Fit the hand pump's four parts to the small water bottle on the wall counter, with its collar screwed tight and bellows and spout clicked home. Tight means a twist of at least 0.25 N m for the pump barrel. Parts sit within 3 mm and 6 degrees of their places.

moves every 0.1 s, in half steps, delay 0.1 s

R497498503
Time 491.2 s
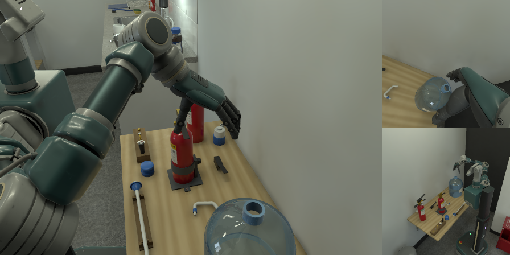C535 R507583368501600500600499500096t515488623i521606624m504606625r487607622l472604602e449569300

hold
Ri501500500r500489501l500498501
R499500502i502500500m501500500r500458494l502476507
Ri502500500m502500500r502437467l506446496
Rm502500500r503449447l507439468
Rr502477457l505461455
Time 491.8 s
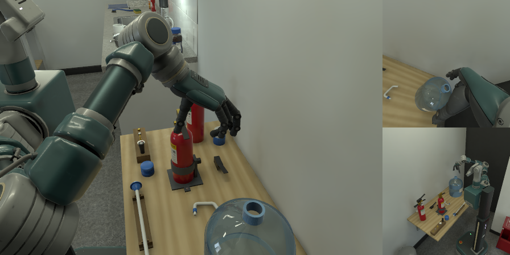C535 R507583368500600500600500500096t515488623i523605624m505606625r488550603l476563606e449569300

Rl501489465
Rr500500496l500500486
Rr500500498l500502495
Rr500500498l500501497 B499500504
Rr500500498 B497499514
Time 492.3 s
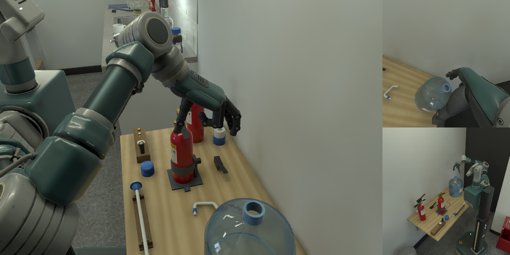C535 R507583368500600500600500500096t515488623i523606624m506606625r490540570l478539562e449569300

R497498503r500500498l501500498 B494498529
Rr500500498 B491497544
B489496556
Rr500501499 B487495566
Rr500501499 B486494573
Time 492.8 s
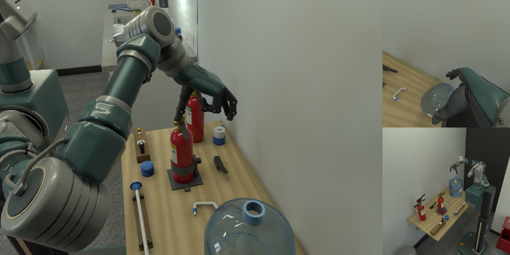C535 R506583384500600500599500513096t515488623i523606624m506606625r490540567l479539560e457569307

B485494578
B485494579
B485494577
B485494572
B487495565
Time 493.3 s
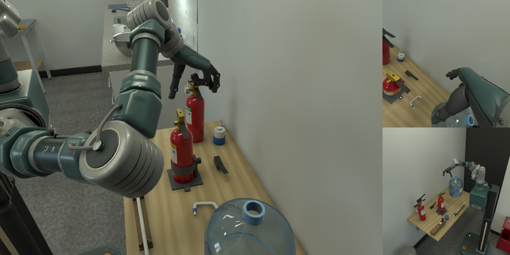C535 R500583416500600500592500540096t515488623i523606624m506606625r490540566l479539560e472569328

B489496556
B492497544
B494498530
B497499515
hold
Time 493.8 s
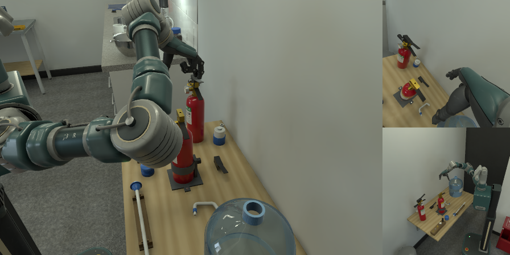C535 R491583433500600500584500554096t515488623i523606624m506606625r490540566l479539560e480569344

hold
hold
hold
R481520505492504500500t500501500i500497501m500499500
R465544507481508499500t500506501i500490501m500493500
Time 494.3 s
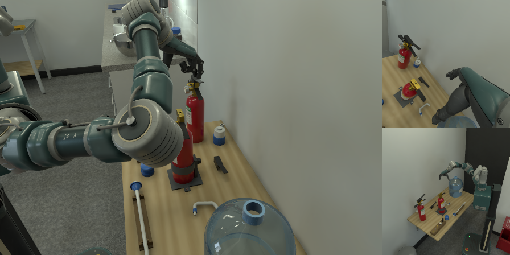C535 R491583433500600500584500554096t515488623i523605624m506606625r490540566l479539560e480569344

R448576513475510498500t500512501i500485501m500488500
R438598518474512496500t500514501i501488500m500488500e509494545
R432612517476510496500t500511500i501490500m500488500e507490550
R432614517476510494500t500510500i500489500m500488500e502476564
R432616517476508494500t500512500i500488500m500488500e497468577
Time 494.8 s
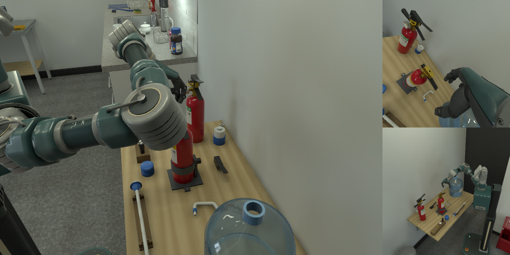C535 R478606436502598480589508545070t515504624i524587626m506590625r490540566l479539560e482567355

R434616517476506494500t500512500i500495500m500488500e495472592
R434616517478506493500t500504500i500495500m500495500e490480608
R437616518477506491500t500503500m500496500e483486626
R438618518477506489500t500499500i500499500m500499500e476502638
R438618518476506488500t501511499i500495499m500493499r500500498l500500499e473536643
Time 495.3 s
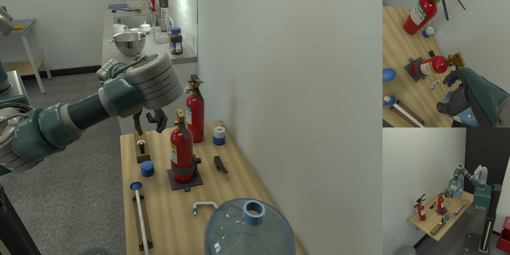C535 R462635439507591459592510538048t515514624i524577626m506578625r490540566l479539560e480561381

R438618516476506488500t500501500i500499500m500499500r500500499l500499500e470566640
R440620515476506486500t500507499i500496499m500496499
R442620515475504484500t499498500i500502500m500502500r500500501l500500501e457610621
R442620515475504484500e456652596
R447612511475504484500
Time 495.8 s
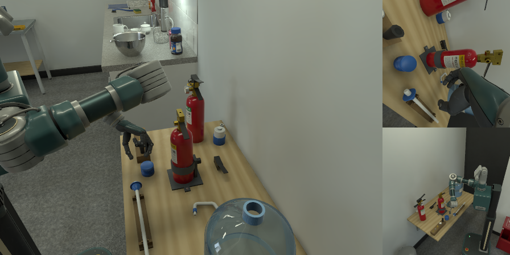C535 R448666443515579440595506532039t515520624i524574625m506574625r490540566l479539560e470578416

R454600508477504483500e448634555
R468574504481504484500e449592542
R479554499487502489500e457556532
R491528498492500494500e472518521
R496510499498500499500
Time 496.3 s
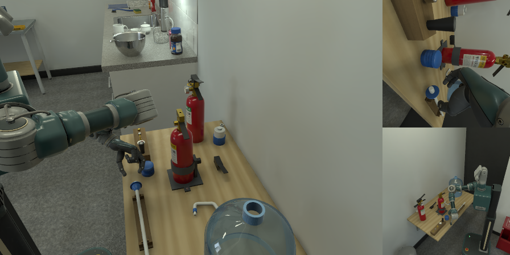C535 R439686444522565427596499528043t515518624i524576625m506576625r490540566l479539560e458606430

hold
hold
R503514497t500503500i500498500m500498500e504514493
R507530494t500505500i500496500m500496500e503532489
R510542489502500500500i500496500e506544482
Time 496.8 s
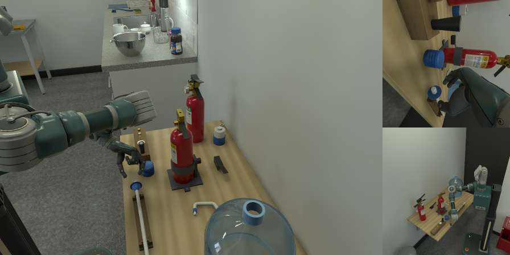C535 R440688443522564427596499528040t515519624i524575625m506575625r490540566l479539560e457607430

R510542489t500504500i500496500m500496500e507542480
R509534485t500503500i500496500m500496500e508532482
R504522484t500503500i500496500m500496500e507520486
R501510489t500503500i500496500m500496500e506510490
Rt500503500i500496500m500501500
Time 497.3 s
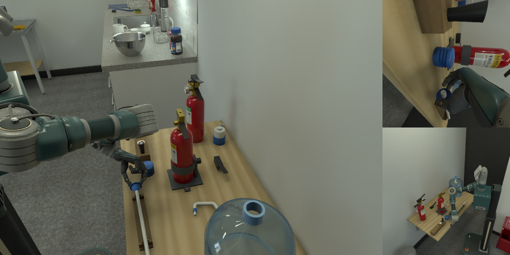C535 R442697440522565427596499528028t515525624i524568625m506569625r490540566l479539560e459616426

Rt500503500i500496500
Rt500504500i500496500
Ri500496500
Rt500504500i500496500
Rt500503500i500496500
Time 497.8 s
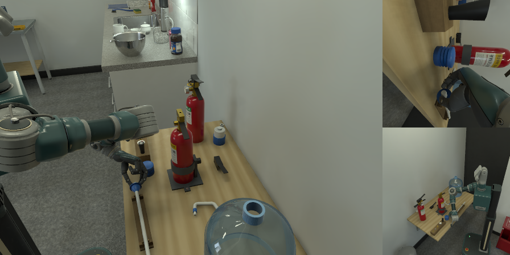C535 R442697440522565427596499528021t515530624i524562625m506570625r490540566l479539560e459617426

Rt500503500i500496500
Rt500504500i500496500
Ri500495500
Rt500501500i500499500m500499500
Rt501506498i499497498m500497499r500500498l500500498
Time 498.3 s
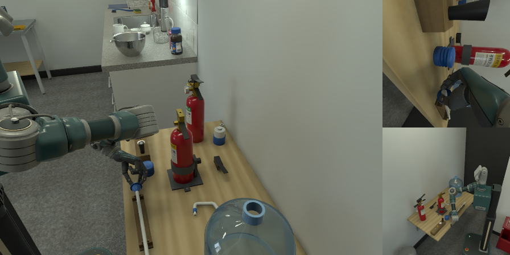C535 R442697440522565427596498528016t515533625i524558626m506570625r490540566l479539560e459617426

Rt501508497i499497498m500496499r500500497l501500497
Rt501509497i499495498m500496499
Ri499494499r500500497l501501497
Ri499493498r500500497
Rm500499500l500500498
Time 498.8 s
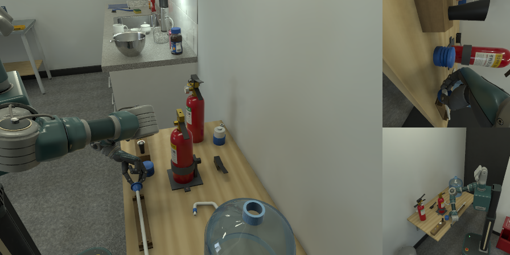C535 R442697440522565427596498528011t514536623i524559626m506565624r490540562l479540556e459617426

Ri498492498m500499500r500500497l500500498
Rt503507498i498493498m500499500l500500498
Rt502506499i498494498
Rt501502500i500498499r500500501l500500501
Rt500499500i501501500m500501500
Ri500501500m500502500
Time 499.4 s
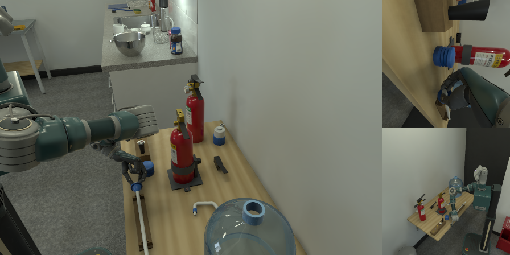C535 R442697440522565427596498528011t514535624i524558626m506564624r490540559l479540554e459617426

Rt500498499i500502499m500503500
Rt500498499i500502499m500504500
Rt500493500i500507499m500507500r500500501l501500501
Rt501487501i500515500m500512501r500500502l500500502
R498498500t501486501i499514500m500511501
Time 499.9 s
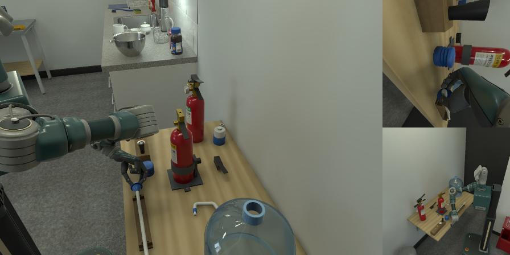C535 R442697440522565427596498528019t514532623i525562625m506569624r490540561l478540555e459617426

R498486500m500506501r500500502l500500502
R496474501m500500501r500500502e505472505
R493464506m500497500r500500502l500500502e500460515
R486460512r500500502e493458520
R486464516498500500500r500500502e489464521
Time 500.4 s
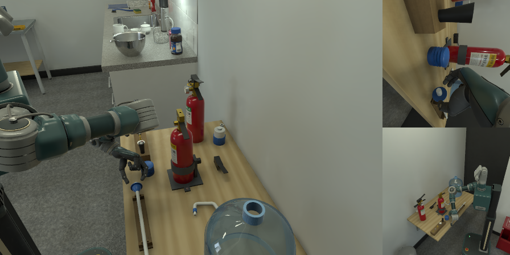C535 R442691441522565427596498528043t515518624i524576625m506577625r490540564l478540558e459612427

R486472516e490472517
R490484511l501499501
hold
hold
hold
hold
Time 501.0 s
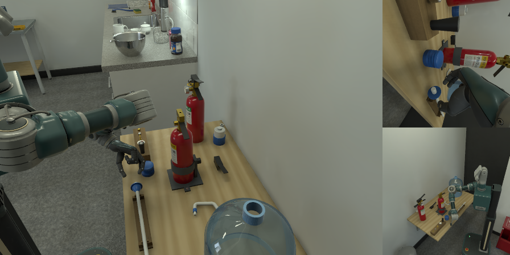C535 R439686444522565427596499528043t515518624i524576625m506576625r490540566l479539560e457607431

hold
R498500499
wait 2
R502512493t500504500i500496500m500496500
R508528490e505526488
R513540484t500504500i500496500m500496500e509542479
R514544482t500503500i500496500m500496500e512544474
R510534481t500503500m500496500e509534479
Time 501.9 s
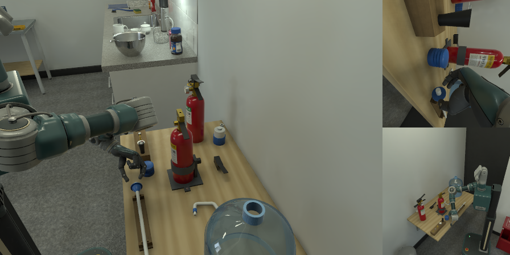C535 R441691442522565427596499528036t515521624i524572625m506572625r490540566l479539560e458611429

R506522482t500503500i500496500m500496500e507522486
R501510489t500503500i500497500m500496500
Rt500503500i500496500m500496500
Rt500504500i500497500m500496500
Ri500497500m500496500
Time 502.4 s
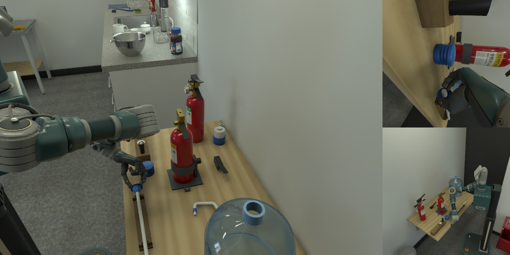C535 R443697439522565427596499528025t515526624i524566625m506566625r490540566l479539560e459616425

Rt500504500i500496500m500496500
Rt500504500m500496500
Rt500504500i500496500m500496500
Rt500504500i500496500m500496500
Rt500504500i500496500m500496500
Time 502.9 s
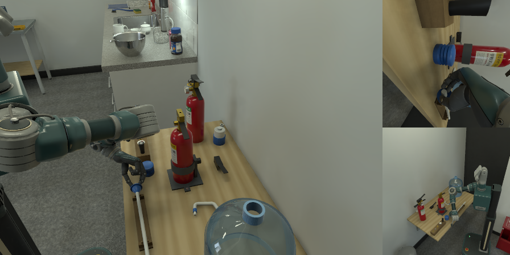C535 R443697439522565427596499528013t515532624i524561625m506560625r490540566l479539560e459616425

Rt500499500i500496500m501500500
Ri500496500
Rt500504499i500499500m500498499
Rt501512497i499498499m499495498r500501498l500500498
Rt501514497i499498499m499494498r500500497
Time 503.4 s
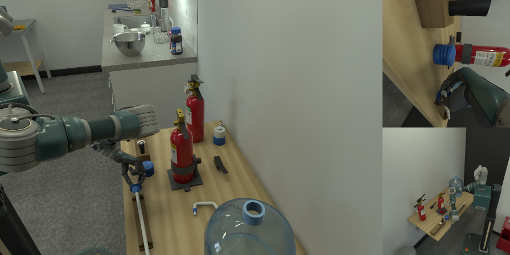C535 R443697439522565427596499528012t515531624i524557626m507559625r490540566l479539560e459616425

Rt501513496i499495498m500494498l501500497
Rm500493497r500500497
Rt501513496i499493498m500492497r500500497l501501497
Rr500500497
Rt501514496r500500497l500500498
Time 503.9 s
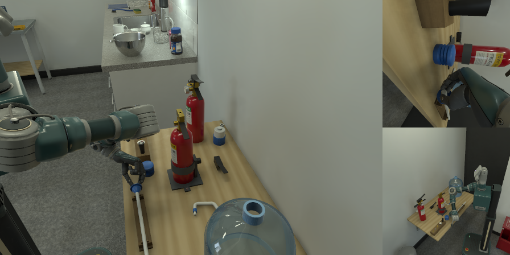C535 R443697439522565427596499528008t515534624i524557625m507558625r491540561l479540555e459616425

R498494499i498494497r500500497l500500498
R498470499t502515495m499492496l500500498e505472505
R500440500i498493497r499501498l500501498e509444510
R500406500e512408514
R501384498502502500500t502517494m500491496r500501499l500501499e516388506
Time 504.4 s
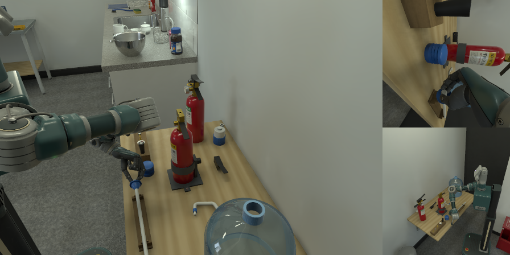C535 R443689439522565427596499528008t515534624i523557625m506558625r490540558l479540552e460611426

R514376484507506504500t502518494i499492497m500490496r500501499l500501499e537388474
R531382467515510509500e551378442
R551388448519512510500i498491497r500501499l500501499e551358417
R558392438521512509500t501517494r500501499e550364388
R561392433521514509500e545378361
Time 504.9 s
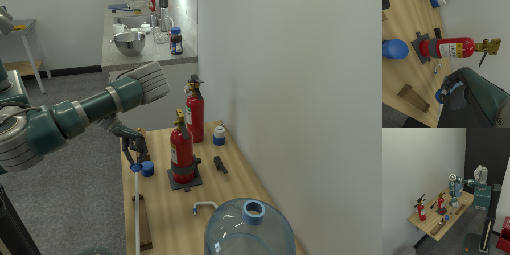C535 R448662433515573433597501523008t516535624i524557625m507557626r490542557l478542551e470580417

R563394432521514509500e530384344
R565396432521514509500e514400329
R565398432520514507500
R565400432520514507500
R565400432522514505500
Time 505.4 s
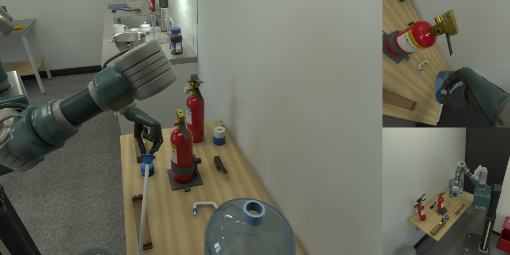C535 R466633414500586449599506511008t516535624i523558625m507557626r490542556l478542551e477553376

R565400432522514505500
R565400430521514503500
R565400430521516501500e456528359
R565400430523516500500e453534382
R565400432523516500500t500517494m499490495r499501500
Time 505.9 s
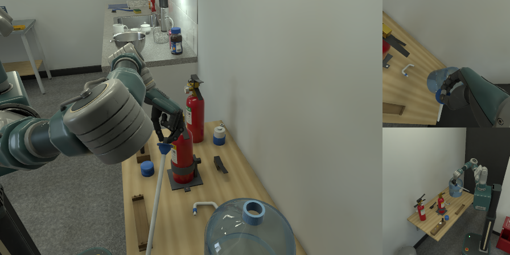C535 R482611399492594466600508501008t516535624i523558625m507557626r490542556l478542551e469554333

R565400430522516498500
R565400430522516496500
R563400430524518496500
R563400430525518494500
R562402428525518492500
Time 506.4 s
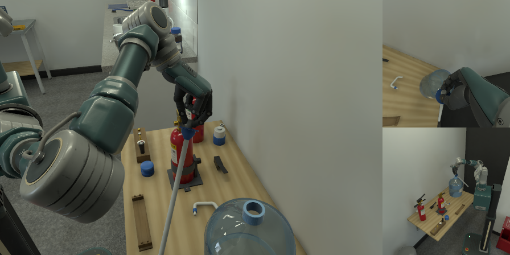C535 R499585381489599489599509488008t516535624i523557625m507557626r490543556l478542551e461563314

R562402426527516491500
R562402428528516489500
R562402428530518486500
R560402429531518484500
R558404427534518479500e490492494
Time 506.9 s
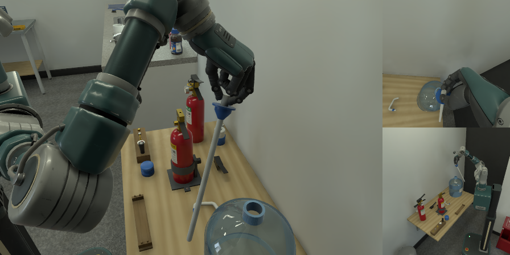C535 R518558361498598518596506474008t516535624i523557625m507557626r490543556l478542551e458565310

R556410428535516475500e490492492
R548426436535514475500e496506493
R539446451531512476500
R525472469524508479500
R511490485517504485500
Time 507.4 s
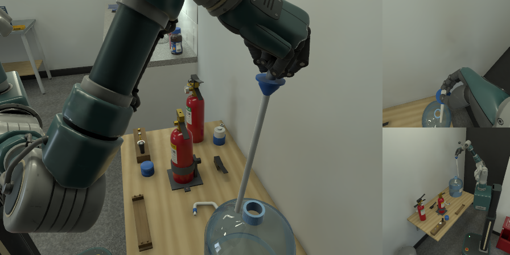C535 R532540346520587544593497463008t516535624i523557625m507557626r490543556l478542551e456564309

R499498496508502492500
Rt499517494i499492497m499490494
hold
hold
hold
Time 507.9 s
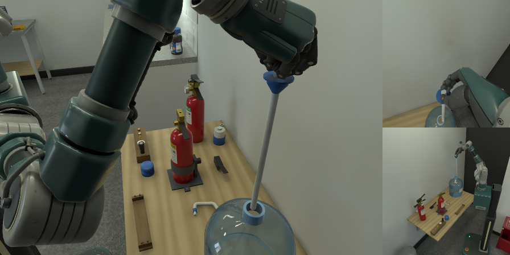C535 R533539345525584549592495462008t515535624i524557625m507558625r490543556l478542551e456567307

hold
hold
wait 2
R495500505503500497500
R494502510505500497500
R494510508505500497500
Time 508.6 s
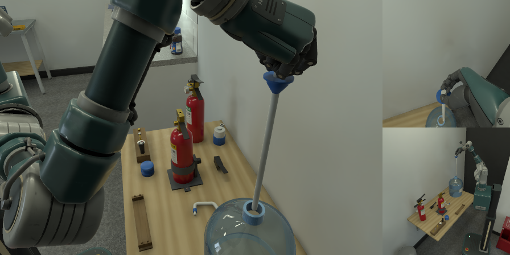C535 R533539346525583549592494462008t515535624i524557625m507558625r490543556l478542551e456568307

R495516505
R497520503
R497522503
R496522501
R496520501
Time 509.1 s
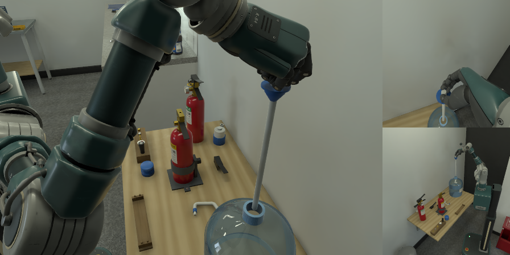C535 R533544347527582551592494462008t515535624i524557625m507558625r490543556l478542551e455572305

hold
R496502501
hold
hold
R496516501
R496538501
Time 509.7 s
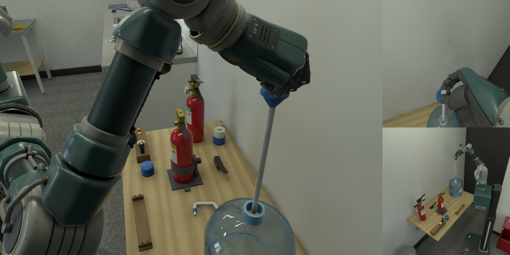C535 R533546347526582551592494462008t515535624i524557625m507558625r490543556l478542551e455574304

R496564499t501516494m499489494
R496582499
R496600501
R496610501502500501500
R496616501
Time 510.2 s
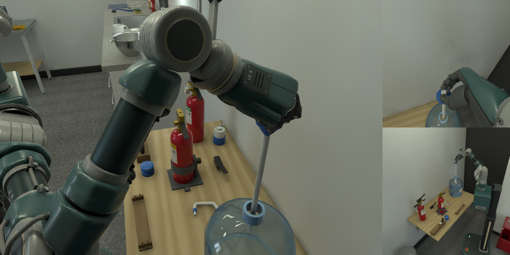C535 R533561347527582551592494462008t515534624i524557625m507557625r490543556l478542551e451587299

R496616501
R495616503e458570482
R495614503e457564484
R496608501e458558488
R496598499e461548491
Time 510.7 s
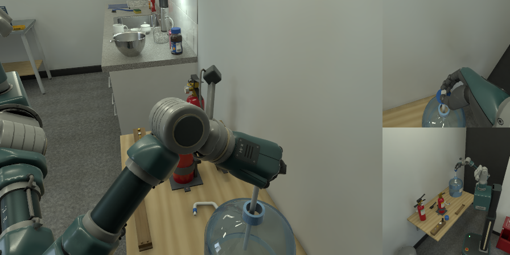C535 R533593347526581552592495462008t515534624i524557625m507557625r490543556l478542551e441605294

R496572501
R497548503
R498524500
hold
hold
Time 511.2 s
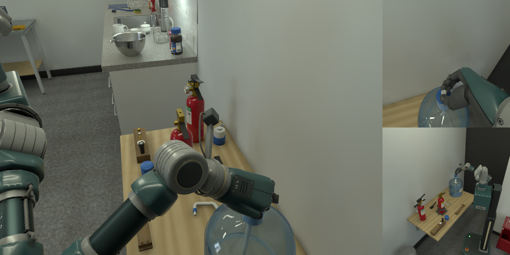C535 R533610347526581552592495462008t515534624i524557625m507557625r490543556l478542551e434612292

hold
hold
hold
R497496503
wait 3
R500510500
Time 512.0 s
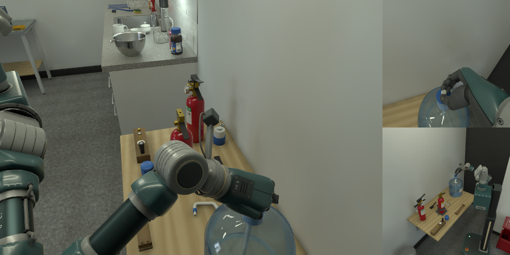C535 R533610347526581552592495462008t515534624i524557625m507557625r490543556l478542551e435612292

R502522500498500500500
R502528500
R500524500
R498520500
R496518501t502517495
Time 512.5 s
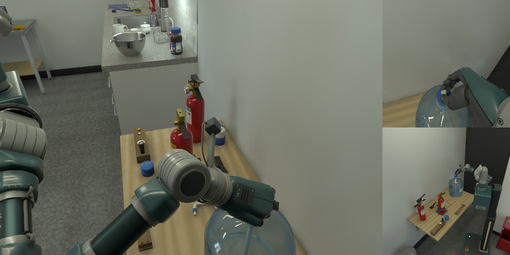C535 R534616347526582551592495462008t515534624i524557625m507557625r490543556l478542551e433612292

hold
R498502500
R498498500
R498498500500500502500
Re503510503
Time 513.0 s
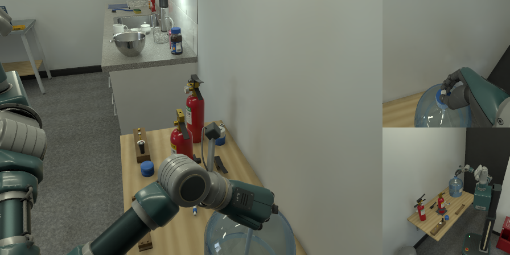C535 R534618347526582551592495462008t516534625i524557625m507557625r490543556l478542551e432613291

hold
hold
hold
Rt501513495i499495498m499492496
Rt500505499i500498500m499497499
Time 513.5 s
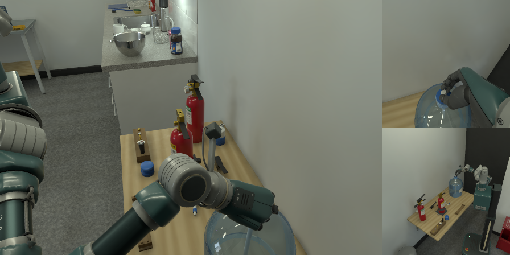C535 R533618347525582551592496462008t516534625i524557625m507557625r490543556l478542551e433614292

Rt500499500i500501500m500501500
Rt500499500i500501500
Rt500498500i500502500m501502500
Rt500498500i500502500m500503500
Rt500495500i500506500m500506500r500499501l500499501
Rt500490500i500511500m500511500r500500503
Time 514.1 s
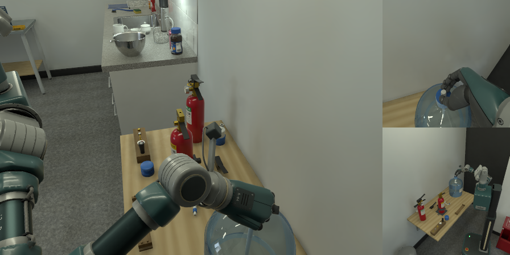C535 R533618347525582551592496462014t516531625i524560625m507561625r490543556l478542551e433614292

Rt500486500i500515500m500515500r500499504l501498505
Rt500484499i500517500m499517500r501497504l501499503
Rt500483499i500518500m499518500r500498506l501499506
Rt500483500i500517500m499517500r500499505
Rm500511500l500499504
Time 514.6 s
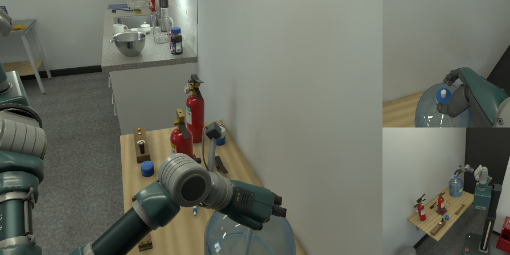C535 R533618347525582551592496462060t515510624i524584626m506584625r490540563l479540557e433614292

Rr500500502l500500502
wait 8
R497496503
R497486503e498486499
R498472500e498470499
R498456500e498458499
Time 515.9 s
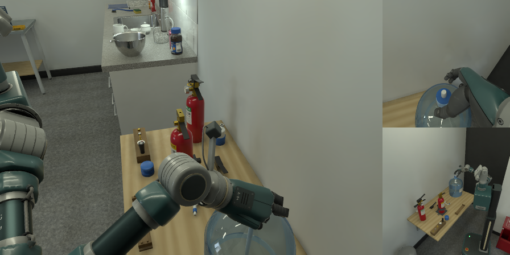C535 R533617347525582551592496462077t515500625i524592625m506592625r490540566l478539559e433613292

R496446501e500454500
R497440503e502450500
R498446500e500452500
R498450500e500454500
R498454500e498456499
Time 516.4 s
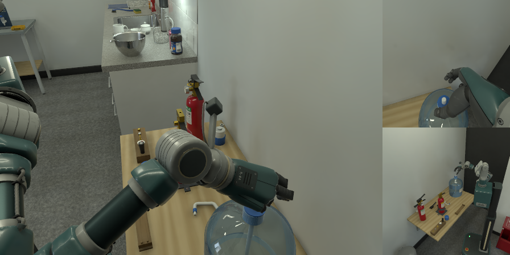C535 R533605347525582551592496462077t515500625i524592625m506592625r490540566l478539559e433601292

R496456501e498458499
R496458501e498460499
R496460501e498462500
R499458502e498460500
R499454502e498456500
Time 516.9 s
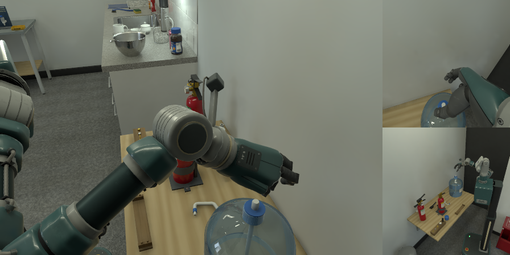C535 R533593347525582551592496462077t515500625i524592625m506592625r490540566l478539559e433590292

R498456500e496456499
R496468501e494462500
Re496478499
hold
hold
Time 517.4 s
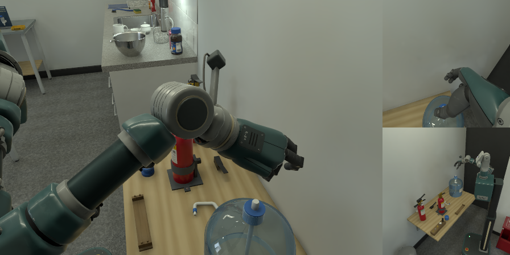C535 R533585347525582551592496462077t515500625i524592625m506592625r490540566l478539559e433580292

hold
hold
hold
B502501505
B505502516
B508504531
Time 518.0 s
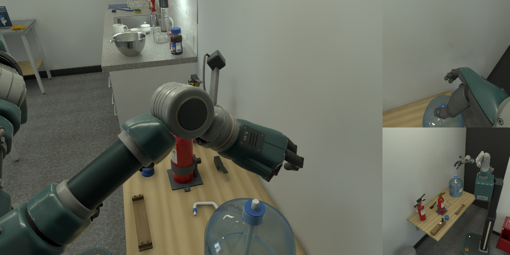C535 R534585347525582551592496462077t515500625i524592625m506592625r490540566l478539559e433580292

B512507546
B515509558
R500498506 B518511567
B520511574
B521512578
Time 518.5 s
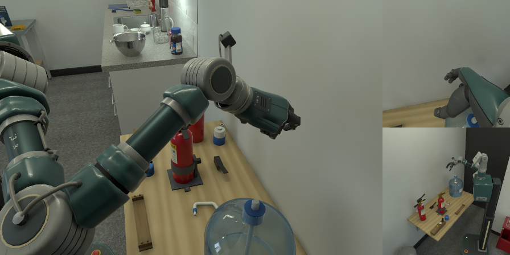C535 R542585382516582555597496478077t515500625i524592625m506592625r490540566l478539559e452580311

B521512580
B521513578
B520512575
B518511568
B515509559
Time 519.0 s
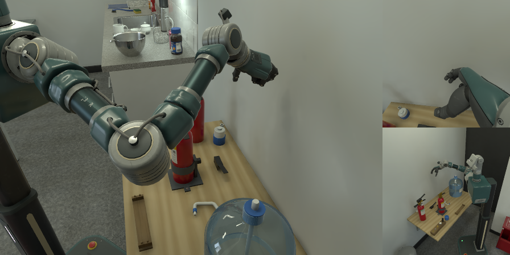C535 R544585437502582557600496503077t515500625i524592625m506592625r490540566l478539559e477580349

B512507547
B509505534
B505503520
hold
hold
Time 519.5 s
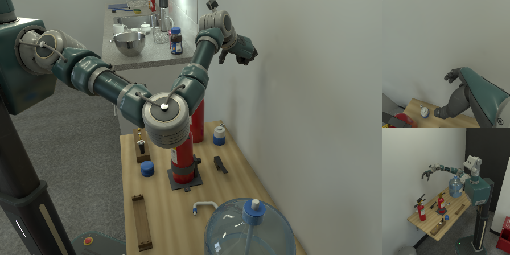C535 R537585475492582556598496521077t515500625i524592625m506592625r490540566l478539559e485580373

hold
hold
hold
hold
hold
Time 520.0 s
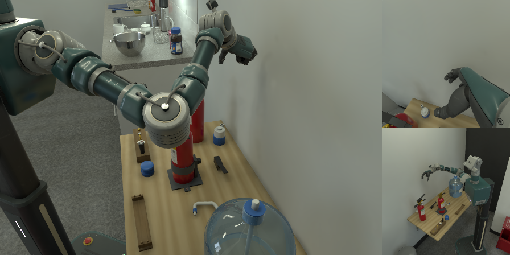C535 R537585475492582557598496520077t515500625i524592625m506592625r490540566l478539559e485580372

hold
hold
R496520509496490491500
R495546522493480481500
R495580536487472472500e500498498
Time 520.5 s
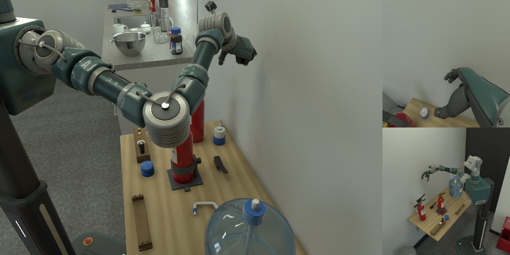C535 R537587476492583555597492525077t515500625i524592625m506592625r490540566l478539559e485580372

R495602547485466467500e507480502
R495616553483460465500e519448510
R493620553481458468500e535420530
R491620554479454468500e545416555
R487620555478450469500e547434579
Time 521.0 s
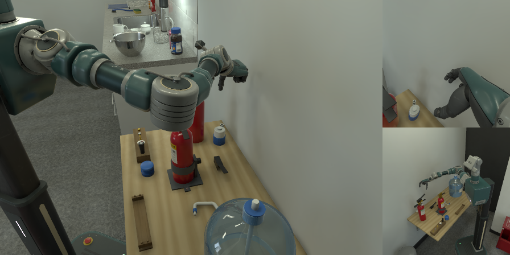C535 R537615488501591541578474557077t515500625i524592625m506592625r490540566l478539559e489570375

R487620555478446469500e546458598
R487618555476444471500e541476611
R484616552477442473500e536484623
R485608547477440473500
R488590540479442474500
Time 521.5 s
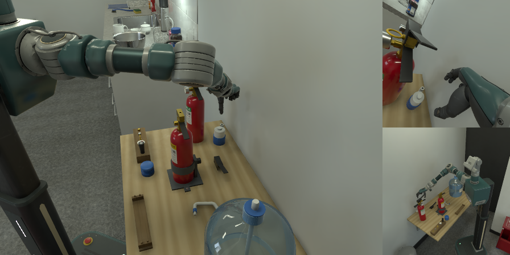C535 R534645502510597523534475591077t515500625i524592625m506592625r490540566l478539559e499560400

R490576535482446478500
R489572530482444480500
R487574528482440480500
R486570524483440482500
R487560520485444483500
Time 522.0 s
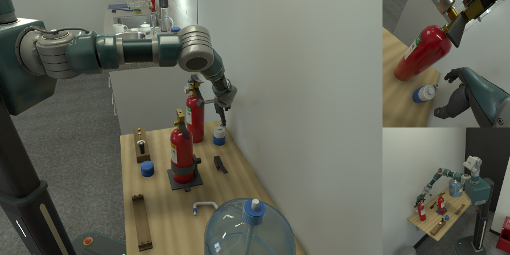C535 R533664509519597515486487598077t515500625i524592625m506592625r490540566l478539559e500561430

R490546511488454486500
R493532504493466489500
R494518501497480495500
hold
hold
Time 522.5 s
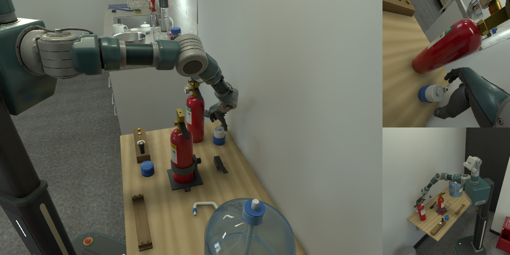C535 R531676513523596514450500586077t515500625i524592625m506592625r490540566l478539559e496570444

R498500499m500499500
R501512506t500504500i499495500m500495500
R503526514
R503536514500502498500t500504500i500495500m500495500
R500540508t499504500i500495500m500495500
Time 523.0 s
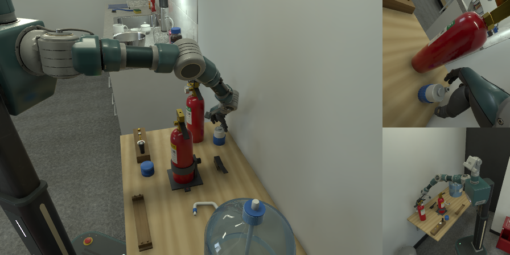C535 R532680515523596514450500587069t516504625i523588625m506588625r490540566l478539559e495574447

R498538500t499504500i500495500m500495500
R496530499t500504500i500495500m500495500
R497516497t500504500i500495500m500495500
R496504499t500504500i500495500m500495500
Rt500504500i500495500m500495500
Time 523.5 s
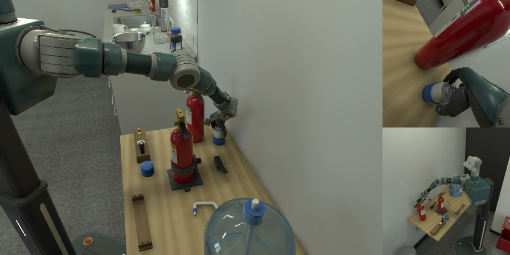C535 R533688515524596514451500587056t515509625i524580625m506580625r490540566l478539559e491584450

Rt500504500i500495500m500495500
Rt500504500i500495500m500495500
Rt500504500i500495500m500495500
Rt500499500i500501500m500495500
Ri500501500m500495500
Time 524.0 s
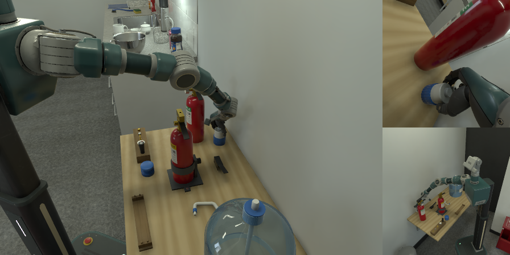C535 R532688515524596514451500587047t515512625i524575626m506574625r490540566l478539559e491584450

Rm500495500
Rt500506499i500497499m500499499
Rt501516498i499492499m500496498r500501498l501500498
Rt501524496i499489498m500493497r500500497
Rt501523496i499489498m500490496l501500497
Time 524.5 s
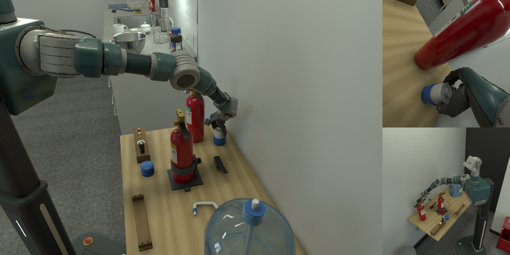C535 R533688515524596514451500587045t515513624i524574625m506572625r490541565l479539559e491584450

Rt501523497i499488498m500488497r500500497
Rr500500497l501500498
Rt502523496r500500497l500500498
Rr500500497l500500498
R497496497
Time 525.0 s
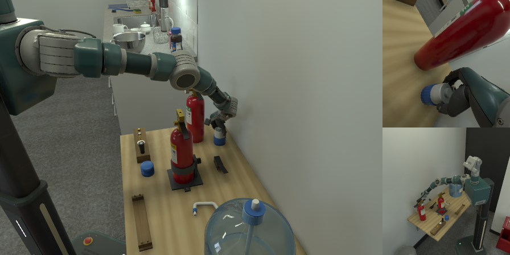C535 R532687515524596514451500587044t515513624i524573625m507571625r490540561l479540555e491584450

R499482494504500501500r500501497l500501498
R500464485509502504500
R503450456522508507500
R505446422532512510500r500501499l500501498
R508440395534514512500
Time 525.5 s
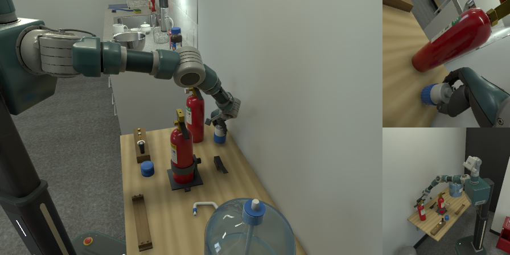C535 R533681510522595523454490588044t515513624i524573625m507571625r490541557l478541553e495579443

R510438384530514513500
R507438383524514512500t503524496m499489496r499501499
R506438385517514510500
R506438387513514509500
R506438385508512508500
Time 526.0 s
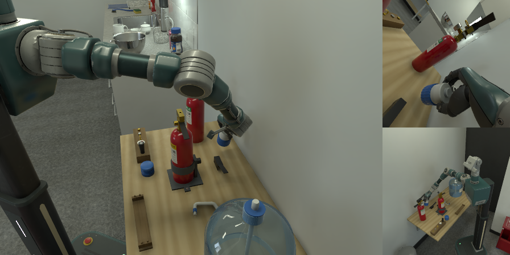C535 R536665482517590540467466588044t515513624i524573625m506571625r490542556l478541551e500569408

R505438383504512509500
R506436385502512508500e466466399
R504438386500514506500
R502438386499514504500
R502438386497512505500
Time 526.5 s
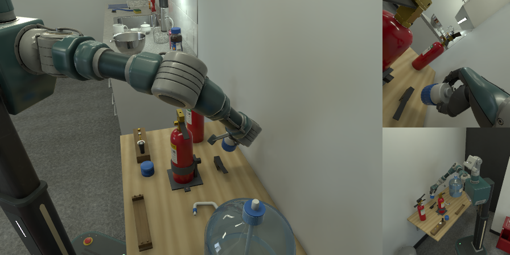C535 R538650453516590541480462590044t515513624i524573625m506571625r490542556l478541551e492560379

R502434388495512503500e481408482
R503434390493512504500e490388509
R501428384490514502500e484384510
R506414369488516501500e471390499
R501418376488514501500e469412500
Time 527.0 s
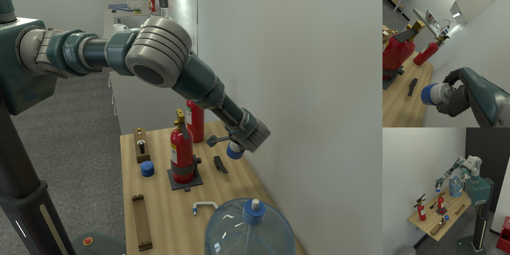C535 R539634424518592534491467594044t515513624i524573625m506571625r490542556l478541551e484542369

R498432389490512501500e472440497
R501434390487512499500e469448493
R501434390487512499500e474448505
R499434391485512500500e481452513
R497432391485512500500
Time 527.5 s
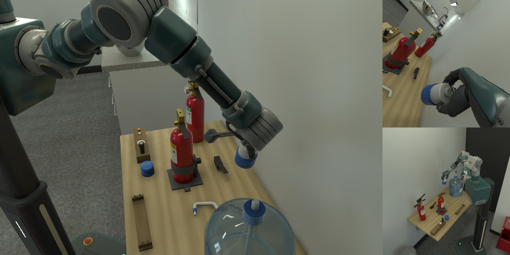C535 R540617395522595523501476597044t515513624i524573625m506571625r490542556l478541551e474522368

R498432395485512498500
R496432394485514498500e489470513
R496434394483514498500e497474519
R496440404483512496500t501524496m500490497r500501499
R498450418484510496500
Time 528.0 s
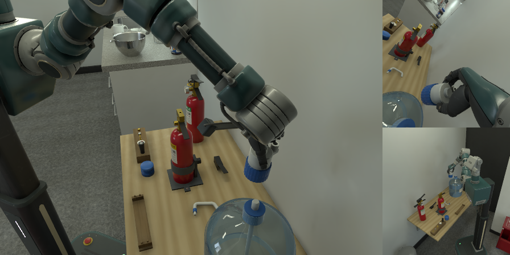C535 R540600367525597507512489599044t515513624i524573625m506571625r490542556l478541551e469511371

R496466437487510497500e504498507
R495482458489508499500e515500517
R497494482491504498500e514502515
R499498496496502499500
hold
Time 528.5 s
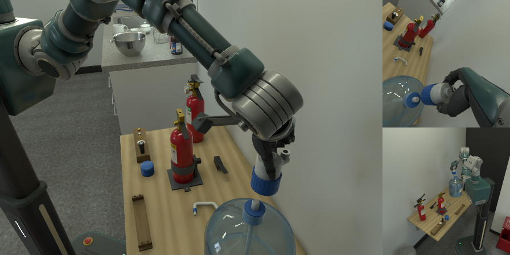C535 R539594354528596497518498598044t515513624i524573625m506571625r490543556l478541551e468508373

R497498503
R494500501
R488508493
R480516485
R474526480
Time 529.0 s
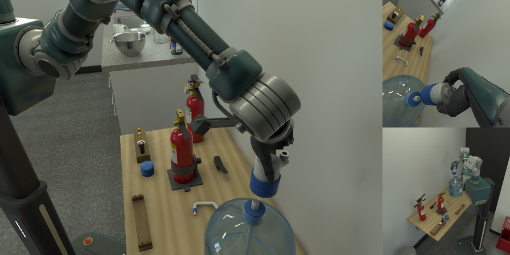C535 R539595353527596497518498598044t515513624i524573625m506571625r490543556l478541551e468508373

R474534480500498500500
R482538488
R491538496
R497532503
R497526505
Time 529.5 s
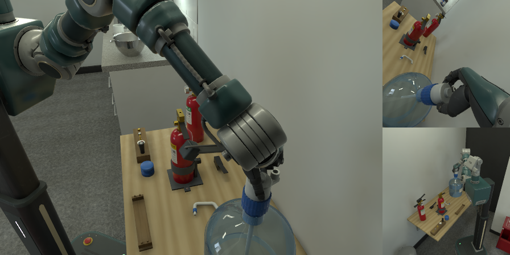C535 R534603349527596497518498598044t515513624i524573625m506571625r490543556l478541551e468512369

R499522504
R499518502
R499510502
hold
hold
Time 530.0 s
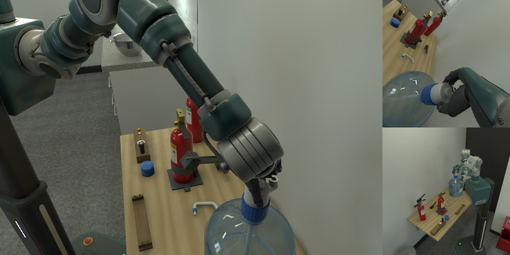C535 R534609349527596497518498598044t515513624i524573626m506571625r490543556l478541551e469515368

R499500502500516500500
R499500502500534500500
R500500502500560500500
R503500503498580500500
R505500503498598499500t503523496
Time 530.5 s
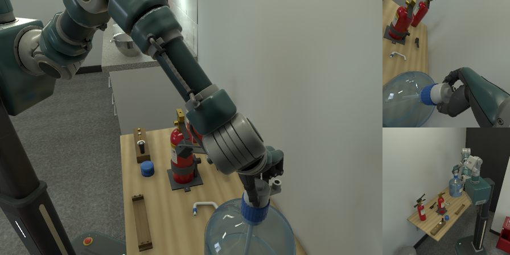C535 R535609349525596490546497589044t514514624i524573626m506571625r490543556l478541551e467511369

R504500501498604499500
R500500500500580500500
R500500500500550500500
R500500502500532500500
R500500502500528500500
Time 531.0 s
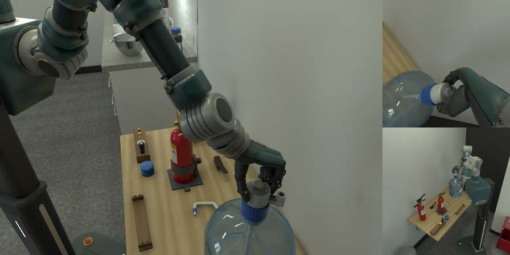C535 R535609348514596476590498544044t515513624i524573625m506571625r490543556l478541551e460501373

R500500502498528500500
R502500500498528499500e483508475
R500500502500528500500e499504494
R499500502500528500500e539490548
R500500502498538500500
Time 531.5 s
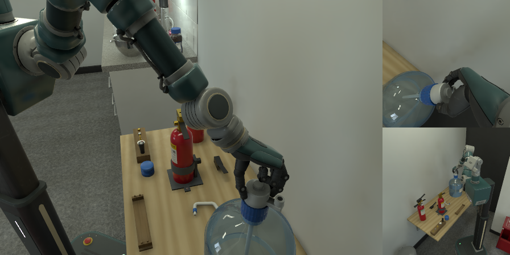C535 R535609348507596474598498517044t516513624i524573625m506571625r490543556l478541551e456501370

R500500500498552500500
R500500500500558498500
R500500498500562498500
R501500496500576498500
R501500496500592500500
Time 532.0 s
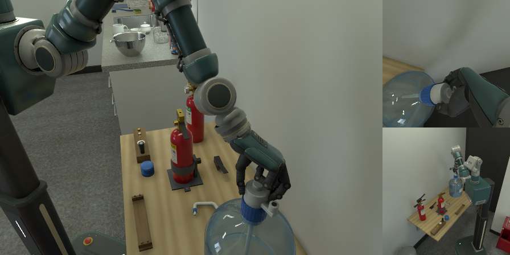C535 R535609347496596473597498477044t515513624i524573625m506571625r490543556l478541551e474499400

R501500496500604500500
R499500494500610498500
R499500494500614498500e551580553
R497500495500616500500
R497500495500616500500
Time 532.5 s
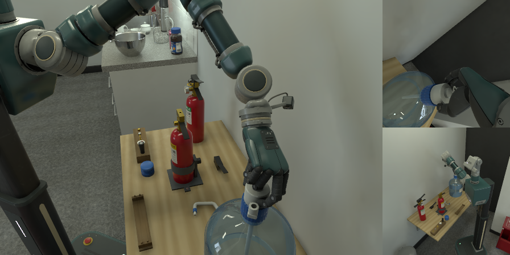C535 R534610347475596489533498406044t514513624i524572625m506570625r490543556l478541551e488513424

R495500495500612500500
R495500495500596500500
R495498497500576500500e523560445
R496498499500548500500t506524496
hold
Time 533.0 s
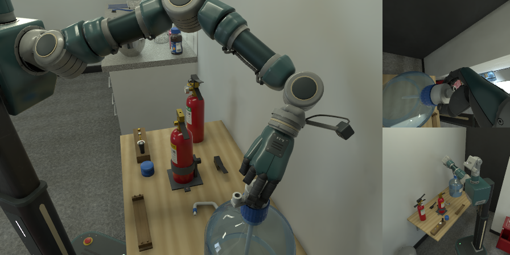C535 R533610347474596509458497409044t513513624i524572625m506571625r490543556l478541551e496530416

R498498499
hold
hold
Re499500482
Re495490472
R500498498500500498500e493486465
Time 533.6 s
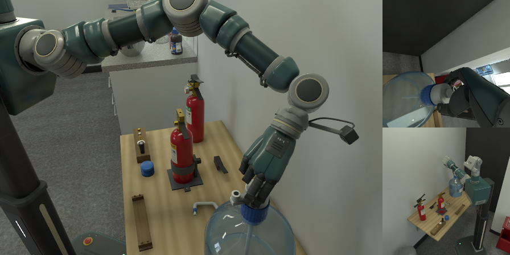C535 R533610348474596512450497414044t514513624i524573625m506571625r490543556l478541551e497532414

Re492486461
Re491488457
R500500498e491490455
Re489492455
Re489494455
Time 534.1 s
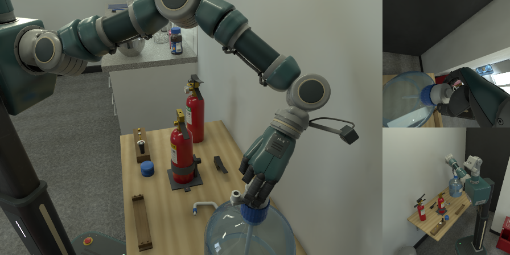C535 R533610348475596512449497414044t514513624i524573625m506571625r490543556l478541551e494526406

Re489496455
Re489500455
R498500499t504516498i499492498m500494498e490502461
R499500502500500500500t501504500i500498500m500498500e496506476
R497500505t500499500i500501500m500501500
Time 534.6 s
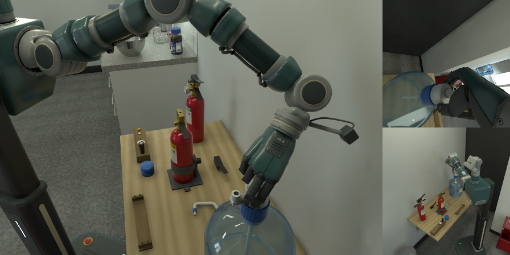C535 R533610348475596512449497414044t514513624i524573625m506571625r490543556l478541551e490523396

R497500505500498502500t500499500i500501500m500501500
Rt500498500i500502500m500502500
R497494503500500500500t500497500i500502500m500502500
R496488501500498498500t500494500i500509500m500510500r500499502l500499501
R496478501497490497500t501493500i500513500m500516500r501497503l501497503
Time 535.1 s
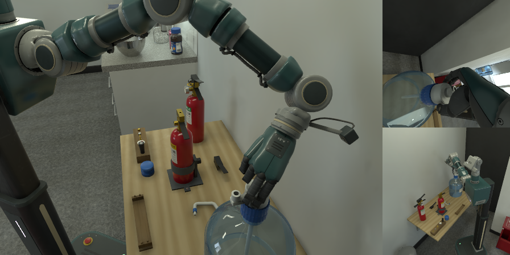C535 R533610348474596512450497414050t514510624i524576626m506574625r490543556l478541551e490523396

R496472501497474495500t501497500i500509500m500511500r500498506l501498505
R499470502498450492500t501501500r500499504
R499476502500426492500e467436531
R499484502500402492500i500499500m500499500r500500502l500501503e459430533
R498492500500386492500l500500504
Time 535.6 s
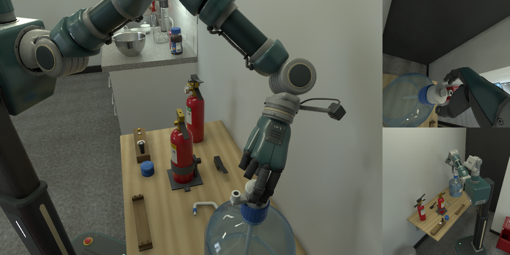C535 R533604348476597503480498402066t515506624i524587626m506587626r490541561l479539556e484511400

R501498504502380493500r500500502
R499500502504378493500r500500502
R499500502507376494500r500500502
R497500505507386496500r500500502
R497500503505412497500
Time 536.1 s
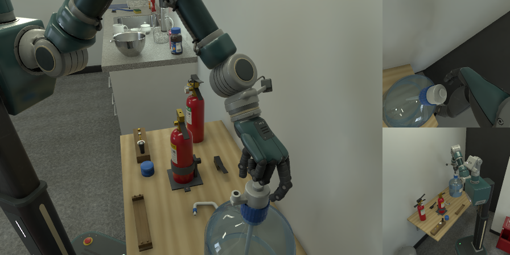C535 R534603348487598487567498425065t515507624i524586626m506586626r490540564l478539560e471496402

R498500500503438497500
R499500502503452497500e479508443
R499500502504454499500
R497500505504448499500
R500500506504424501500
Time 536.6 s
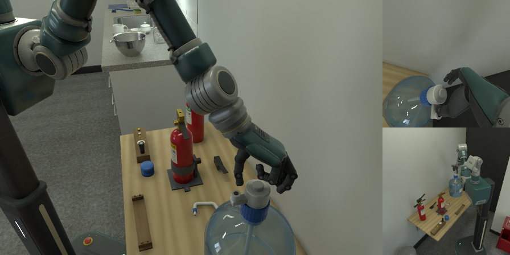C535 R534603348499599486598498483064t515507624i524586626m506586626r490540566l478539560e464495388

R499500504507398502500
R496500501507382504500
R495500503507378504500
R495500503505376505500
R495498505504376507500
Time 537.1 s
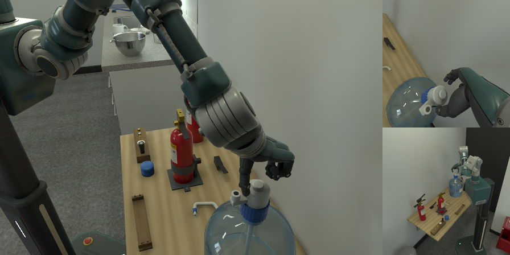C535 R535603349506600493581499559064t515507624i524586626m506586626r490540566l478539560e468505377

R495498505502376508500
R496500507500380508500
R498504507498394509500
R498510507498414507500
R496518507499442504500
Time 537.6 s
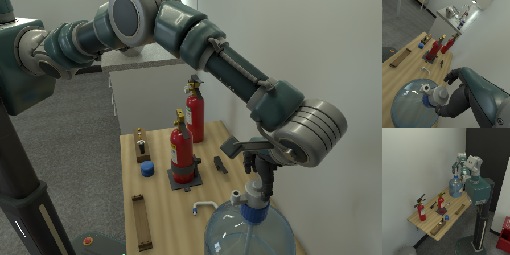C535 R534604349502600500479500598064t515507624i524586626m506586626r490540566l478539560e481527372

R495522505500464502500
R495524503
R495522503500496500500
hold
R495504505
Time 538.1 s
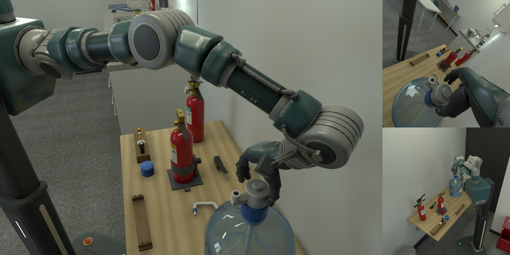C535 R534609349500600500451500587064t515507624i524586626m506586626r490540566l478539560e486537374

hold
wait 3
R493498506
R492498510
hold
hold
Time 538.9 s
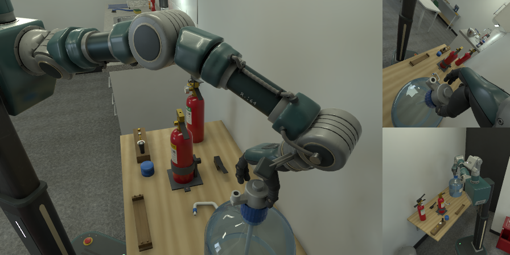C535 R533610350500600500451500587064t515507624i524586626m506586626r490540566l478539560e486536374

hold
R496498501t500504500i500498500m500496500
R498498499t500505500i500496500m500495500
R500498498t500505500m500495500
R498498499t500505500i500496500m500495500
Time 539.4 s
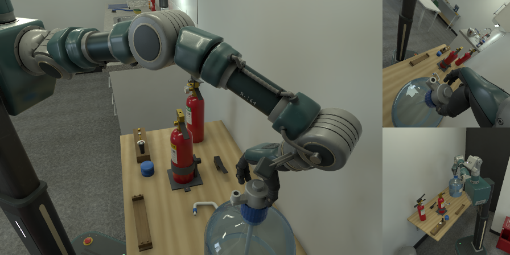C535 R533610349500600500451500587060t515509624i524584626m506583626r490540566l478539560e486537374

R498498500t500504500i500495500m500495500
R496500501t500504500m500494500
Rt500504500i500495500m500494500
Rt500504500i500495500m500499500
R495498503498510500500t500501500i500499500m500499500
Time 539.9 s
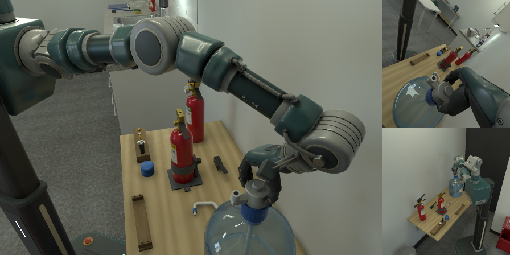C535 R534610348500600500451500587047t515515624i524578626m506576626r490540566l478539560e486539373

R495498503498524500500t501514498i499494499m500493498r500500499l501500499
R495498503500548500500t502527494i498487497m500486495r500500497l501500497
R495498503500570498500t504535490i498482496m499482494
R497498503500590498500r500500497l501500497
R497498503500604498500t504536489i498481496m500481494r500500497l501500497
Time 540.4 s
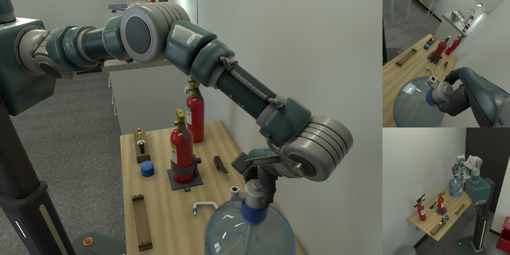C535 R534610348500600500487500599043t514517624i524576625m506575625r490540563l479539557e483533372

R499498502500612500500
R499498502500614500500r500500497l500500498
R499498502500612498500t506536489l500500498
R499498502498612499500r500501497l500500498
R499498502498612499500
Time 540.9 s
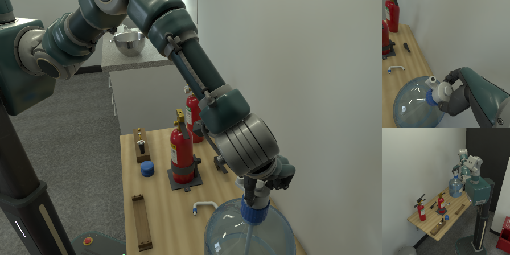C535 R534610348500600500575500567043t514517624i524576625m507575625r490540559l479539553e473513374

R499498502500612498500
R500498502500612498500m499482494r499501499l500501499
R500498502500610498500
R500498502498596500500e501480535
R499498502500578500500r500501499l500501499e534494568
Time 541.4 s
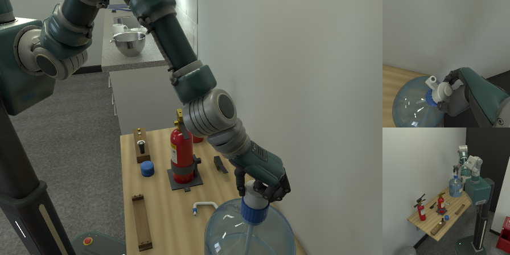C535 R534610348500600500597500476043t515517624i524575625m506574625r490541557l479540552e467500382

R499498502498570500500
R499498502498580499500
R500498502498596499500
R500498500498608499500
R500498500500612498500
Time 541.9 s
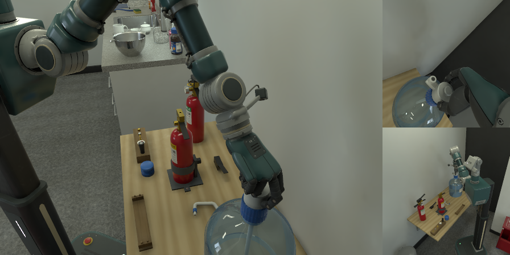C535 R533610348500600500562500422043t515517624i524575625m506574625r490542556l478541551e476500404

R500498500500612498500
R500498500500612500500
R500498500500612500500
R500498500500612500500
R498498500498612499500
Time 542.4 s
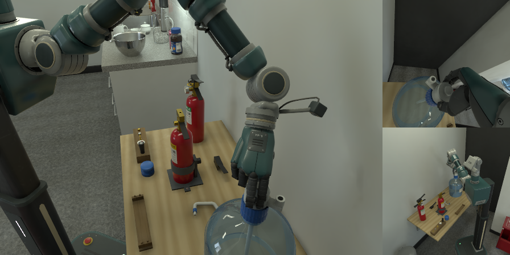C535 R533611348500600500460500408043t515517624i524575625m506574625r490542556l478541551e484509406

R498498499498612499500
R500498498500612500500
R500500498500612500500
R498500499500612500500
R498498499500612498500
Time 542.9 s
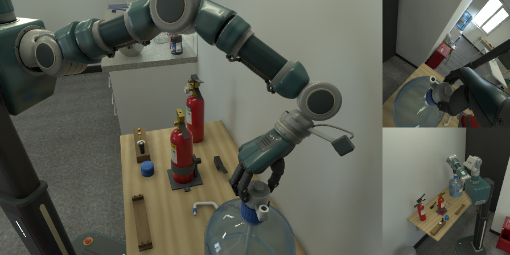C535 R533611349500600500401500483043t514517624i524575625m506574625r490542556l478541551e493528396

R498498499500608498500
R498498499500604500500t507537488r500501500l500501500
R498498500500594500500
R496498501498580500500
R496498501498564499500e497512486
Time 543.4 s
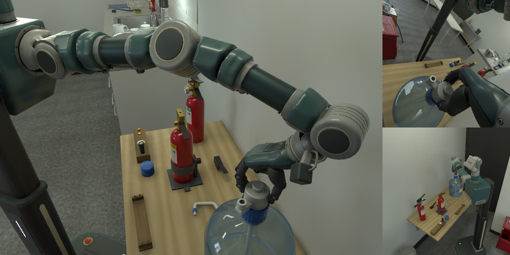C535 R534611349500600501421499561043t515518624i524576626m506574625r490543556l478542551e493545383

R494498501498552499500
R494498501498542499500
R494498501498538499500
R495498503500528500500
hold
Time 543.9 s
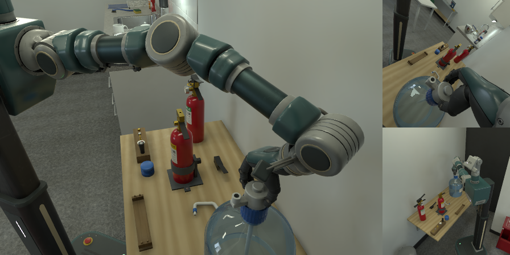C535 R534611348500600500456500590043t513518624i525576626m507575625r490543556l478542551e491543381

Rt510535489
R497498505498502499500
hold
Rt512535489
R497498503
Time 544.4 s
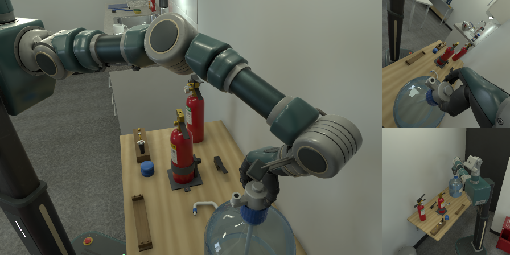C535 R534611348499600500461500592042t512518624i525576626m507575626r490543556l478542551e491542381

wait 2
Rt506519496i498490498m499490497
Rt499500500i500500501m500499500
Rt500499500i500501500m500501500
R495494505t500498500i500501500m500501500
R495472505t501498500i500501500m500501500
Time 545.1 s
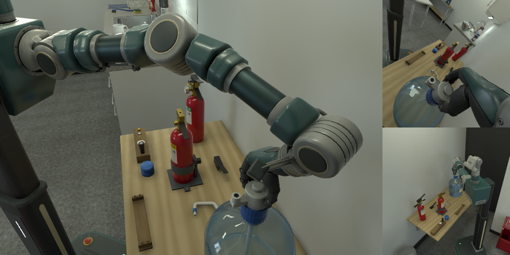C535 R534611348500600500461500592047t512516624i526578626m507578626r490543556l478542551e491542381

R493446504t501498500i500502500m500502500e488472495
R481434505500506500500t501492500i499508500m500508500r500498503l501498502e483452492
R462442504502512500500t502489500i498513499m499513499r500497504l500499503
R434468509504520499500t502486500i499515499m499515499r500498506l501498505
R409492515506524500500i499508500m499508500l500500504
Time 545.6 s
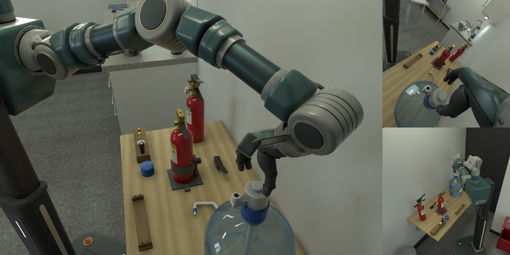C535 R530599348500600501467499594067t514507624i524589626m507588625r490540559l478541553e488531382

R390516530506528500500t501495500i500502500m500503500l500500502
R385534544506528500500r500500502l500500502
R388548555505528503500r500500502
R397556564505526505500r500500502e491474521
R405562572505526505500r500500502l500500501
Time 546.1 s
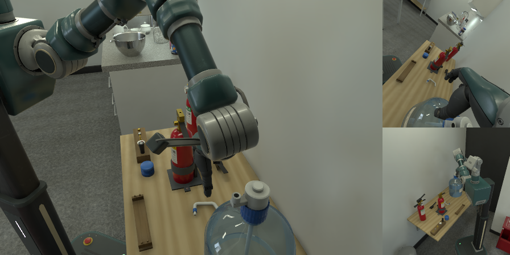C535 R506604356501600505488495599079t515500624i524593625m506593625r490540564l478540557e480512388

R410566577505524503500
R418568581505524503500l501500501
R423568586505522503500
R430570588503520505500
R435572593503518505500l500499501
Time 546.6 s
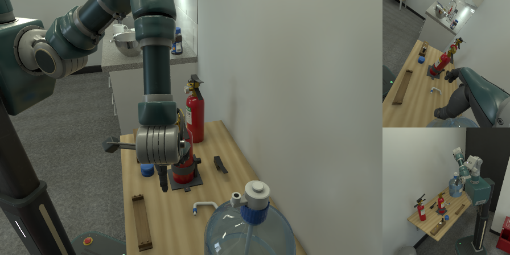C535 R484621376500600509509491599079t515500624i524593625m506593625r490540566l479540559e479508390

R442572595503518503500
R446572596501518504500
R449572598501516504500
R451574599501514504500
R458574602501514504500
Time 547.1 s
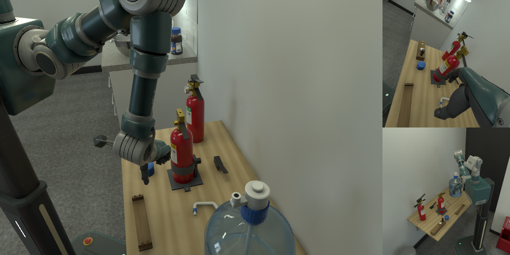C535 R468642402497599512526489596079t515500624i524593625m506593625r490540566l479539560e482517383

R462574603500512506500
R465574604500512506500
R467574605499512504500
R471574606497510505500
R475574605497508505500
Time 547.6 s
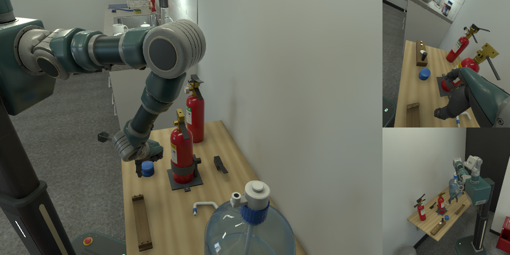C535 R460659426494599512536491593079t515500624i524593625m506593625r490540566l479539560e491543380

R478574607497508505500
R480574606495508505500
R484570599495506505500
R488562590495504505500
R493550570495502503500
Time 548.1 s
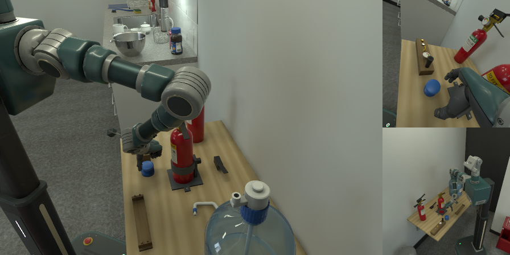C535 R454680455489599509543497590079t515500624i524593625m506593625r490540566l479539560e495573391

R496536549495500503500
R498520523
R498506507
hold
hold
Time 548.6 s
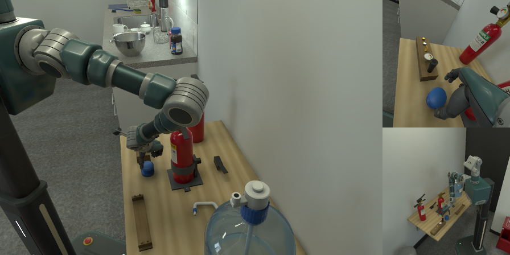C535 R453687464487599506543500590079t515500624i524593625m506593625r490540566l479539560e495584398

hold
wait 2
R501500496
R500500494
hold
hold
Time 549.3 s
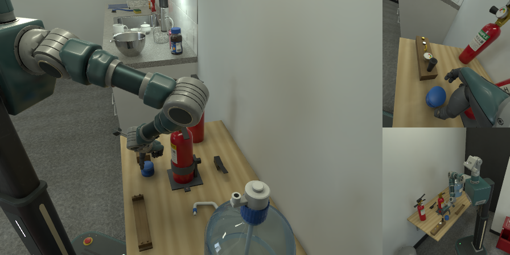C535 R454687463487599506543500590079t515500624i524593625m506593625r490540566l479539560e495583397

hold
R492512500t500504500i500496500m500496500
R487526499500500502500t500505500i500495500m500495500e498518515
R487534499t500505500i500495500m500495500
R492534502t500505500i500495500m500495500
R496534499t500505500i500495500m500495500
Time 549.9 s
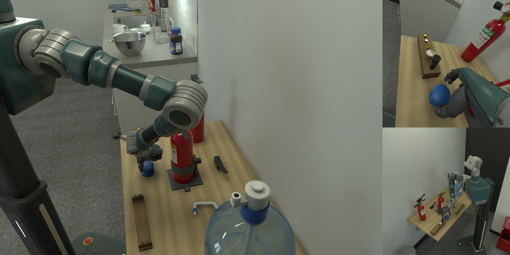C535 R452691463486599507543500590070t515504624i524589625m506589625r490540566l479539560e495586400

R496530499t500505500i500495500m500495500
R498518499t500505500i500495500m500495500
Rt500505500i500495500m500495500
Rt500505500i500495500m500495500
Rt500504500i500495500m500495500
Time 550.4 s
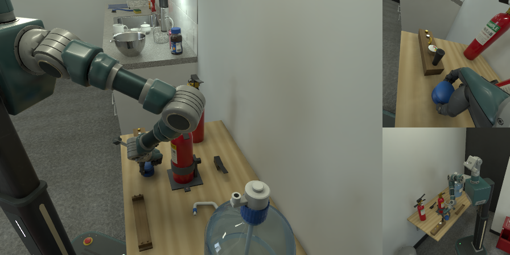C535 R452697463486599507543500590055t515511624i524581625m506581625r490540566l479539560e493591401

Rt500499500i500499500m500495500
R498498500t499500500m500499500
Rt500509499i499496499m500497499r500500499l500500499
Rt501519498i499492499m500494498r500500497l501500497
Rt502524496i499489498m500491497
Rm500491498r500500497l501501497
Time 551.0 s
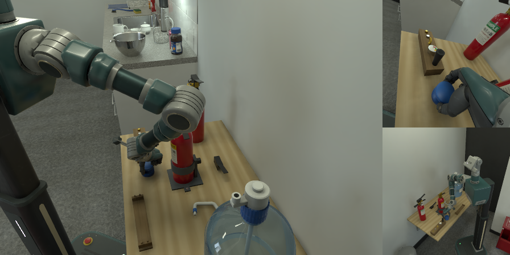C535 R452697463486599506543500590049t515514624i524578625m506577625r490540565l479539558e493591401

R498494499t502522496i499488498m500489497r500500497l501500497
R499472494502498500500l500500498
R498444486504498499500r500500497l500500498
R502420458510500498500
R507406430512500497500r500501497l500501498
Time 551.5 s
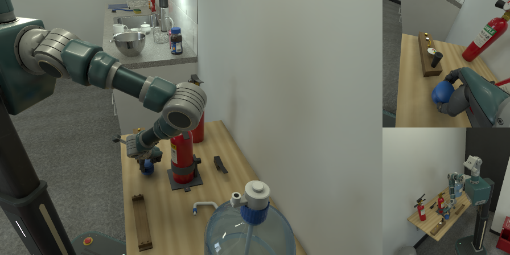C535 R452693462486599507542500591048t515515624i524577625m506577625r490540561l479539555e494586399

R518404409514500497500
R528404406512500497500
R536408406510500498500r499501499l500501499
R543410409508500500500
R549412409508500500500
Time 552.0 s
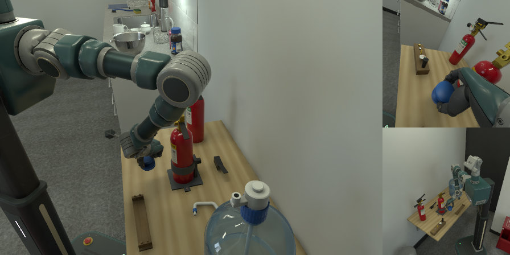C535 R458668441489598518542489590048t515515624i524577625m506577625r490541557l479541552e494558384

R553412410506500500500r500501499l500501499e456362474
R556414411504500499500e450370484
R560416412504500499500e450384496
R563418414
R567418417502500500500
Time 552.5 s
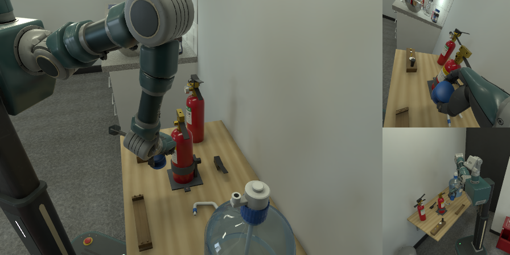C535 R472646419490597523542483589048t515515624i524577625m506577625r490542556l478542551e484525379

R570418418
R570420420
R570420420500500502500
R573422421
R577422422498502500500
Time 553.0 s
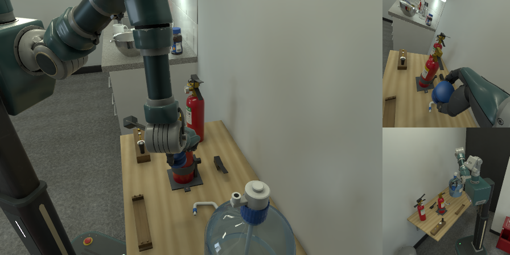C535 R488627400490597524542483589048t515515624i524577625m506577625r490542556l478542551e475507386

R580424424496502501500
R580426426
R580428426496500501500
R584430425494502501500e520524497
R586430424492502502500
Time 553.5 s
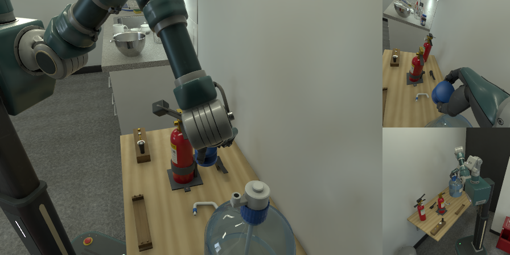C535 R511606378488597522543485589048t515515624i524577625m506577625r490542556l478542551e475505388

R589434428490502502500
R589440428488500503500
R586454433488502501500
R580470440488502501500
R558496460488502501500
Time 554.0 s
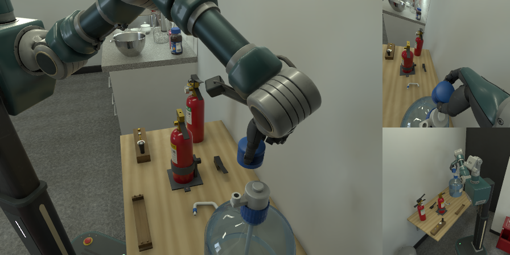C535 R533590358486598513544494590048t515515624i524577625m506577625r490542556l478542551e481515383

R534516479490500501500
R513516495494500500500
hold
hold
R495500503
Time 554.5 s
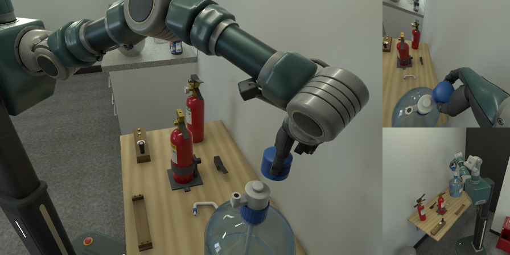C535 R542591352484599507545501590048t515515624i524577625m506577625r490542556l478542551e484525379

R494502501t503528494i498485498m499487497r500501500
R484506496t504542486i498478495m499480493
R471512491t505548482i498474494m499477492
R460516488t505549481i498473493m500476492
R457520486499500502500i497473493
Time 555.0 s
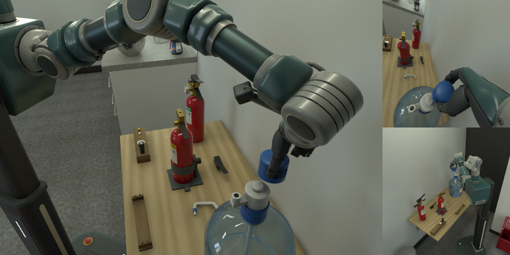C535 R540593350485599507545501590046t515516624i524577625m506576625r490543556l478542551e483524379

R469524491e506514499
R485528498
R494528501
R497520503
R497510503
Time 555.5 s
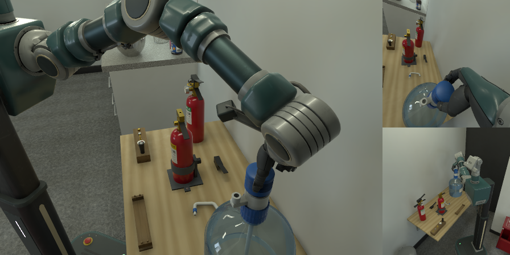C535 R534599348483598507545501590046t515516624i525577625m507577625r490543556l478542551e484525379

hold
R497504503
hold
R497506503
R497510503
R497514503
R497520503
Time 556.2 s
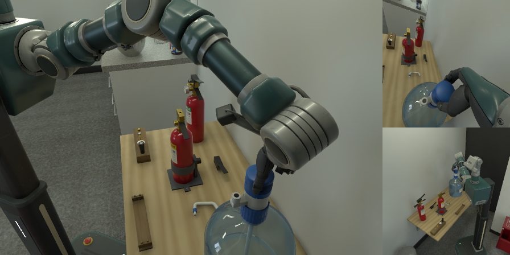C535 R534600348484598507545501590046t515516624i525577625m507577625r490543556l478542551e484525378

R497526503
R497532503
R497534503
R497534503
hold
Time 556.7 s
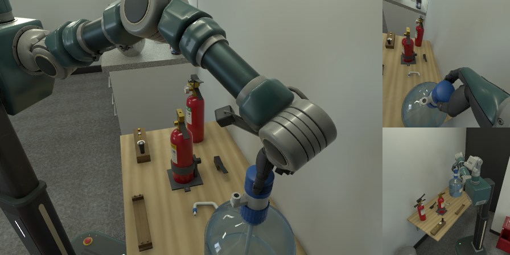C535 R534601348485599507545501590046t515516624i525577625m507577625r490543556l478542551e484527378

hold
R495524503
R495514503
R495506503
R495500503
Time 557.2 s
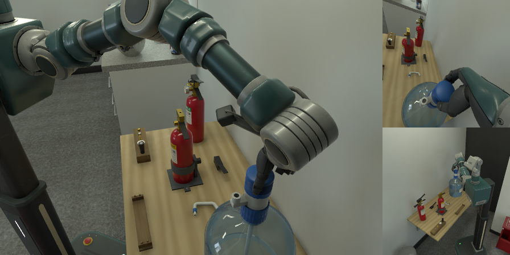C535 R534600348484598507544501590046t515516624i525577625m507577625r490543556l478542551e484527378

R495500503
hold
hold
R495498503
R495494503
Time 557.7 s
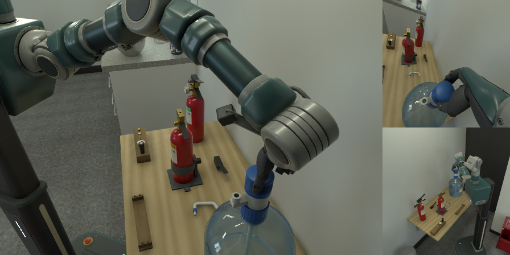C535 R534600348484598507545501590046t515516624i525577625m507577625r490543556l478542551e484525378

hold
Rm498475491r500500499
hold
R497494503
hold
R497498505
hold
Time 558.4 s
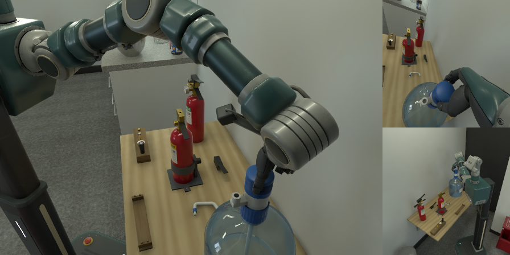C535 R534600348483598507544501590046t514516624i524577625m505577625r490543556l478542551e483525378

hold
R497498503
R497498505
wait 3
Rt506547482i497475493m500476491
R497496503t502524495i499488498m500488497
R496494501500502500500t500499500i501500500m500499500
Ri500501500m500501500
Rt500499500i500502500m500501500
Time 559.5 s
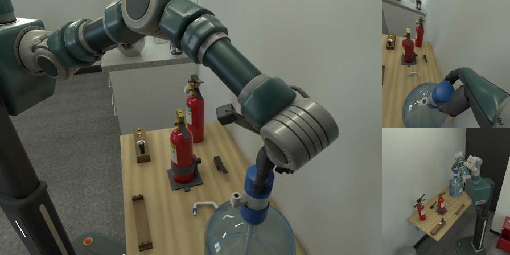C535 R534600348483598507545501589049t514514624i525578625m505578626r490543556l478542551e483525378

Rt500499500i500502500m500502500
Rt500498500i500503500m500503500
Rt501492500i500508500m500509500r500499502l500499501
R499496502t501490500i499511500m500512500r500498506l501498505
R499482504t501493500i499507500m501508500r500499505l500498504
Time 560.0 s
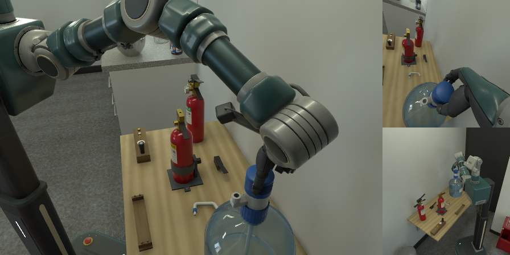C535 R534599348484598507545501589057t514510624i524583625m505583626r490543556l478542551e483524378

R497464505t501498500i499502500m501501500r500499503l501498506
R497454503i500498500r500498503
R495458503t500501500r500498503l501500504
R497474503i500499500r500499503l500500502
hold
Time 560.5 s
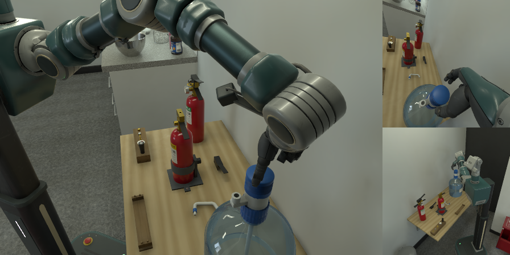C535 R534591348484598507545501589069t515504624i524588626m506589626r490539564l479539559e482521379

Rr500501502
hold
hold
hold
R495498505
R496498509
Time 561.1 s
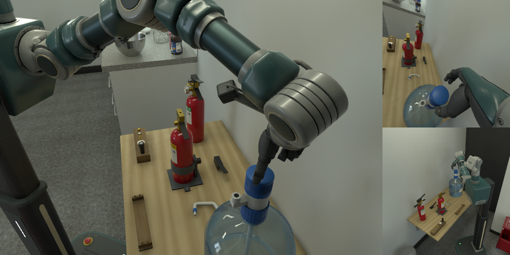C535 R534591348483598507545501589069t515504624i524588626m506589626r490540566l478539559e482521379

hold
hold
R497500503
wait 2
R497490503e505502497
R497474503e505486497
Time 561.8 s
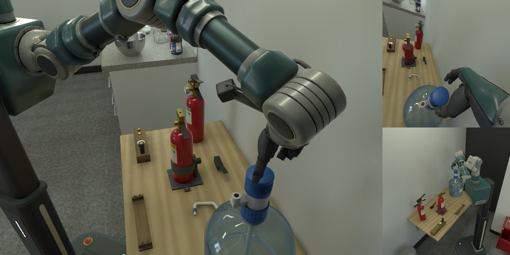C535 R534591349483598507545501589069t515504624i524588626m506589626r490540566l478539559e481520380

R497456503e503470497
R497446505e503464495
R497442505e501462496
R497448503e503466495
R497454503e503468495
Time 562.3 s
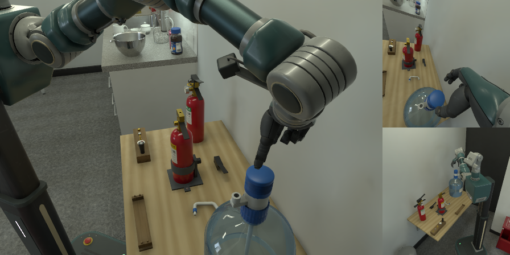C535 R534580349483598507545501589069t515504624i524588626m506589626r490540566l478539559e481510380

R497460503e505470495
R497472503e507474494
R497488503
hold
hold
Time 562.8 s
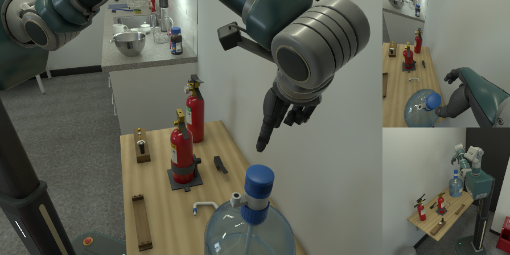C535 R534571348483598507545501589069t515504624i524588626m506589626r490540566l478539559e482501380

hold
hold
R491516523495496503500t500504500i500497500m500496499
R487538545489494507500t500510500i500491500m500491500
R482566567484492508500t500512500i500489500m500488500
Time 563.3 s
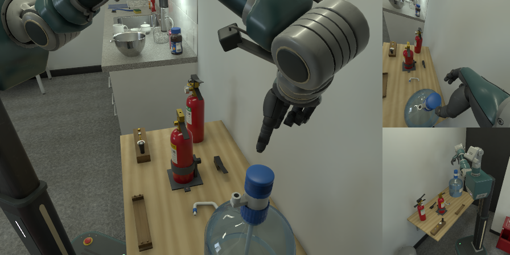C535 R533573349483598506544502590068t515505624i523588626m506588626r490540566l478539559e482501381

R479584580484490508500t500511500i500489500m500489500
R476598585486490510500t500505500i500498500m500497499
R476600583488490509500t501520496i499490498m500491497r500500498l501501498
R475602579489490507500t500501500i500497500m500498500r500500501l501500500
R474604577491490504500t501508498i500493499m500494499r499500500
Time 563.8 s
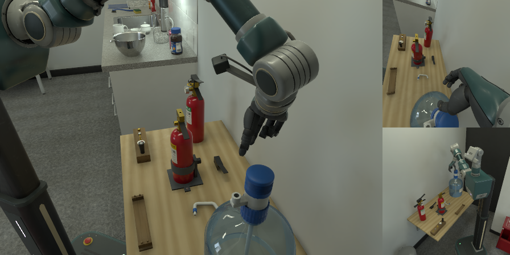C535 R528595368475596491536518592038t515521624i523575625m506574624r490540565l479539559e486498394

R474606575493490504500t500493502i501502501m500503502r500500501l500500501
R475608572494488501500m500502501
R477608570498488500500
R476610568500488498500
R476610566501488498500t500499500
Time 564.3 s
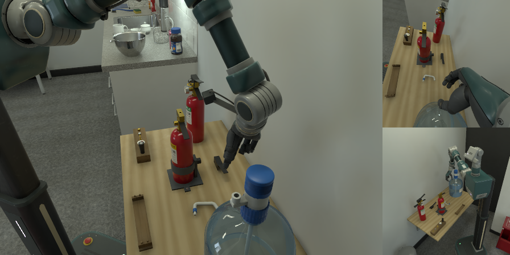C535 R522622386473595483526524593037t515521625i524573626m506573625r490540566l479539559e491506397

R475610564501488496500
R475610562505488495500
R474612558506486492500
R475614556508484490500
R475614554511484487500
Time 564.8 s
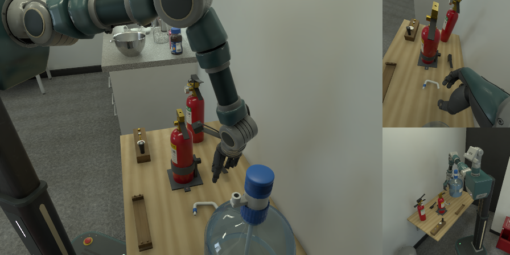C535 R517651402478596482516521596038t515520625i524573626m506573625r490540566l479539559e495525391

R474616552514484484500
R473616548516484481500
R474606542515486480500
R475594533515486480500
R481572521514488482500
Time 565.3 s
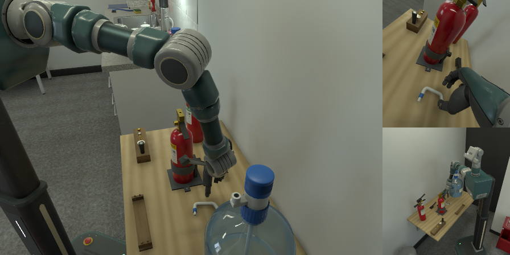C535 R512681416493599492504509600038t515520625i524573626m506573625r490540566l479539559e494553385

R486550512513490484500
R493524504
hold
hold
hold
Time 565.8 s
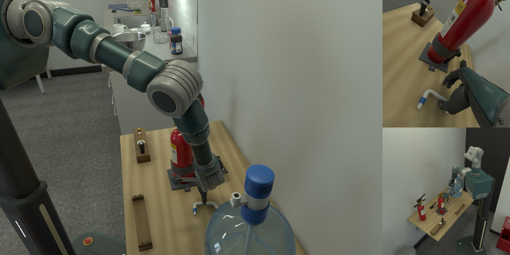C535 R509692419503600500498500600038t515520625i524573626m506573625r490540566l479539559e489566383

hold
hold
R499496496
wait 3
R487514499t500504500i500496500m500497500
R479530499502500500500t500506499i500497499m500497499
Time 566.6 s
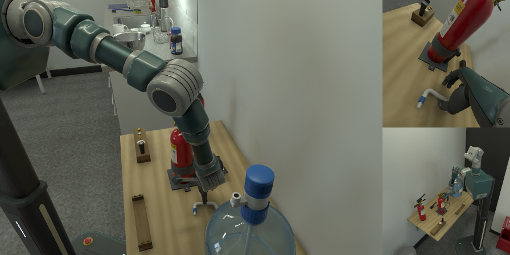C535 R510692419503600500498500600038t515520625i524573626m506573625r490540566l479539559e489566383

R479536499t501521495i499490498m500490497r500500498l500500498
R487532499t500503500i500498500m500499500r499500500l500499500
R492528500500502500500t501514496i499492498m500493498r500500499l500500499
R494522501t499491502i500503501m500502502r500500501l500500501
R496512501
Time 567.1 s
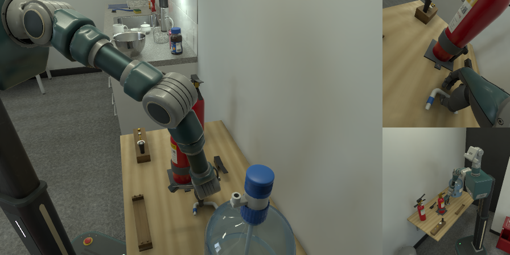C535 R506700418503600501499499600019t516533623i523566625m506567624r490540565l479539559e486574383

hold
R498500500
Rt500497501m500501500
Rt500502501i501499501m500497500
R500500498t500504501i501496501m500494500
R501500498t500505500i500495500
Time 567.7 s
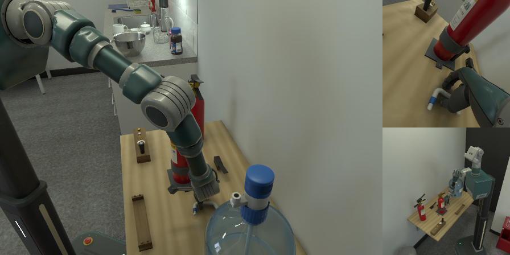C535 R506702419503600501499499600026t515527624i523567625m506568626r490540566l478539559e485576384

Rt500507500i500493500m500494500
Rt500507499i500493499m500494499
Ri500494500m500494500
Rt499507499i500494500m500495500
Rt499502500i500498500m500499500
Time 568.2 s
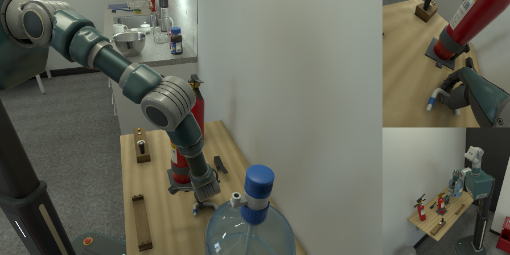C535 R507701418503600500499500600011t516532625i524559626m506558625r490540566l478539559e485576384

Rt500507498i499498499m500498499
Rt501512496i499497498m499496497r500500497l501500498
Rt501515495i498494498m499494497
Ri499494497r500500497l501501497
Ri499493497m500494497r500500497l501500497
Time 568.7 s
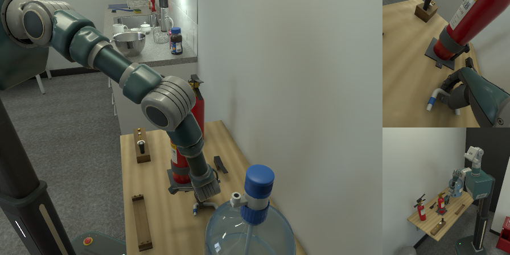C535 R507701418503600500499500600009t515534625i524557626m506557625r490540564l479539558e485576384

R499498502r500500497
R497484503500502498500t501514496r500500497l500500498
R496468501500504494500
R495466497504510484500i498493498r500501497l500500498
R493474496509516477500
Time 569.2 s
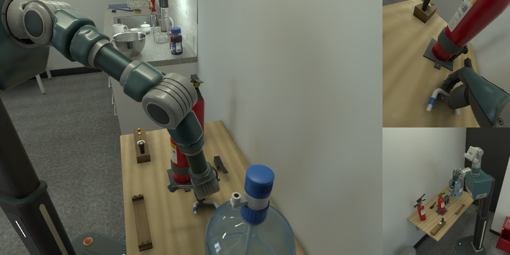C535 R507699419505600500500500600008t515534625i524557625m506557625r490540560l479540554e486573382

R490480492509520471500l500501498
R492478492510522466500e455506435
R491476488513526462500r499501499e440516429
R494472483516532459500
R495468481515536455500l500501499
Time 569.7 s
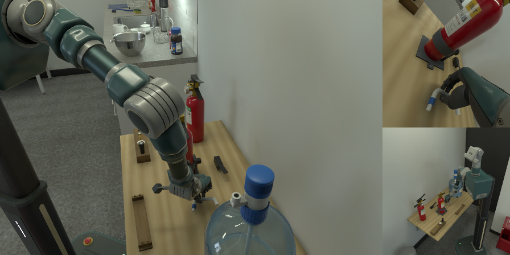C535 R506693417530595506517489598008t515534625i523557625m506557625r490541557l479541552e478571368

R497466480515538455500r500501499
R496464478515538455500
R496462476515538455500
R496460476516540457500
R496458476516542459500
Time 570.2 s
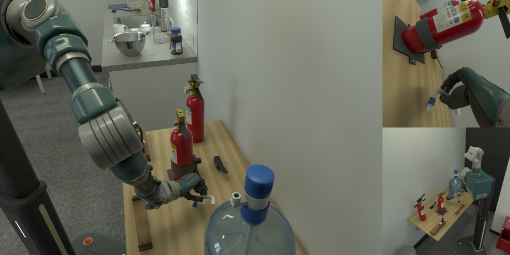C535 R507683411565576502539465585008t515534625i523557625m506557625r490542556l478542551e457580355

R498454476516542459500
R499450471516542459500
R500444469516542459500
R502440467517544461500e450536513
R503434464515546461500
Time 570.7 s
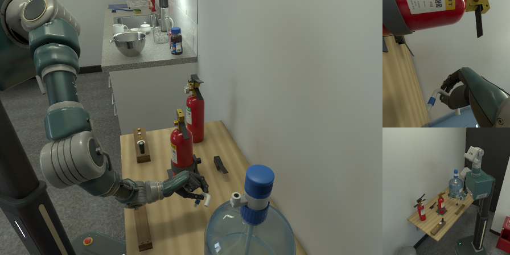C535 R507670402585550483549438561008t515534625i523557625m506557625r490542556l478542551e438591353

R505430462513546464500
R504422458513546464500
R507414453513548464500
R507406449511548464500
R508400444510548466500e466518511
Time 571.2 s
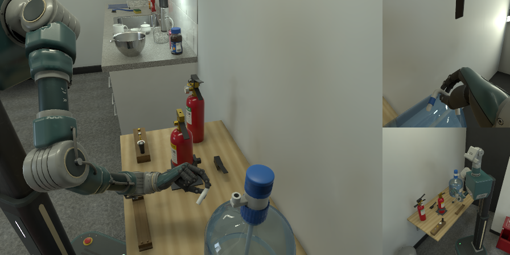C535 R508650390584527453544416531008t515534625i523557625m506557625r490542556l478542551e427597356

R509392440508548467500e450522515
R509388438506546467500e442530525
R508386436503544470500e457526525
R510386433501542473500e487514514
R512386433500540475500e504508509
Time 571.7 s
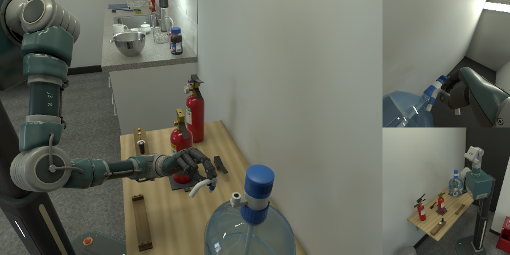C535 R510623372563511423527404509008t515534625i523557625m506557625r490542556l478542551e415602359

R512388433500538475500e506512515
R509390432498536476500e514510513
R508398434496534478500e518518520
R507422438495530481500e526518520
R505452447496526483500
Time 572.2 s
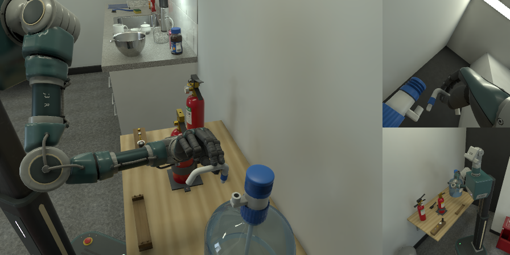C535 R511597355538501407511401503008t515534625i523557625m506557625r490542556l478542551e417605362

R506490466495520487500e529516524
R504520484498512490500e518526539
R500524498499506496500e508522531
Re505510513
hold
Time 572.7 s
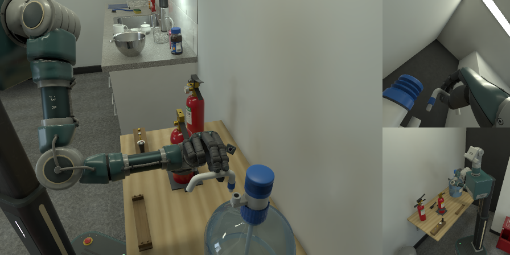C535 R512592345520496402500400505008t515534625i523557625m506557625r490542556l478542551e421610369

hold
hold
hold
R501500504
hold
hold
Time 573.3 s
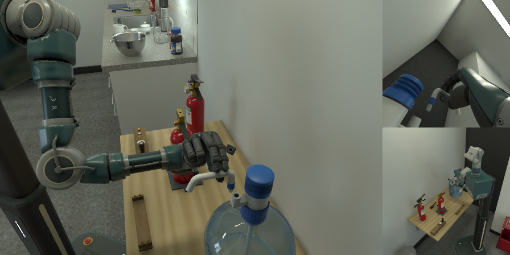C535 R512592345520495402500400505008t515534625i523557625m506557625r490542556l478542551e422610369

hold
R503502503500498500500
R507504504502494500500
R509506504502492500500
R509506504502492500500
R507508502502494500500
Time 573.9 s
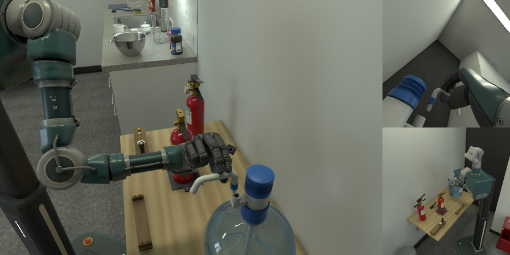C535 R514593345523496403499400504008t515534625i523557625m506557625r490542556l478542551e422610369

R505510503502496500500
hold
R501502504500498500500
hold
hold
R497502503
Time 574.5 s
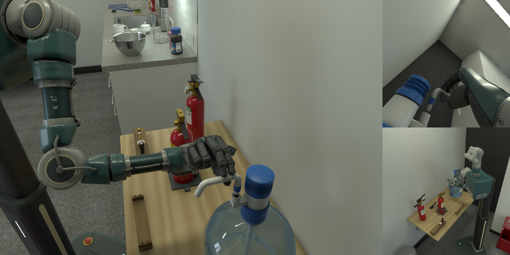C535 R516595345527497404499400502008t515534625i523557625m506557625r490542556l478542551e422610370

R497506503
R499512502
R499514502
R499514502
R499514502
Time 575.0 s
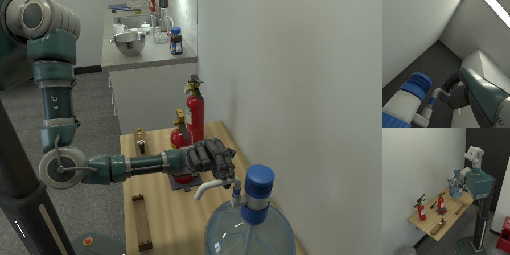C535 R516597345527497404499400502008t515534625i523557625m506557625r490542556l478542551e422611370

hold
hold
R499500502502500501500
hold
R499500502500500500500
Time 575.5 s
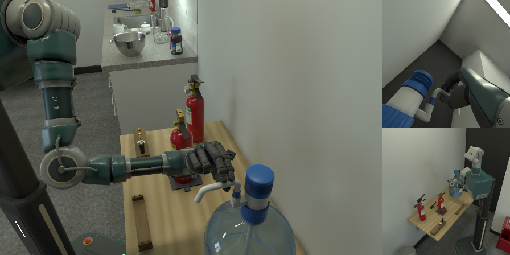C535 R516599345527498404499400502008t515535625i523557626m506557625r490542556l478542551e422611371

hold
hold
R499500504499500504500t501510497i499494498m499495498r500501500
R499502504497500511500t500503499i500498499m500498499
R499506502496500516500t500499500i500501500m500501500r500499500
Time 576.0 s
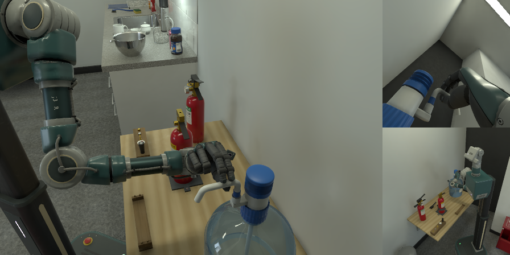C535 R516599345527498404501400502008t515535625i524558626m506557625r490543556l478542551e422611371

R497508503494500518500t500498500i500501500r500499500
R497510503494500518500t500498500i499501500m500501500
R499512502494500518500t500497500i499500499m500501499
R500514502496500516500t500495500i500503499m500504499r500500501l500499501
R501514504499500511500t500495500i500502498m500505499r500498503l501498503e498494492
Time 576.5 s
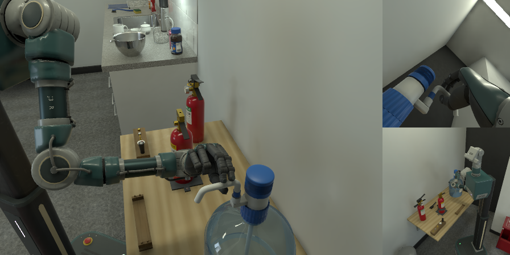C535 R515601345527497404515401507017t515532625i523566627m506563626r490542556l478542551e419610369

R501514504500500506500i500499498r500499506l501498505
R503512505t500499500l500499503
R503512505i500493498r500500503l500500502
R505512505i500491498m500497499r500500502l500500502
Ri500489498m500495498r500500502
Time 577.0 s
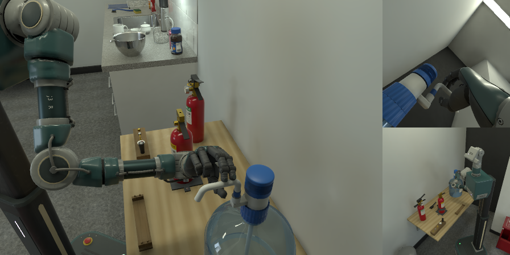C535 R515603346526497404518402508029t515528625i524573626m506571626r490540562l478539556e419609368

Ri500487498m500494498r500500502
Ri500485497m500492498r500500502l500500502
Ri499484497m500492498r500500502
Ri499482497m500491498
Ri499482496m500491498l501500501
Ri499481496m500491498
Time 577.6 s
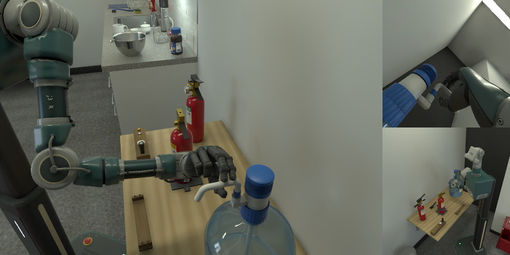C535 R515602346526497404518402508028t515528625i524572626m506569626r490540566l478539559e420609369

Ri498480495m500491497
R505516503i498480494m500491497
R505520503i498480494m500491497
R507524502i498479494
R509526502i498478493m500491497
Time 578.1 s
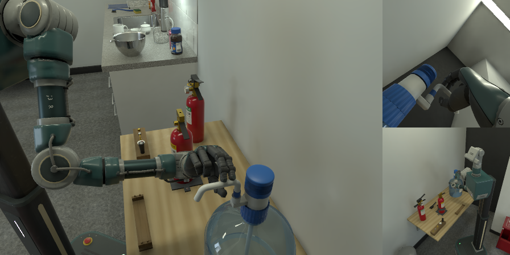C535 R515602346526496404517402508026t515528625i524570626m506567626r490540566l479539559e420610369

Ri498477493
Ri498476492m500489496
Ri497475491
Ri497474491
Ri496474490m500488495
Ri497473490
R507522502t500497500i497475490m500491495
R504516501t500491500i498481492m501497496
R502508501t500486500i498488494m501505497
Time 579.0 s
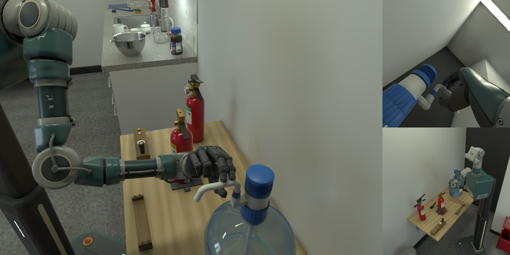C535 R515602346526496404516402509026t515528625i524570626m506567626r490540566l479539559e420610369

R500500500t500484500i499495496m501512499
R497492503i500497497m500515500
R492486510i500500499m499512502
R487482520i500503500
R481482538i500510503
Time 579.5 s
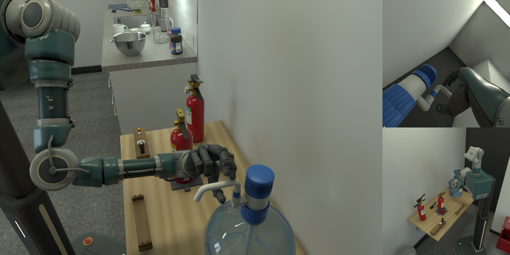C535 R516601346527498404519402507051t515510625i523569622m507582624r490540566l479539559e418609368

R473486554i500513503m500501501
R462486570i500511502e483510515
R456484571e479508514
R461486557
R473490540
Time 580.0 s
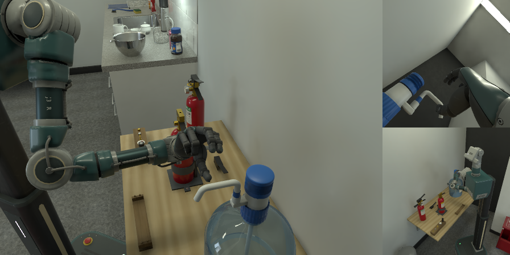C535 R508597359527498404519402507060t515509625i523583626m507585625r490540566l479539559e413611371

R485496522
hold
hold
hold
hold
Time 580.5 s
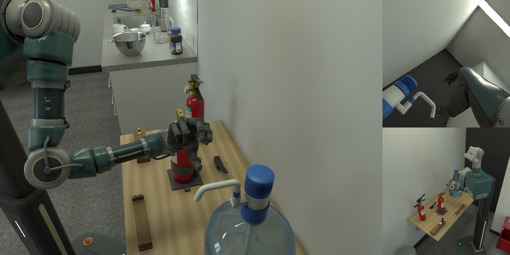C535 R504596364527498404519402508061t515509625i523584626m507585625r490540566l479539559e411612373

hold
hold
hold
hold
hold
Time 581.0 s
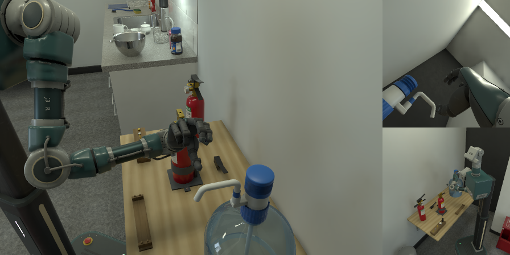C535 R504596364527498404519402508061t515509625i523584626m507585625r490540566l479539559e411612373

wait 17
R499498502
done
